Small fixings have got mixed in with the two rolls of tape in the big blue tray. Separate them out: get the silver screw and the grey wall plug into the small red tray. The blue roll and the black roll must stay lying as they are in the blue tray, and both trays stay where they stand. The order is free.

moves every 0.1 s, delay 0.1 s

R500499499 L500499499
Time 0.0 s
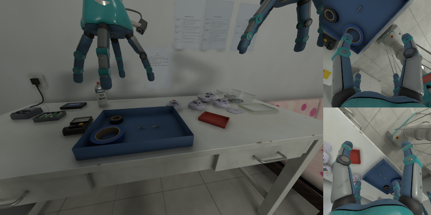C522 R556491313500600501401500484126t500427623i572500623m500572623r428500623e620450281 L474506306500600500599500516126t500573623i573500623m500427623r427500623e407467280

Ri502500499r498500499
Ri509500496r491500496
Ri512500494r488500494
Ri520500488r480500488
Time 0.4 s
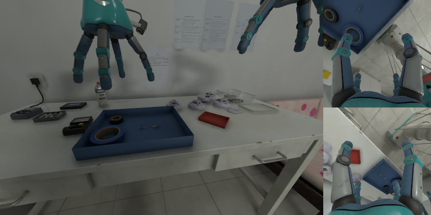C522 R556491313500600501401500484126t500427623i575500622m500572623r425500622e620450281 L474506306500600500599500516126t500573623i573500623m500427623r427500623e407467280

hold
Ri512500491r488500491
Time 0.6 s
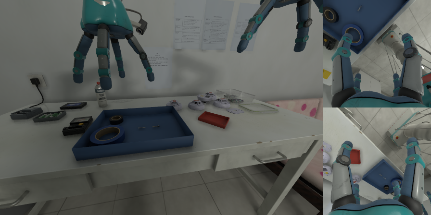C522 R556491313500600501401500484126t500427623i584500618m500572623r416500618e620450281 L474506306500600500599500516126t500573623i573500623m500427623r427500623e407467280

hold
hold
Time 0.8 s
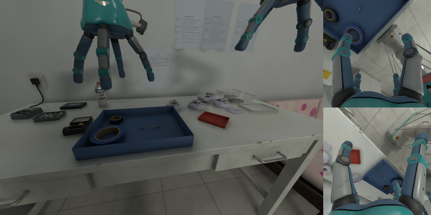C522 R556491313500600501401500484126t500427623i593500611m500572623r407500611e620450281 L474506306500600500599500516126t500573623i573500623m500427623r427500623e407467280

R499499500t500501500m500499500
R494501502500503500500t500509500m500491500
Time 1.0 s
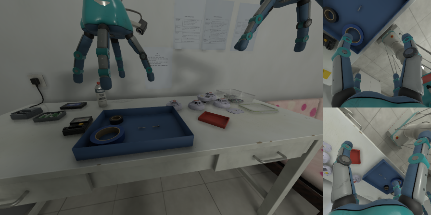C522 R556491313500600501401500484126t500427623i596500609m500572623r404500609e620450281 L474506306500600500599500516126t500573623i573500623m500427623r427500623e407467280

R488504506500506500500t500512500m500488500
R480508511500510500500t500511500m500489500
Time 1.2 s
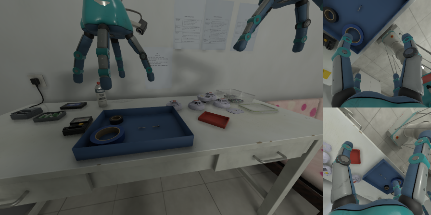C522 R555491313500600501401500485126t500430623i596500609m500570624r404500609e619450282 L474506306500600500599500516126t500573623i573500623m500427623r427500623e407467280

R474512515500513500500t500508499m500490499
R470514516500515500500t500506500m500490500
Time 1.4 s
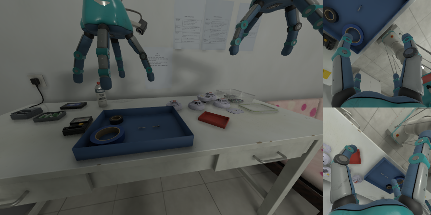C522 R549494316500600500400500495107t500440623i596500609m500560624r404500609e613452287 L474506306500600500599500516126t500573623i573500623m500427623r427500623e407467280

R469515517501515500500t500505500m500489500
R469516517501516500500t500506500m500488500
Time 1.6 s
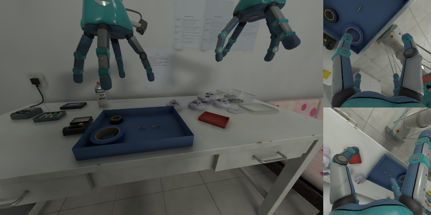C522 R544496319500600500400500503100t500443623i596500609m500556623r404500609e610452290 L474506306500600500599500516126t500573623i573500623m500427623r427500623e407467280

R468517517500516500500t500507500m500489498
R468518517500515500500t500508500m500489495
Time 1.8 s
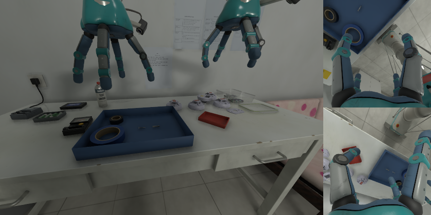C522 R536501324500600500402500518087t500447623i596500609m500547623r404500609e600455296 L474506306500600500599500516126t500573623i573500623m500427623r427500623e407467280

R468520518501515500500t500508500m500488491
R468521518501516501500t500508499m500487489
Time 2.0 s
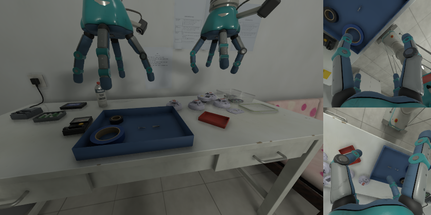C522 R530504327501600500403501526078t500450623i596500609m500542622r404500609e597456298 L474506306500600500599500516126t500573623i573500623m500427623r427500623e407467280

R468522518500516501500t500507497m500494494e467509512
R468523517500515500500t500508494m500496496
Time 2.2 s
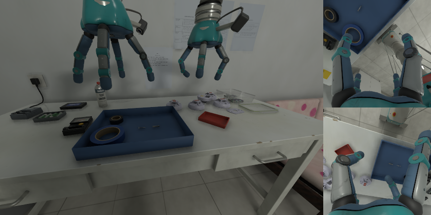C522 R524509331500600500407500538065t500455623i596500609m500534615r404500609e590459302 L474506306500600500599500516126t500573623i573500623m500427623r427500623e407467280

R468524517501514500500t500510491m500498498
R469525517501514500500t500511492m500500499
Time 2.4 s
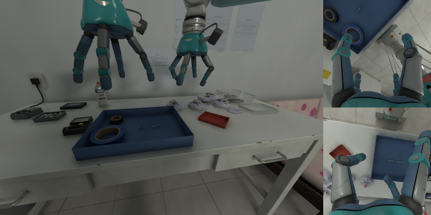C522 R516514335500600500412500548057t500460620i596500609m500531612r404500609e582461304 L474506306500600500599500516126t500573623i573500623m500427623r427500623e407467280

R470526517500514500500t500510497i499500501m500491496r501500501
R471529515500513500500t500497502i500500499m500499500r500500499
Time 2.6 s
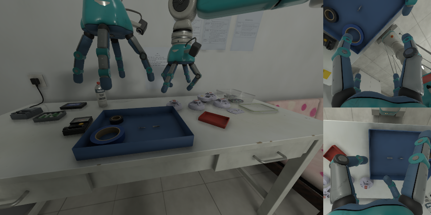C522 R508522340500600500419500559048t500469614i596500609m500530611r404500609e570466306 L474506306500600500599500516126t500573623i573500623m500427623r427500623e407467280

R472531515501513500500t500498499
R474532514501512501500t500500497
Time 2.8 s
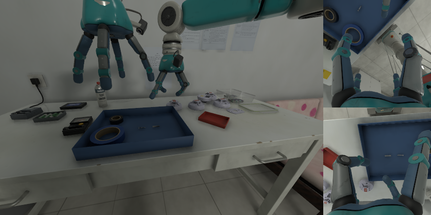C522 R503527343501600499424501565042t500471615i595500609m500526610r405500609e566468306 L474506306500600500599500516126t500573623i573500623m500427623r427500623e407467280

R477534512500511501500t500504496i502500498m500498499r498500498
R483533509500510500500t500508496i501500499m500487494r499500499
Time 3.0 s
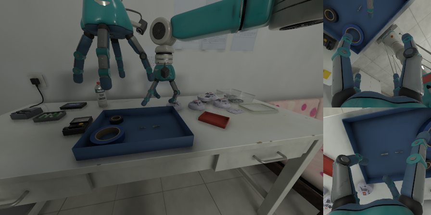C522 R498534346500600500430500572046t500468613i593500611m500528611r407500611e558473306 L474506306500600500599500516126t500573623i573500623m500427623r427500623e407467280

R488528506501508500500t500499500i503500497m500501500r497500497
R493521504t500499500i502500498m500504502r498500498
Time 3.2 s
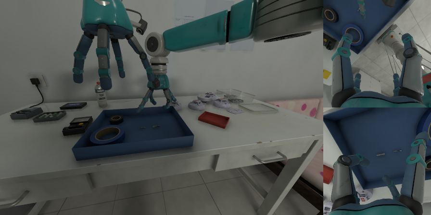C522 R493543348500600499437501578035t500473611i593500612m500522608r407500612e549480304 L474506306500600500599500516126t500573623i573500623m500427623r427500623e407467280

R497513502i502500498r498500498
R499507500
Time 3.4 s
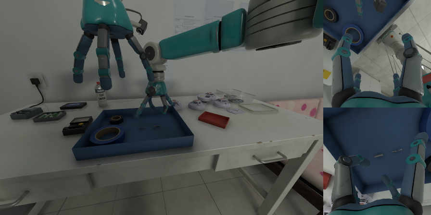C522 R492547349500600500439500579040t500471611i592500612m500525610r408500612e547481304 L474506306500600500599500516126t500573623i573500623m500427623r427500623e407467280

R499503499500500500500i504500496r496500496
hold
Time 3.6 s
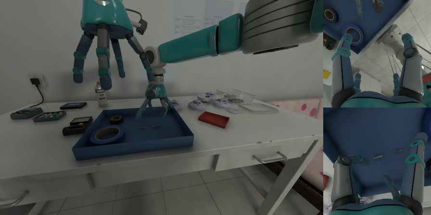C522 R492549349500600500439500579044t500471611i591500613m500528611r409500613e547483303 L474506306500600500599500516126t500573623i573500623m500427623r427500623e407467280

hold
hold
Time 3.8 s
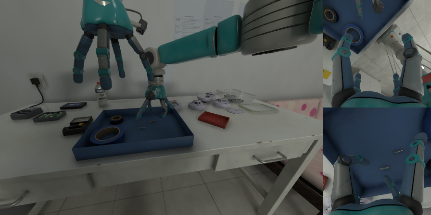C522 R492549349500600500439500579044t500471611i592500613m500528611r408500613e546483303 L474506306500600500599500516126t500573623i573500623m500427623r427500623e407467280

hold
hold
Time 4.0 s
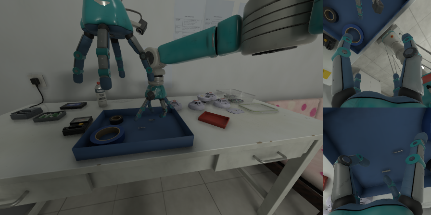C522 R492549349500600500439500579044t500471611i592500612m500529611r408500612e546483303 L474506306500600500599500516126t500573623i573500623m500427623r427500623e407467280

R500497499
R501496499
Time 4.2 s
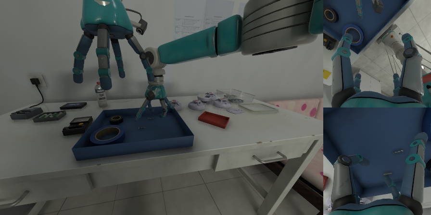C522 R492549349500600500439500579044t500471611i592500612m500529611r408500612e546483303 L474506306500600500599500516126t500573623i573500623m500427623r427500623e407467280

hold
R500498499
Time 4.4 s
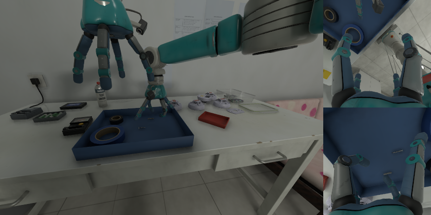C522 R492549349500600500439500579044t500471611i592500612m500529611r408500612e546483303 L474506306500600500599500516126t500573623i573500623m500427623r427500623e407467280

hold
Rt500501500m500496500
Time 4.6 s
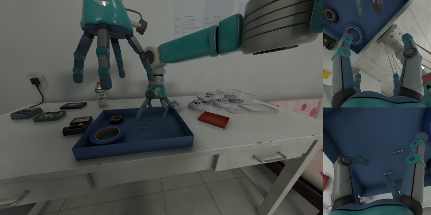C522 R492549349500600500439500579044t500471611i592500612m500529611r408500612e547483303 L474506306500600500599500516126t500573623i573500623m500427623r427500623e407467280

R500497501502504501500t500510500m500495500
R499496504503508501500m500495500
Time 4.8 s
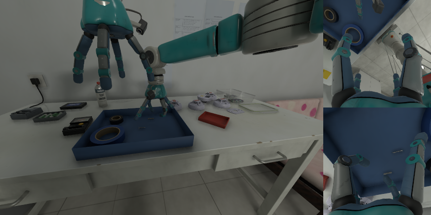C522 R492549349500600500439500579044t500471611i592500612m500528611r408500612e546483303 L474506306500600500599500516126t500573623i573500623m500427623r427500623e407467280

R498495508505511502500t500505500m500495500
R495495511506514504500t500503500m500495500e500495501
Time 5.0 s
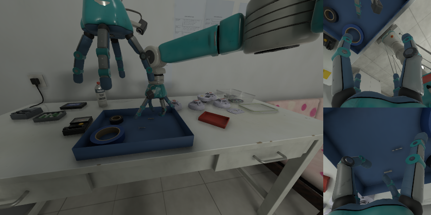C522 R491548350499600502443498582033t500478611i592500612m500525611r408500612e547482303 L474506306500600500599500516126t500573623i573500623m500427623r427500623e407467280

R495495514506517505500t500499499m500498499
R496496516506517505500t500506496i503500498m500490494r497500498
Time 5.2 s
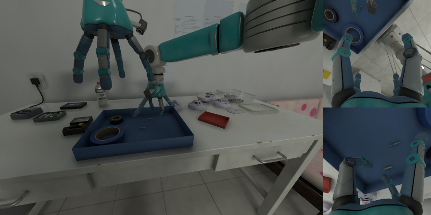C522 R490547353497600507452493587030t500479611i592500612m500522611r408500612e547481304 L474506306500600500599500516126t500573623i573500623m500427623r427500623e407467280

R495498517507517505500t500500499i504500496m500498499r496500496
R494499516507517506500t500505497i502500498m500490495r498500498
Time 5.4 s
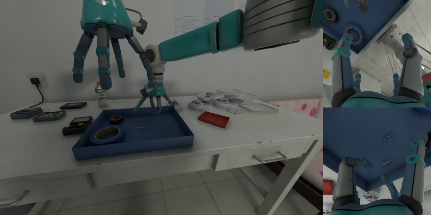C522 R489547357495599512464487592026t500480610i592500612m500520610r408500612e546481303 L474506306500600500599500516126t500573623i573500623m500427623r427500623e407467280

R495501514506516506500t500499502i503500497m500502503r497500497
R496502512505515506500t500502500i501500500m500496499r499500500
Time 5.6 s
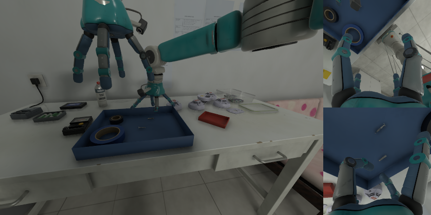C522 R488547361491598519480480596018t500483608i594500610m500515608r406500610e545482303 L474506306500600500599500516126t500573623i573500623m500427623r427500623e407467280

R498502509504512505500t500498503i502500499m500505504r498500499
R499501505503508503500
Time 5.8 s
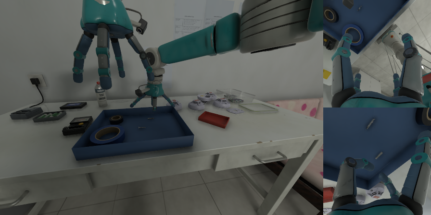C522 R487547363490597522489477597019t500483610i596500609m500515609r404500609e545482303 L474506306500600500599500516126t500573623i573500623m500427623r427500623e407467280

R499500502502504502500m500504502
R499500501
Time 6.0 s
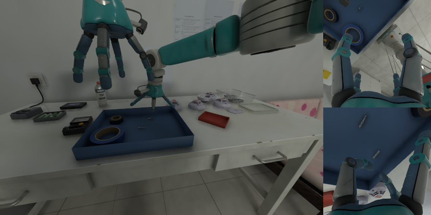C522 R487548365489596525496474597022t500482611i596500609m500517611r404500609e545483303 L474506306500600500599500516126t500573623i573500623m500427623r427500623e407467280

hold
hold
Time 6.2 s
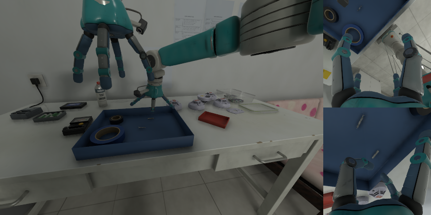C522 R487548366489596526497474596024t500481611i596500609m500519611r404500609e545483303 L474506306500600500599500516126t500573623i573500623m500427623r427500623e407467280

hold
L500499499
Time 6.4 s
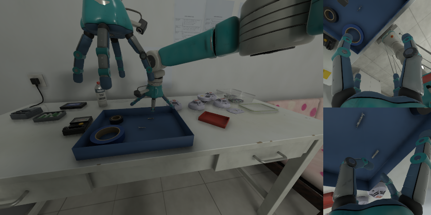C522 R487548366489596526497474596024t500481611i596500609m500519611r404500609e545483303 L474506306500600500599500516126t500573623i573500623m500427623r427500623e407467280

R500497499e499500501 L500503499e500502500
Re502502503 L500508499e499506501
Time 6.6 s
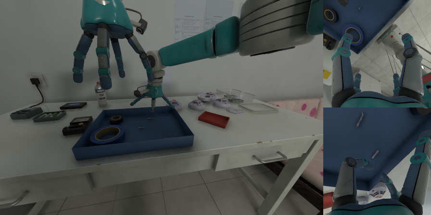C522 R487548366489596526497474596024t500481611i596500609m500519611r404500609e545483303 L474506306500600500599500516126t500573623i573500623m500427623r427500623e407467280

Re504504504 L500512499e499510501
Re505507505 L500514499e499514502
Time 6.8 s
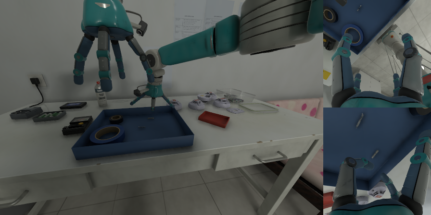C522 R486547366489596526497474596024t500481611i596500609m500519611r404500609e545482303 L474507306500600500599500516126t500573623i573500623m500427623r427500623e407467280

Re505506505 L500515500e499515502
R500498499e504508504 L500516499e499515501
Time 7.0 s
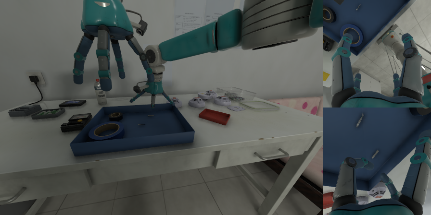C522 R487543366488596526497474596024t500481611i596500609m500519611r404500609e546480304 L474506306500600500599500515126t500573623i573500623m500427623r427500623e407466280

R500498500e503507503 L500513499e499512501
R500499499e502506502 L501509499e499510502
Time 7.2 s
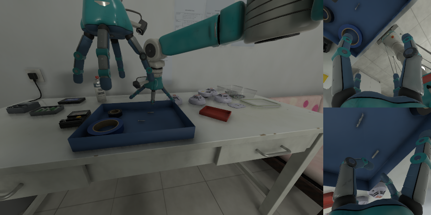C522 R487539365489596526497474596024t500481611i596500609m500519611r404500609e547477305 L474506306500600500599500516126t500573623i573500623m500427623r427500623e406465280

Re501504502 L500505499e500506501
Le499502500
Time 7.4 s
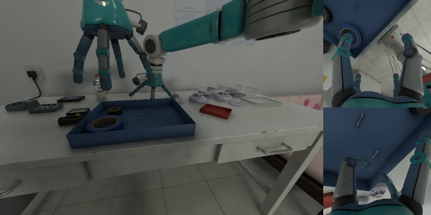C522 R486537365489596526497474596024t500481611i596500609m500519611r404500609e548476305 L474506306500600500599500516126t500573623i573500623m500427623r427500623e406465281

L500499499
hold
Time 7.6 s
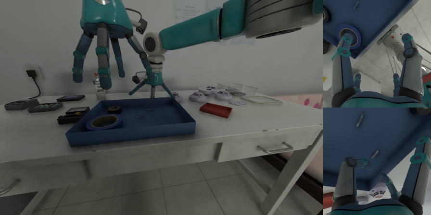C522 R486536365489596526497474596024t500481611i596500609m500519611r404500609e548475305 L474506306500600500599500516126t500573623i573500623m500427623r427500623e406464281

hold
hold
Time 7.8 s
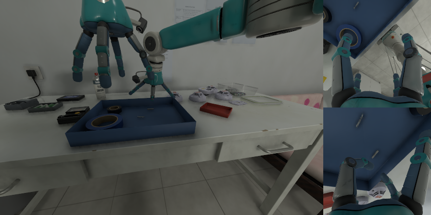C522 R487535365488596526497474596024t500481611i596500609m500519611r404500609e548475305 L474505306500600500599500516126t500573623i573500623m500427623r427500623e406464281

R500497500500496499500
R500495500500492498500
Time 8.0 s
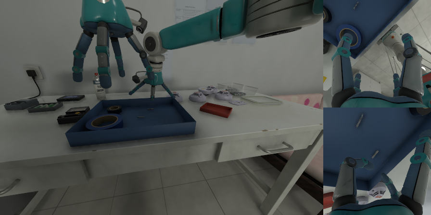C522 R486535365488596526497474596024t500481611i596500609m500519611r404500609e548475305 L474505306500600500599500516126t500573623i573500623m500427623r427500623e406464281

R499495501501487496500
R498497501501484495500
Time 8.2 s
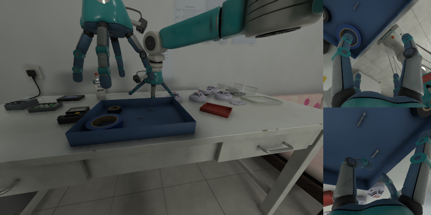C522 R486535366488596525491474596024t500481611i596500609m500519611r404500609e548475305 L474505306500600500599500516126t500573623i573500623m500427623r427500623e406464281

R498500502501483496500
R498502502501484496500
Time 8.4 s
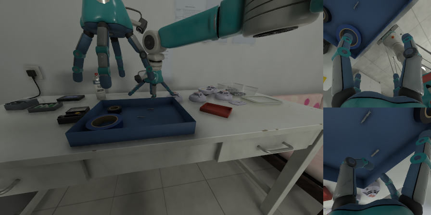C522 R486534366489596524479474594024t500481611i596500609m500519611r404500609e546475305 L474505306500600500599500516126t500573623i573500623m500427623r427500623e406464281

R499503501501487497500
R499502500501491498500
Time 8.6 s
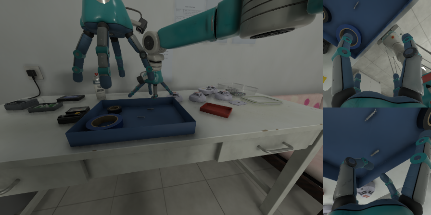C522 R486535367489597524467474591024t500481611i596500609m500519611r404500609e544476304 L474506306500600500599500516126t500573623i573500623m500427623r427500623e406464281

R500502500
R500501500500498500500
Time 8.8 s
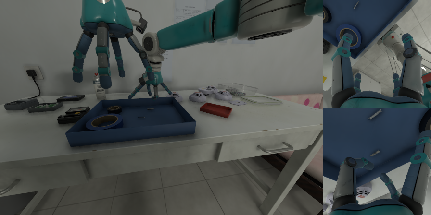C522 R485536367489597523460474588024t500481611i596500609m500519611r404500609e543476304 L474506306500600500599500516126t500573623i573500623m500427623r427500623e406464281

R500500499500499500500
hold
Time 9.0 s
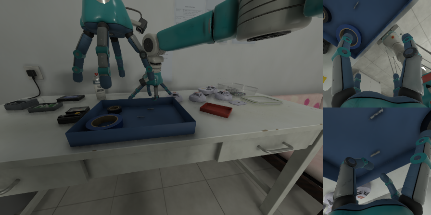C522 R485537367489597523458474587024t500481611i596500609m500519611r404500609e543477304 L474506306500600500599500516126t500573623i573500623m500427623r427500623e406464281

hold
R499508498t500501500
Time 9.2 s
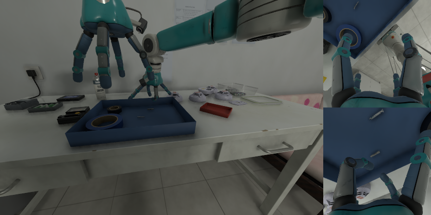C522 R485537367489597523458474587024t500481611i596500609m500519611r404500609e543477304 L474506306500600500599500516126t500573623i573500623m500427623r427500623e406464281

R497518497t500503498i499500501m500496498r501500501
R497524496t500502500i500500499m500498500r500500499
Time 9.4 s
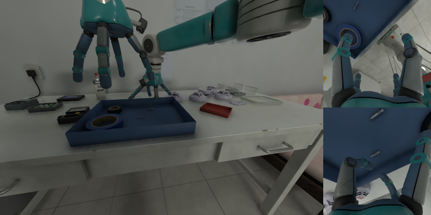C522 R485538367489597523458474587024t500482611i596500609m500519611r404500609e543478304 L474505306500600500599500516126t500573623i573500623m500427623r427500623e406464281

R497524497500499500500t500503498i499500501m500496498r501500501
R499520498t500505497i496500503m500492496r504500503
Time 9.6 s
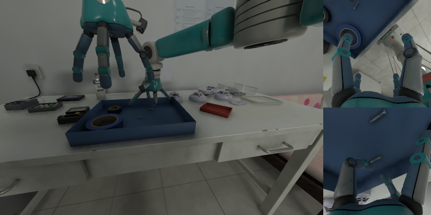C522 R484543366489597523458474587020t500483610i596500609m500517610r404500609e542481303 L474506306500600500599500516126t500573623i573500623m500427623r427500623e406464281

R499514498t500499501i501500499m500500501r499500499
R500508499t500498502i501500499r499500499
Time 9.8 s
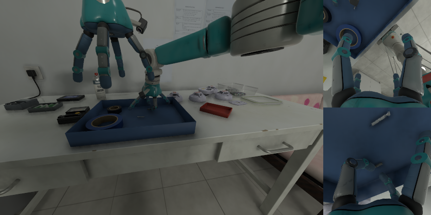C522 R484549366489597523457474587013t500486609i594500610m500513608r406500610e540485302 L474506306500600500599500516126t500573623i573500623m500427623r427500623e406464281

R500505499
hold
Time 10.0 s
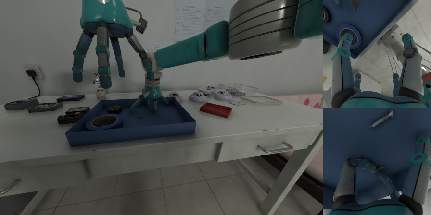C522 R484550366489597523457474587016t500485610i595500609m500514610r405500609e539485302 L474505306500600500599500516126t500573623i573500623m500427623r427500623e406464281

Rt500497501
Rt500497502m500501500
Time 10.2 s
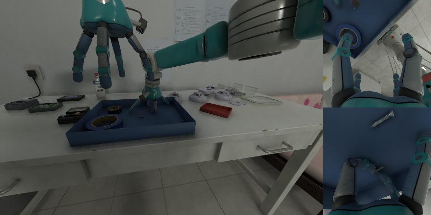C522 R484550366489597523457474587017t500485610i596500609m500516611r404500609e539485302 L474505306500600500599500516126t500573623i573500623m500427623r427500623e406464281

R500503499t500496502
Rt500496503
R500502499501500500500
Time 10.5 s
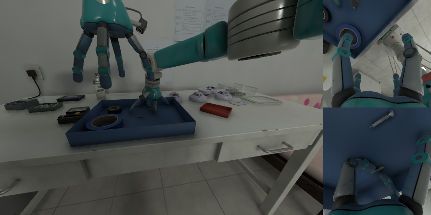C522 R484550366489597523457475587018t500485610i596500608m500517611r404500609e538485302 L474506306500600500599500516126t500573623i573500623m500427623r427500623e406464281

R500501499t500501502m500496500
Rt500504501m500495500
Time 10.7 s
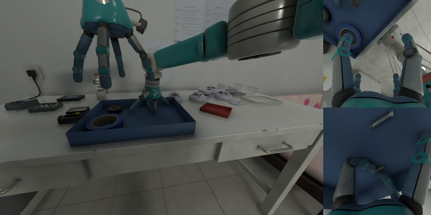C522 R484550366489597523457474587018t500485610i596500608m500517611r404500609e539485302 L474506306500600500599500516126t500573623i573500623m500427623r427500623e406464281

Rm500495500
Rt500504501m500495500
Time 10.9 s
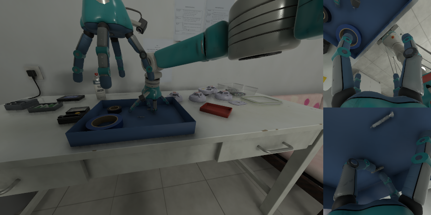C522 R484550366489597523457474587013t500487611i596500608m500514611r404500609e539485302 L474506306500600500599500516126t500573623i573500623m500427623r427500623e406464281

R501501500t500504501m500495500
R501501500t500504501m500495500
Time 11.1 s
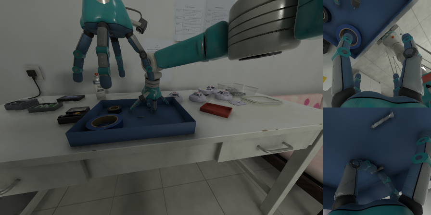C522 R484550366489597523457474587007t500491611i596500608m500510611r404500609e539485302 L474506306500600500599500516126t500573623i573500623m500427623r427500623e406464281

Rt500505500m500495500
Rt500505500m500495500
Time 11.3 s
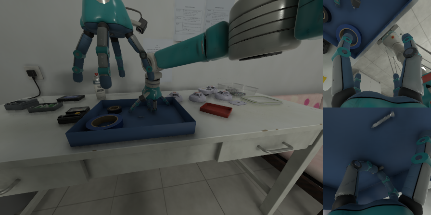C522 R484551366489597523457474587002t500493611i596500608m500508612r404500609e539485302 L474506306500600500599500516126t500573623i573500623m500427623r427500623e406464281

Rt500500499m500498498
Rt500501498i498500502m500494495r502500502
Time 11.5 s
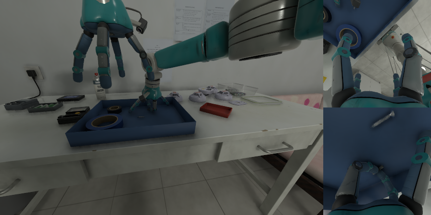C522 R484551366489597523457474587000t500494612i596500608m500508613r404500609e539485302 L474505306500600500599500516126t500573623i573500623m500427623r427500623e406464281

Rt500502497i495500504m500493494r505500504
R500497499
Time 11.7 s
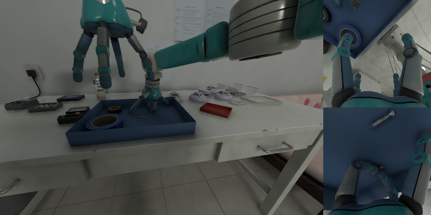C522 R484551366489597524457474587001t500494611i596500609m500508612r404500609e539485302 L474506306500600500599500516126t500573623i573500623m500427623r427500623e406464281

R501493499i495500504r505500504
R501488499i495500504r505500504
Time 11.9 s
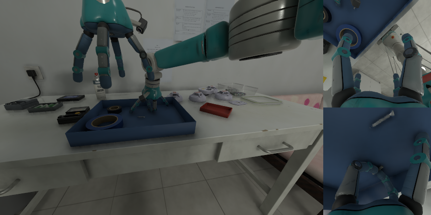C522 R484550366489597523457474587001t500493611i592500612m500508612r408500612e539485302 L474506306500600500599500516126t500573623i573500623m500427623r427500623e406464281

R500486499i495500504r505500504
R500484499i494500504r506500504e502488503
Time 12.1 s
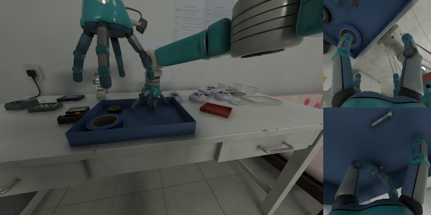C522 R484548366489597523457474587001t500493611i589500614m500508612r411500614e540484302 L474505306500600500599500516126t500573623i573500623m500427623r427500623e406464281

R500481499i494500504r506500504
R500481500
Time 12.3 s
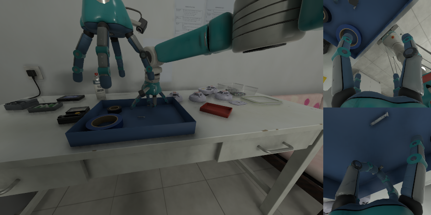C522 R484545366489597524457474587001t500493611i586500616m500508612r414500616e541482303 L474506306500600500599500516126t500573623i573500623m500427623r427500623e406464281

R500483499i496500503r504500503
R501489499
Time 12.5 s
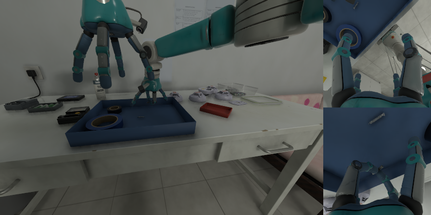C522 R484541366489597524457474587001t500493611i584500618m500508612r416500618e542479303 L474506306500600500599500516126t500573623i573500623m500427623r427500623e406464281

hold
Ri502500499r498500499
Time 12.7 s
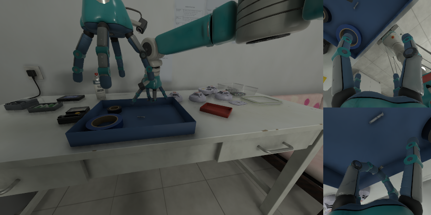C522 R484539366489597524457474587001t500493611i582500619m500508612r418500619e542478304 L474506306500600500599500516126t500573623i573500623m500427623r427500623e406464281

hold
R501498499i504500498r496500498
R509492499499498499500
R520486499499495498500
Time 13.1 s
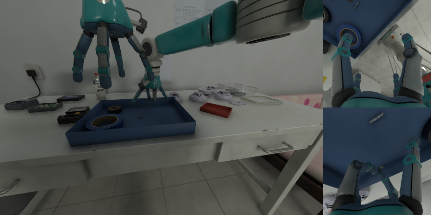C522 R484539366489597523457474587001t500493611i585500618m500508612r415500618e543478304 L474506306500600500599500516126t500573623i573500623m500427623r427500623e406464281

R535486499498491497500
R548490499497487495500
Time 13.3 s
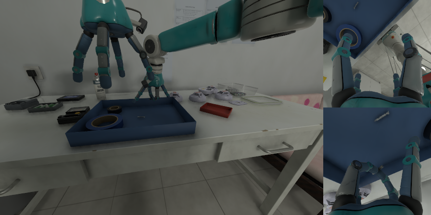C522 R490536366490597522452476585001t500493611i584500618m500508612r416500618e552475306 L474506306500600500599500516126t500573623i573500623m500427623r427500623e406464281

R555494499496485495500
R556496498496485495500e546493502
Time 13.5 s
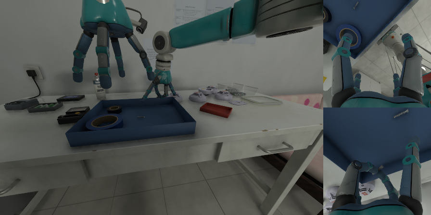C522 R498535366491598519446479581001t500493611i584500618m500508612r416500618e557475307 L474506306500600500599500516126t500573623i573500623m500427623r427500623e406464281

R556497498496485495500
R555497498496485496500
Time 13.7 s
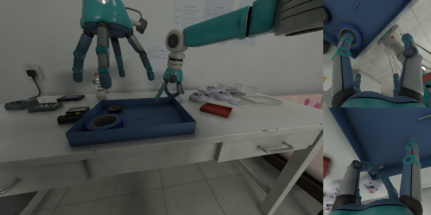C522 R510534365493598516436483575001t500493611i584500618m500508612r416500618e567473307 L474506306500600500599500516126t500573623i573500623m500427623r427500623e406464281

R556499498496485496500
R556500499496485496500
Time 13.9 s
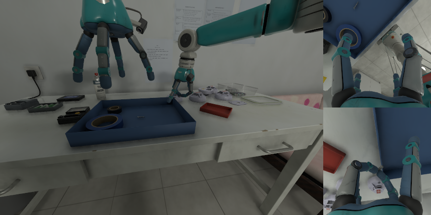C522 R522534365494599512427488568001t500493611i584500618m500508612r416500618e576473307 L474506306500600500599500516126t500573623i573500623m500427623r427500623e406464281

R556501499496484496500e531497493
R556502499496484497500
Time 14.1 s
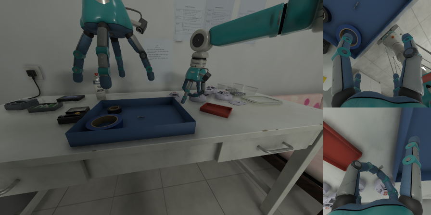C522 R534535365496600509420492559001t500493611i584500618m500508612r416500618e584473306 L474506306500600500599500516126t500573623i573500623m500427623r427500623e406464281

R554506498495485497500
R549510498496487497500
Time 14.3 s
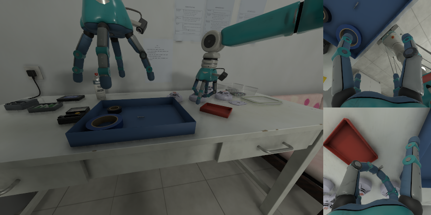C522 R546535365498600505413495550001t500493611i584500618m500508612r416500618e590472304 L474506306500600500599500516126t500573623i573500623m500427623r427500623e406464281

R534512499497491498500
R520512499498494499500
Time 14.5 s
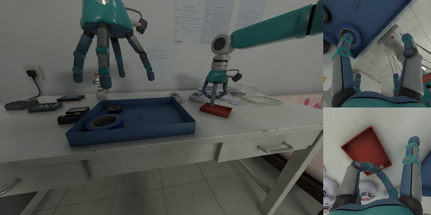C522 R559538364500600501408499539001t500493611i584500618m500508612r416500618e596474301 L474506306500600500599500516126t500573623i573500623m500427623r427500623e406464281

R509510499
R503505500
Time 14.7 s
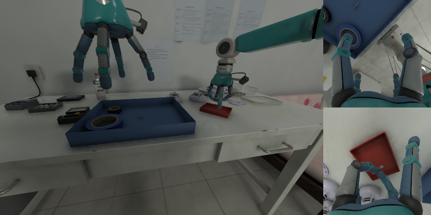C522 R562541364500600500407500536001t500493611i584500618m500508612r416500618e597475301 L474506306500600500599500516126t500573623i573500623m500427623r427500623e406464281

R500502500
hold
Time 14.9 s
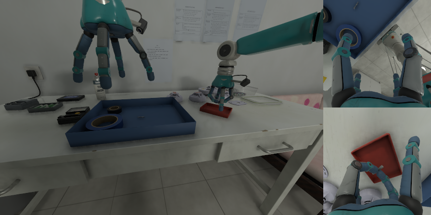C522 R563542364500600500407500536001t500493611i584500618m500508612r416500618e597476301 L474506306500600500599500516126t500573623i573500623m500427623r427500623e406464281

hold
R500498499
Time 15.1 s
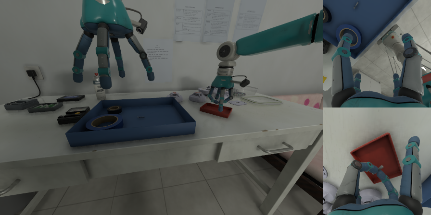C522 R563543364500600500407500536001t500493611i584500618m500508612r416500618e597476301 L474506306500600500599500516126t500573623i573500623m500427623r427500623e406464281

R500499498
R500506496501499500500
R500513494
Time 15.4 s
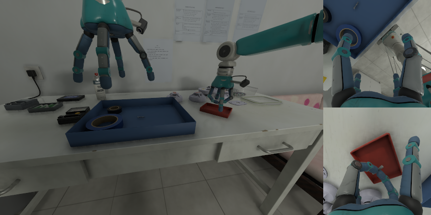C522 R563543364500600500407500536001t500493611i584500618m500508612r416500618e597476301 L474506306500600500599500516126t500573623i573500623m500427623r427500623e406464281

R500516495500499500500
R500514497
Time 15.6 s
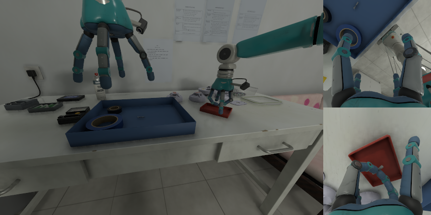C522 R563546363500600500406500535001t500493611i584500618m500508612r416500618e598477301 L474506306500600500599500516126t500573623i573500623m500427623r427500623e406464281

R499510498
R500505499t500502499m500495496
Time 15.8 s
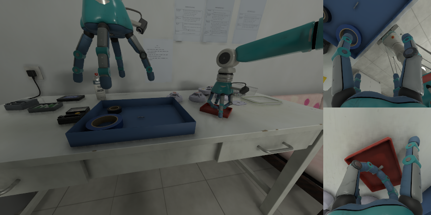C522 R563550362500600500406500534001t500493611i584500618m500508612r416500618e597480301 L474506306500600500599500516126t500573623i573500623m500427623r427500623e406464281

R500502499t500501500i501500500m500498499r499500500
Rt500499500m500501500
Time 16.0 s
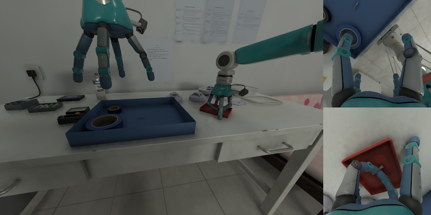C522 R562551362500600500406500535001t500493611i584500618m500508612r416500618e597480301 L474506306500600500599500516126t500573623i573500623m500427623r427500623e406464281

Rt500498500m500503500
Rt500496500m500504500r499500500
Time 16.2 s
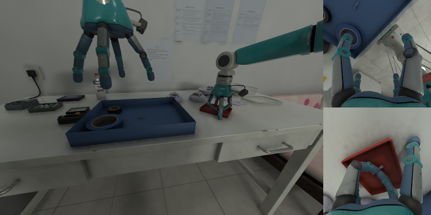C522 R562551363500600500406500535001t500493611i584500618m500508611r415500618e597480301 L474506306500600500599500516126t500573623i573500623m500427623r427500623e406464281

Rt500495500i499500501m500505500r498500499
Rt500495500i506500496m500504500r496500497
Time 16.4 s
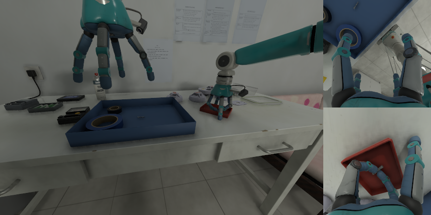C522 R562551362500600500406500535005t500491611i585500617m500510611r414500617e597480301 L474506306500600500599500516126t500573623i573500623m500427623r427500623e406464281

Ri508500494r491500493
hold
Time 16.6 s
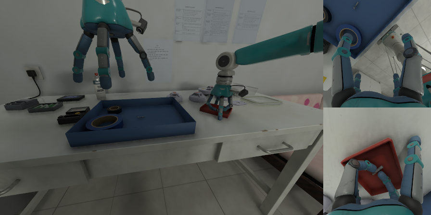C522 R562551362500600500406500535011t500488611i586500617m500512611r413500616e597480301 L474506306500600500599500516126t500573623i573500623m500427623r427500623e406464281

Rr495500496
Ri503500497r496500496
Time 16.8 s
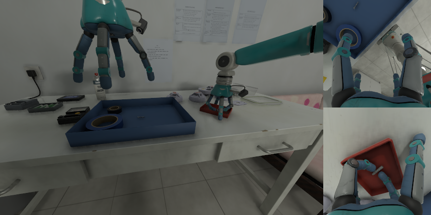C522 R562551362500600500406500535013t500487611i591500613m500513611r408500613e597480301 L474506306500600500599500516126t500573623i573500623m500427623r427500623e406464281

Ri503500497
Ri505500495
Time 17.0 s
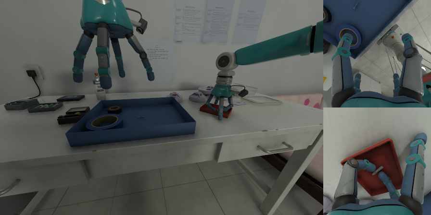C522 R562551362500600500406500535014t500487611i591500613m500513611r407500611e597480301 L474506306500600500599500516126t500573623i573500623m500427623r427500623e406464281

Ri505500495r498500498
hold
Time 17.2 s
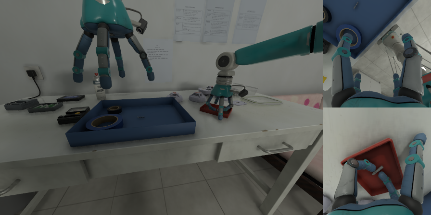C522 R562551362500600500406500535014t500487611i591500613m500514611r405500609e597480301 L474506306500600500599500516126t500573623i573500623m500427623r427500623e406464281

R500497500t500499500
R500491500
R500485499
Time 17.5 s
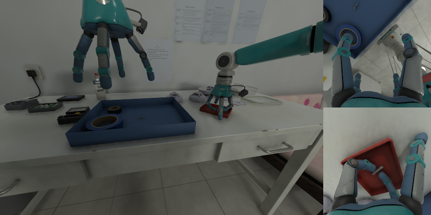C522 R563551363500600500406500535014t500486611i592500612m500514611r404500608e597480301 L474506306500600500599500516126t500573623i573500623m500427623r427500623e406464281

R500487499
Re502508498
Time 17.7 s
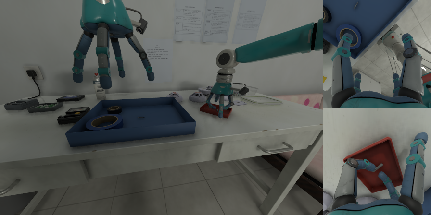C522 R563548363500600500406500535015t500486611i592500612m500514611r404500608e598478301 L474506306500600500599500516126t500573623i573500623m500427623r427500623e406464281

Re502518497
Re502520496
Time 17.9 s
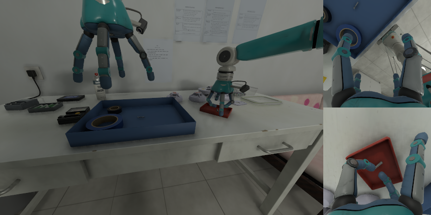C522 R562547363500600500406500535015t500486611i592500612m500514611r404500608e598480301 L474506306500600500599500516126t500573623i573500623m500427623r427500623e406464281

Re500518497
R500498499e499518497
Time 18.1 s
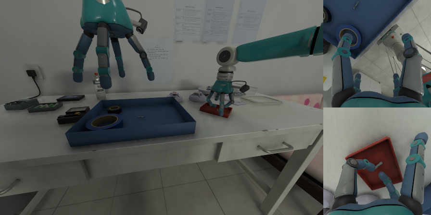C522 R562547363500600500406500535015t500486611i592500612m500514611r404500608e598486300 L474506306500600500599500516126t500573623i573500623m500427623r427500623e406464281

Re498518497
R499495499t500496500m500505500e497515498
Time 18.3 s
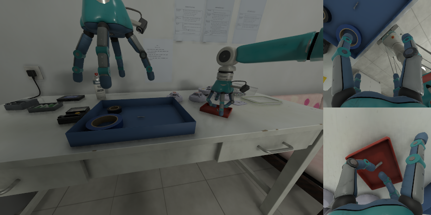C522 R562547363500600500406500535015t500486611i592500612m500514611r404500608e598490299 L474506306500600500599500516126t500573623i573500623m500427623r427500623e406464281

R492482498501503500500e497503501
R483470496501508500500
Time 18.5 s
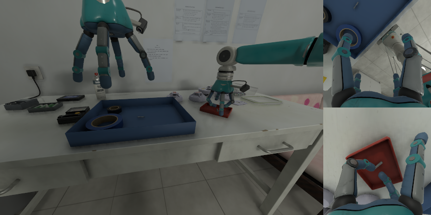C522 R562546362500600500406500535016t500485611i592500612m500514611r404500608e598491299 L474505306500600500599500516126t500573623i573500623m500427623r427500623e406464281

R472471493501513500500
R463480492501516500500
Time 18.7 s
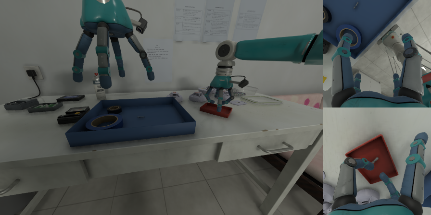C522 R559541362500600501408500540022t500482611i592500612m500518611r404500608e597490299 L474505306500600500599500516126t500573623i573500623m500427623r427500623e406464281

R460488491501518500500
R459491491502519500500
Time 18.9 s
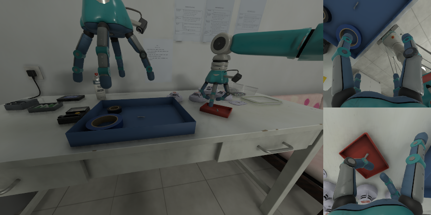C522 R551536360500600501414499550023t500482611i592500612m500518611r404500608e594489301 L474506306500600500599500516126t500573623i573500623m500427623r427500623e406464281

R459494491502519500500
R459495491502519500500
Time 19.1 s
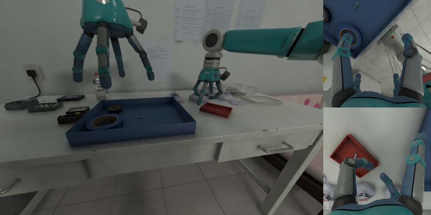C522 R542535359500600503422499562023t500482611i592500612m500518611r404500608e590489302 L474506306500600500599500516126t500573623i573500623m500427623r427500623e406464281

R460497491501518501500
R460497491501518501500
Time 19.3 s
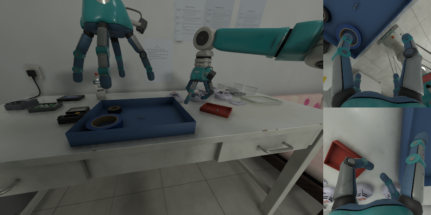C522 R533534357501600504431498572023t500482611i592500612m500518611r404500608e584490304 L474506306500600500599500516126t500573623i573500623m500427623r427500623e406464281

R460497491502519501500
R460498491502519501500
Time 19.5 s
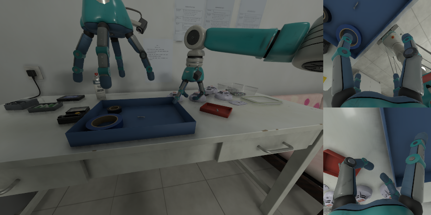C522 R525534355501600505441496581023t500482611i592500612m500518611r404500608e578490305 L474506306500600500599500516126t500573623i573500623m500427623r427500623e406464281

R460499491501518501500
R459498491501518501500
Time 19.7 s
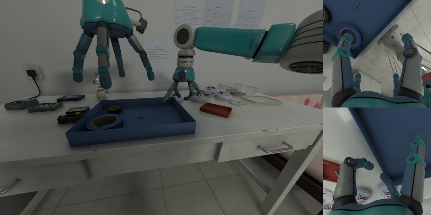C522 R516534354501600506453495588023t500482611i592500612m500518611r404500608e572491305 L474506306500600500599500516126t500573623i573500623m500427623r427500623e406464281

R460499491502518501500
R460499492502519501500
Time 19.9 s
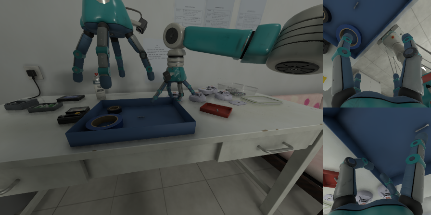C522 R507534352501600506466494594023t500482611i592500612m500518611r404500608e564491305 L474506306500600500599500516126t500573623i573500623m500427623r427500623e406464281

R460500491502519502500
R459500491502518502500e465495495
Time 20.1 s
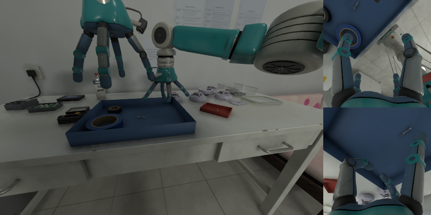C522 R499534350501600508479493598023t500482611i592500612m500518611r404500608e557491305 L474506306500600500599500516126t500573623i573500623m500427623r427500623e406464281

R462502492502517501500
R466502493502516501500
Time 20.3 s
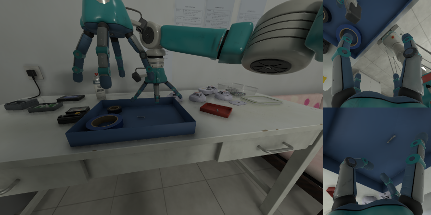C522 R490534348501600509493491599023t500482611i592500612m500518611r404500608e549490304 L474506306500600500599500516126t500573623i573500623m500427623r427500623e406464281

R474503494501512501500
R484504496501507501500
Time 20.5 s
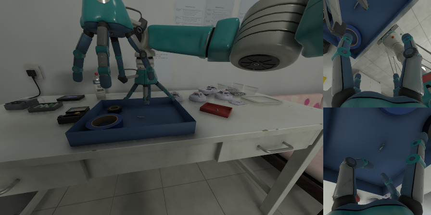C522 R481535347502599510507490599023t500482611i592500612m500518611r404500608e539488301 L474505306500600500599500516126t500573623i573500623m500427623r427500623e406464281

R492504498501504501500
R497502499
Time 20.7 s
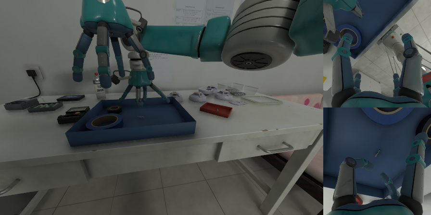C522 R478536346502599510511489599023t500482611i592500612m500518611r404500608e538488301 L474505306500600500599500516126t500573623i573500623m500427623r427500623e406464281

R499500498
hold
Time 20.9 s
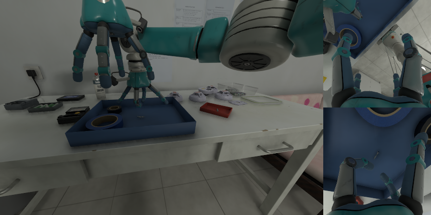C522 R478537346502599511513489599023t500482611i592500612m500518611r404500608e537489300 L474505306500600500599500516126t500573623i573500623m500427623r427500623e406464281

hold
hold
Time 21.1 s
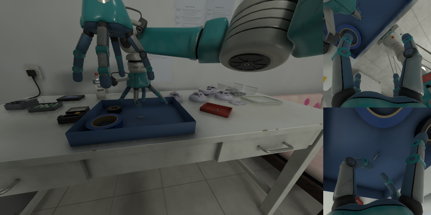C522 R477537346501599511513489599023t500482611i592500612m500518611r404500608e537489300 L474505306500600500599500516126t500573623i573500623m500427623r427500623e406464281

R499509499498500500500t500501500m500499499 L495498497
R499519498496499501500t500503499i503500498m500495498r501500502 L489497495
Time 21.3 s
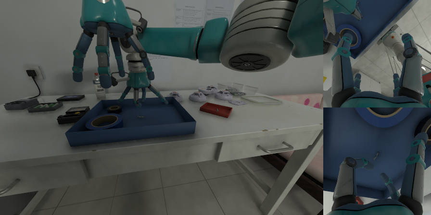C522 R477537346501599511512489599023t500482611i592500612m500518611r404500608e537489300 L474505306500600500599500516126t500573623i573500623m500427623r427500623e406464281

R499525498496499501500t500501500i504500496m500499500r499500500 L482496493
R499525499497499501500t500502499i503500497m500497499r501500501 L476494491
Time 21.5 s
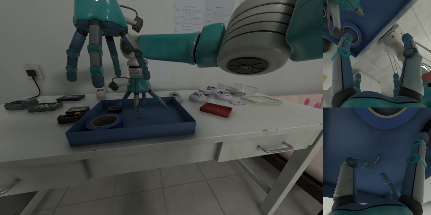C522 R477543346501600507512493599020t500483611i593500611m500516610r404500609e536490299 L471505305500600500599500516126t500573623i573500623m500427623r427500623e404464280

R499520499t500500501i503500498m500501501r500500499 L471493489
R500513499500500500500 L468494488
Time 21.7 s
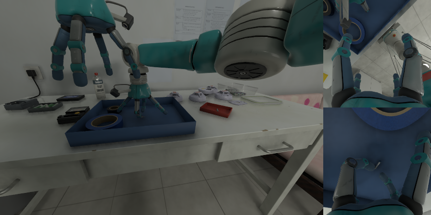C522 R477548346500600505511495599019t500484610i595500610m500516610r405500609e534492298 L465504303500600500599500516126t500573623i573500623m500427623r427500623e399464278

R500509499r498500498 L469494489
R500506499r498500498 L474494490
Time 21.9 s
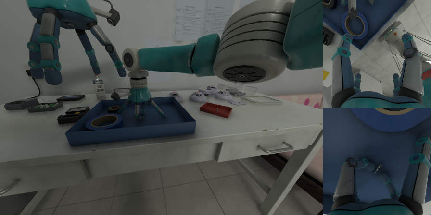C522 R477551346500600505511495599019t500484611i596500609m500516611r407500611e533494297 L458503301500600500599500516126t500573623i573500623m500427623r427500623e393464275

Ri501500499r500500501 L484496493
Rt500498501r501500500
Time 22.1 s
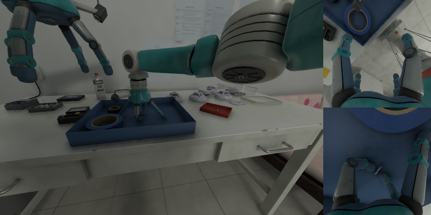C522 R477552346500600505511495599019t500485610i595500610m500517611r406500611e533494297 L453502299500600501599500516126t500573623i573500623m500427623r427500623e388463272

R501502500t500498502
Rr497500497
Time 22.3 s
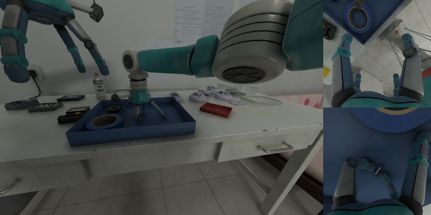C522 R477552346500600505511495599019t500484610i595500610m500516611r406500611e533494297 L452502299500600500599500515126t500573623i573500623m500427623r427500623e386463271

Rt500498503r498500498
Rr497500498
Rt500497503 L500498500
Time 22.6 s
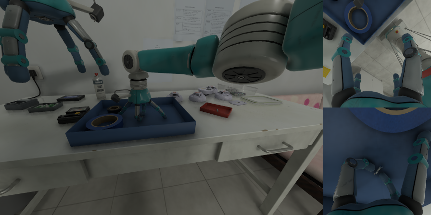C522 R477552346500600505511495599019t500484610i595500610m500516611r405500609e533494297 L452502299500600500599500516126t500573623i573500623m500427623r427500623e386463271

hold
Rt500497504r501500501 L501498500
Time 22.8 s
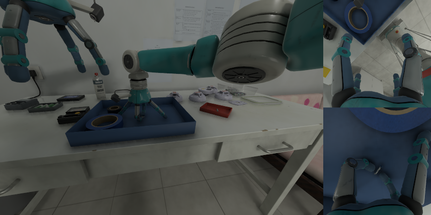C522 R477552346500600505511495599019t500484610i595500610m500516611r403500607e533494297 L452502299500600500599500516126t500573623i573500623m500427623r427500623e386463271

Rt500496504m500501501
hold
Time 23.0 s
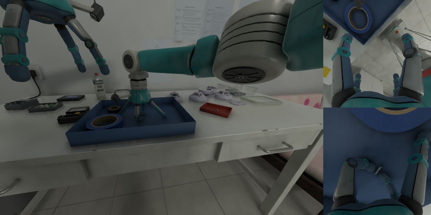C522 R477551346500600505511495599019t500485610i595500610m500517611r403500608e533494297 L452502299500600500599500516126t500573623i573500623m500427623r427500623e386463271

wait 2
R501501500t500501503m500496500
Rt500503502m500495500
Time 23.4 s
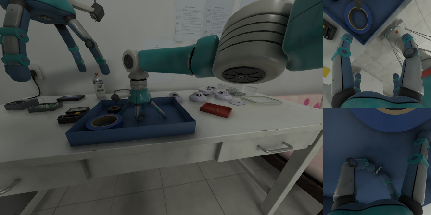C522 R477551346500600505511495599019t500484610i595500610m500516611r403500608e533494297 L452502299500600500599500516126t500573623i573500623m500427623r427500623e387463271

Rt500503501m500495500
Rt500504501m500495500
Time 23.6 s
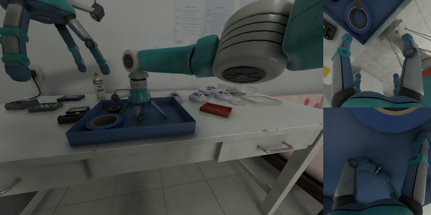C522 R477551346500600505511495599012t500487610i595500610m500513611r403500608e533494297 L452502299500600500599500516126t500573623i573500623m500427623r427500623e387463271

R501501500t500504501m500495500
Rm500495500
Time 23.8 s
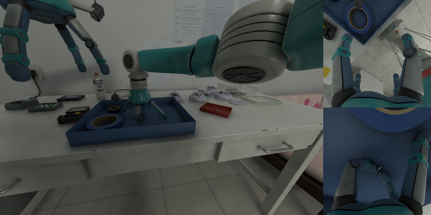C522 R477551346500600505511495599008t500489610i595500610m500511611r403500608e533494297 L452502299500600500599500516126t500573623i573500623m500427623r427500623e387463271

Rt500504501m500495500
Rt500504501m500495500
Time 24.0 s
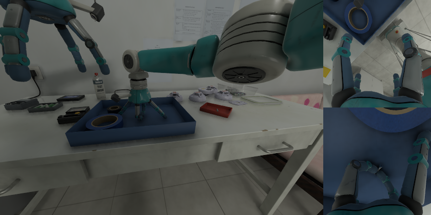C522 R477551346500600505511495599002t500492610i595500610m500507611r403500608e533494297 L452502299500600500599500516126t500573623i573500623m500427623r427500623e387463271

Rt500500501m500499500
Rt500500499i500500499m500497498r501500501
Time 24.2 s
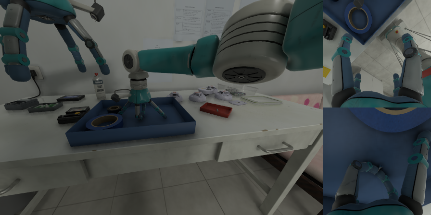C522 R477551346500600505511495599000t500494611i595500610m500507611r403500608e533494297 L452502299500600500599500516126t500573623i573500623m500427623r427500623e387463271

Rt500501498i498500502m500495496r504500503
R501497499i495500504r506500505
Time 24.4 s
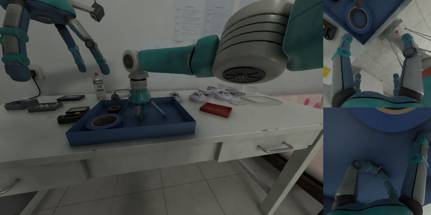C522 R477551346500600505511495599000t500493610i594500611m500507611r404500609e533494297 L452502299500600500599500516126t500573623i573500623m500427623r427500623e387463271

R501493499t500503499i495500504
R500490499r505500504
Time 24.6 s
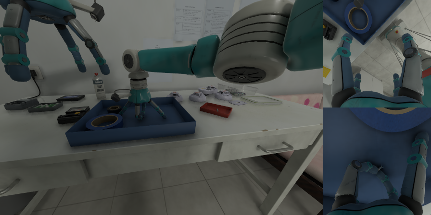C522 R477551345500600505511495599000t500493610i591500613m500506610r408500612e533494297 L452502299500600500599500516126t500573623i573500623m500427623r427500623e387463271

R500487499i496500503r505500504
R500483499t500503498r505500504
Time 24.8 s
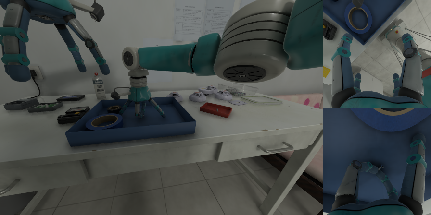C522 R477549345500600505511495599000t500493610i589500615m500506610r410500614e533494297 L452502299500600500599500516126t500573623i573500623m500427623r427500623e387463271

R500481500i497500502r505500504
R500481500r502500502
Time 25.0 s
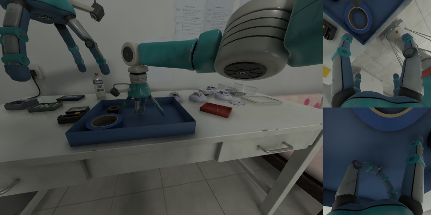C522 R477546346500600505511495599000t500493610i587500616m500506610r412500616e534492298 L452502299500600500599500516126t500573623i573500623m500427623r427500623e387463271

R500483499
Ri498500501r499500499
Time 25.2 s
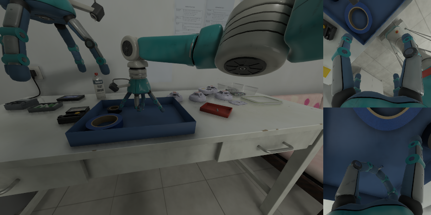C522 R477542346500600505511495599000t500493610i586500617m500506610r414500617e534491299 L452502299500600500599500516126t500573623i573500623m500427623r427500623e387463271

R501496499
hold
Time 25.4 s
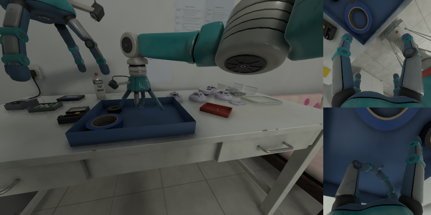C522 R477540346500600505511495599000t500493610i584500618m500506610r416500618e535490299 L452502299500600500599500516126t500573623i573500623m500427623r427500623e387463271

Ri497500501
R501497499
R507491501500499500500i497500502m500496498
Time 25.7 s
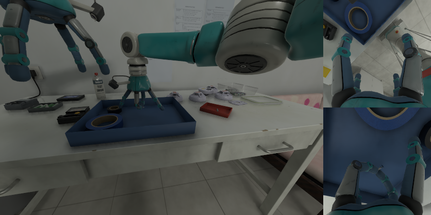C522 R477540346500600505511495599000t500493610i583500618m500506610r416500618e535490299 L452502299500600500599500516126t500573623i573500623m500427623r427500623e387463271

R517485504500497500500
R533485508499495500500e532498512 L500498499
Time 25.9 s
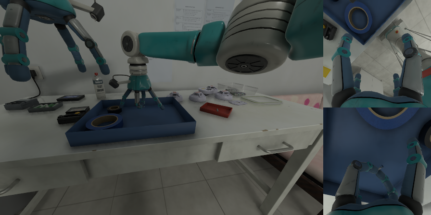C522 R478539346500600505511495599000t500493610i581500619m500506610r417500618e536490300 L452502299500600500599500516126t500573623i573500623m500427623r427500623e387463271

R546488511499493499500e543500513
R553492513499491499500
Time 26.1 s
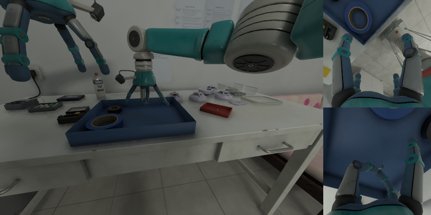C522 R484536348500600505507495600000t500493610i581500620m500506611r417500618e543490302 L452502299500600500599500516126t500573623i573500623m500427623r427500623e387463271

R554495513499491500500
R554496513499491500500
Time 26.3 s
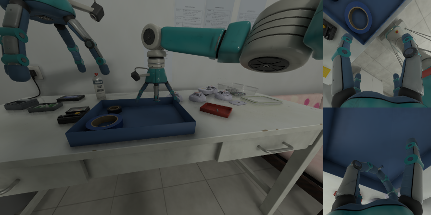C522 R495534350501600504501496600000t500493610i580500620m500506611r417500618e553490304 L452502299500600500599500516126t500573623i573500623m500427623r427500623e386463271

R554497513499491500500
R554498513499491500500
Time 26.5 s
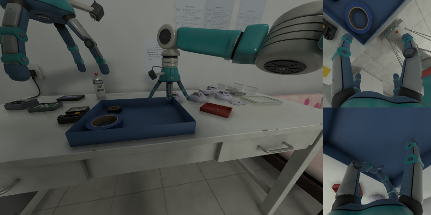C522 R507534353500600504494496600000t500493610i580500620m500506611r417500618e562491305 L452502299500600500599500516126t500573623i573500623m500427623r427500623e386463271

R554499513499491499500
R554501513499491499500
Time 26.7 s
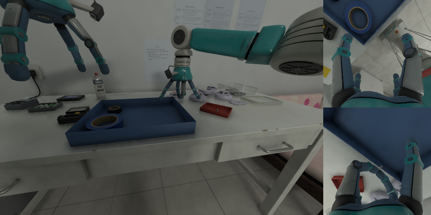C522 R519534356500600503488497599000t500493610i580500620m500506611r417500618e571491305 L452502299500600500599500516126t500573623i573500623m500427623r427500623e386463271

R554502514499492500500
R553505514499492500500e528496495
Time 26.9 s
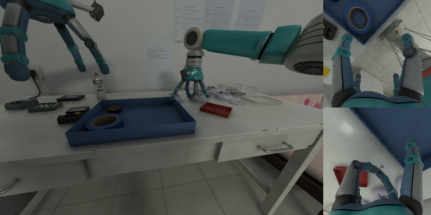C522 R531534359500600502481498598000t500493610i580500620m500506611r417500618e578491304 L452502299500600500599500516126t500573623i573500623m500427623r427500623e386463271

R551509513499492500500
R545518511499492500500
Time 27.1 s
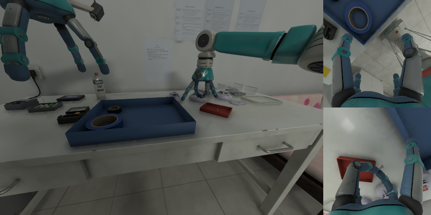C522 R545536363500600501473499596000t500493610i580500620m500506611r417500618e587490303 L452502299500600500599500516126t500573623i573500623m500427623r427500623e386463271

R536526508500494500500
R522527505500497500500 L500499499
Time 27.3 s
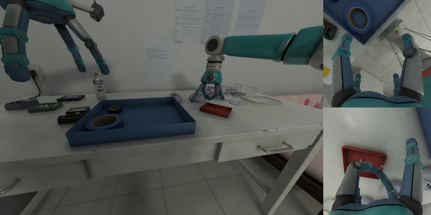C522 R552539365500600500469500595000t500493610i580500620m500506611r417500618e588491302 L452502299500600500599500516126t500573623i573500623m500427623r427500623e386463271

R508523502
R501516500
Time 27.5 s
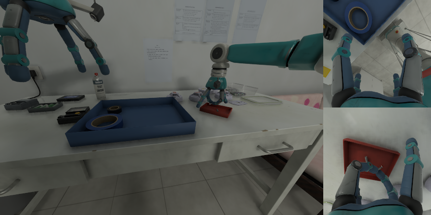C522 R558546366500600500467500594000t500493610i580500620m500506611r417500618e590493301 L452502299500600500599500516126t500573623i573500623m500427623r427500623e386463271

R500510499
R500504499
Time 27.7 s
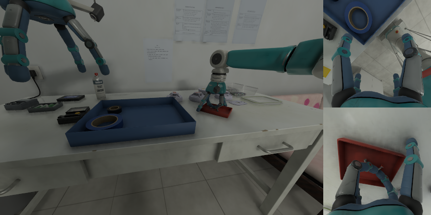C522 R558550367500600500467500594000t500493610i580500620m500506611r417500618e589495301 L452502299500600500599500516126t500573623i573500623m500427623r427500623e386463271

hold
Rt500504497i500500499
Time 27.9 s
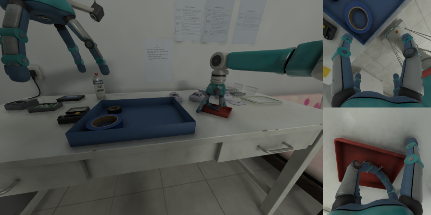C522 R558551367500600500467500594000t500493610i581500620m500506611r416500618e589496301 L452502299500600500599500516126t500573623i573500623m500427623r427500623e386463271

hold
Rt500503498m500497498r498500499
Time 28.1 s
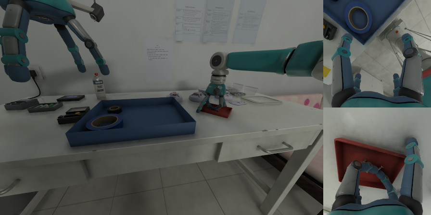C522 R558551367500600500467500594000t500494610i581500619m500506611r416500618e589496301 L452502299500600500599500516126t500573623i573500623m500427623r427500623e386463271

Rt500501499i499500501m500499499r499500500
Rt500499500i498500502m500501500
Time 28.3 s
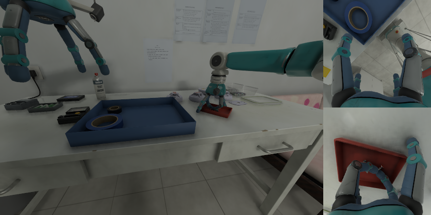C522 R558551367500600500467500594000t500494611i581500619m500506611r415500618e589496301 L452502299500600500599500516126t500573623i573500623m500427623r427500623e386463271

Rt500497500i497500502m500502500r501500500
Rt500496500i499500501m500504500
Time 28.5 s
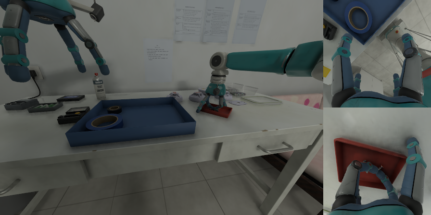C522 R558551367500600500467500594000t500493610i581500619m500506611r415500618e589496301 L452502299500600500599500516126t500573623i573500623m500427623r427500623e386463271

Rt500495500m500505500
Rt500496500i505500497m500506500r492500494
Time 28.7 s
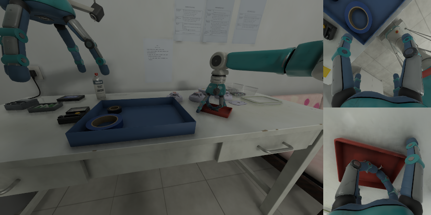C522 R558551367500600500467500594003t500491610i581500620m500507611r416500618e589496301 L452502299500600500599500516126t500573623i573500623m500427623r427500623e386463271

Ri507500496r492500495
Rt500498501i514500490r488500490
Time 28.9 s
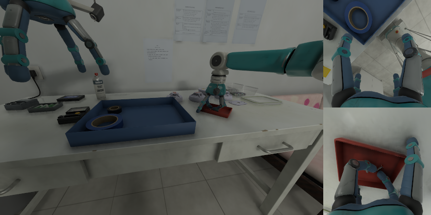C522 R558551367500600500467500594009t500488610i582500619m500511611r416500618e589496301 L452502299500600500599500516126t500573623i573500623m500427623r427500623e386463271

Ri513500490r490500491
R500497499t500498501i507500494m500502501
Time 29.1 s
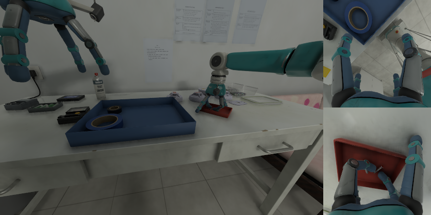C522 R558551367500600500467500594012t500487611i588500615m500513611r411500614e589496301 L452502299500600500599500516126t500573623i573500623m500427623r427500623e386463271

R500492499t500498500i504500497r496500497
R500484499t500496500m500504500r499500500
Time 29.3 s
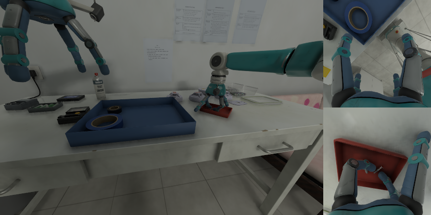C522 R558551366500600500467500594014t500486611i595500610m500513611r406500609e589496301 L452502299500600500599500516126t500573623i573500623m500427623r427500623e386463271

R500472497500499500500t500488501m500512500r499500500
R501462495t500483501m500517501
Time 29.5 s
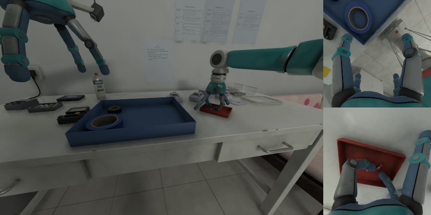C522 R558547366500600500466500594018t500484611i596500609m500516611r403500608e590494301 L452502299500600500599500516126t500573623i573500623m500427623r427500623e386463271

R501455491
R501453486t500493500
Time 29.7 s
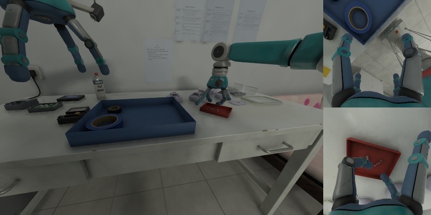C522 R558541365500600500466500594034t500476612i595500610m500523611r404500608e591492301 L452502299500600500599500516126t500573623i573500623m500427623r427500623e386463271

R501455481e517482497
R502459478i502500498e520480495
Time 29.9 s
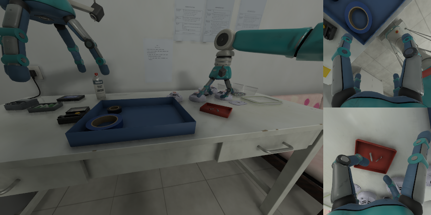C522 R558529362500600500466500594049t500469612i595500610m500531612r404500609e597486300 L452502299500600500599500516126t500573623i573500623m500427623r427500623e386463271

R502470479e518480495
R501481483e514484495
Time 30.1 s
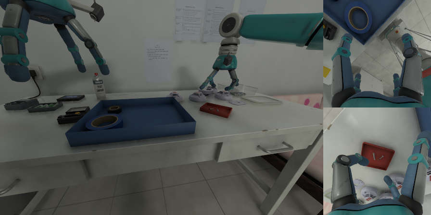C522 R558522358500600500466500594050t500469612i595500610m500531612r404500609e599484300 L452502299500600500599500516126t500573623i573500623m500427623r427500623e386463271

R501490490e508490497
hold
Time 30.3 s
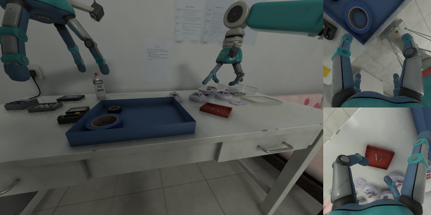C522 R559518354500600500466500594050t500469612i595500610m500532612r404500609e603480298 L452502299500600500599500516126t500573623i573500623m500427623r427500623e386463271

hold
hold
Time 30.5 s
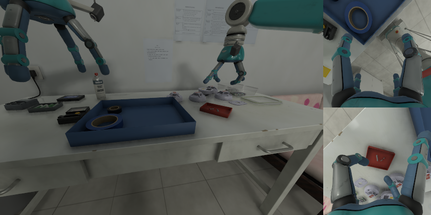C522 R559517354500600500466500594050t500469612i595500610m500532612r404500609e603479298 L452502299500600500599500516126t500573623i573500623m500427623r427500623e386463271

hold
hold
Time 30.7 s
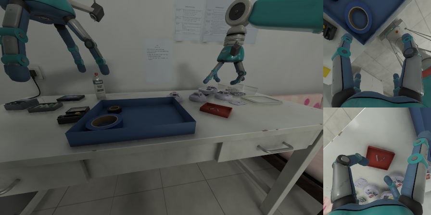C522 R559517354500600500466500594050t500469612i595500610m500532612r404500609e603479298 L452502299500600500599500516126t500573623i573500623m500427623r427500623e386463271

hold
hold
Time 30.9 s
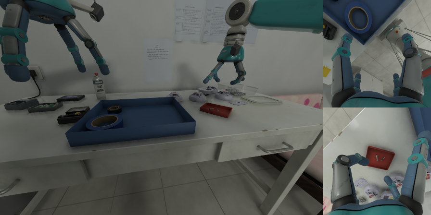C522 R559517354500600500466500594050t500469612i595500610m500532612r404500609e603479298 L452502299500600500599500516126t500573623i573500623m500427623r427500623e386463271

hold
hold
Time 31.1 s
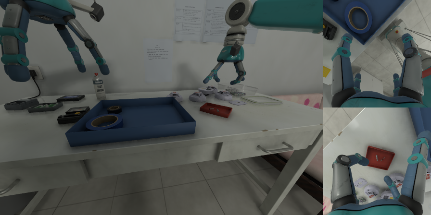C522 R559517354500600500466500594050t500469612i595500610m500532612r404500609e603479298 L452502299500600500599500516126t500573623i573500623m500427623r427500623e386463271

hold
hold
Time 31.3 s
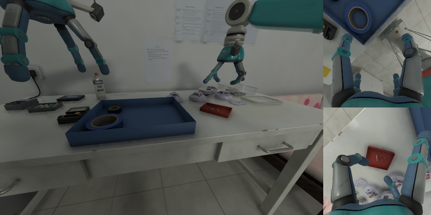C522 R559517354500600500466500594050t500469612i595500610m500532612r404500609e603479298 L452502299500600500599500516126t500573623i573500623m500427623r427500623e386463271

done
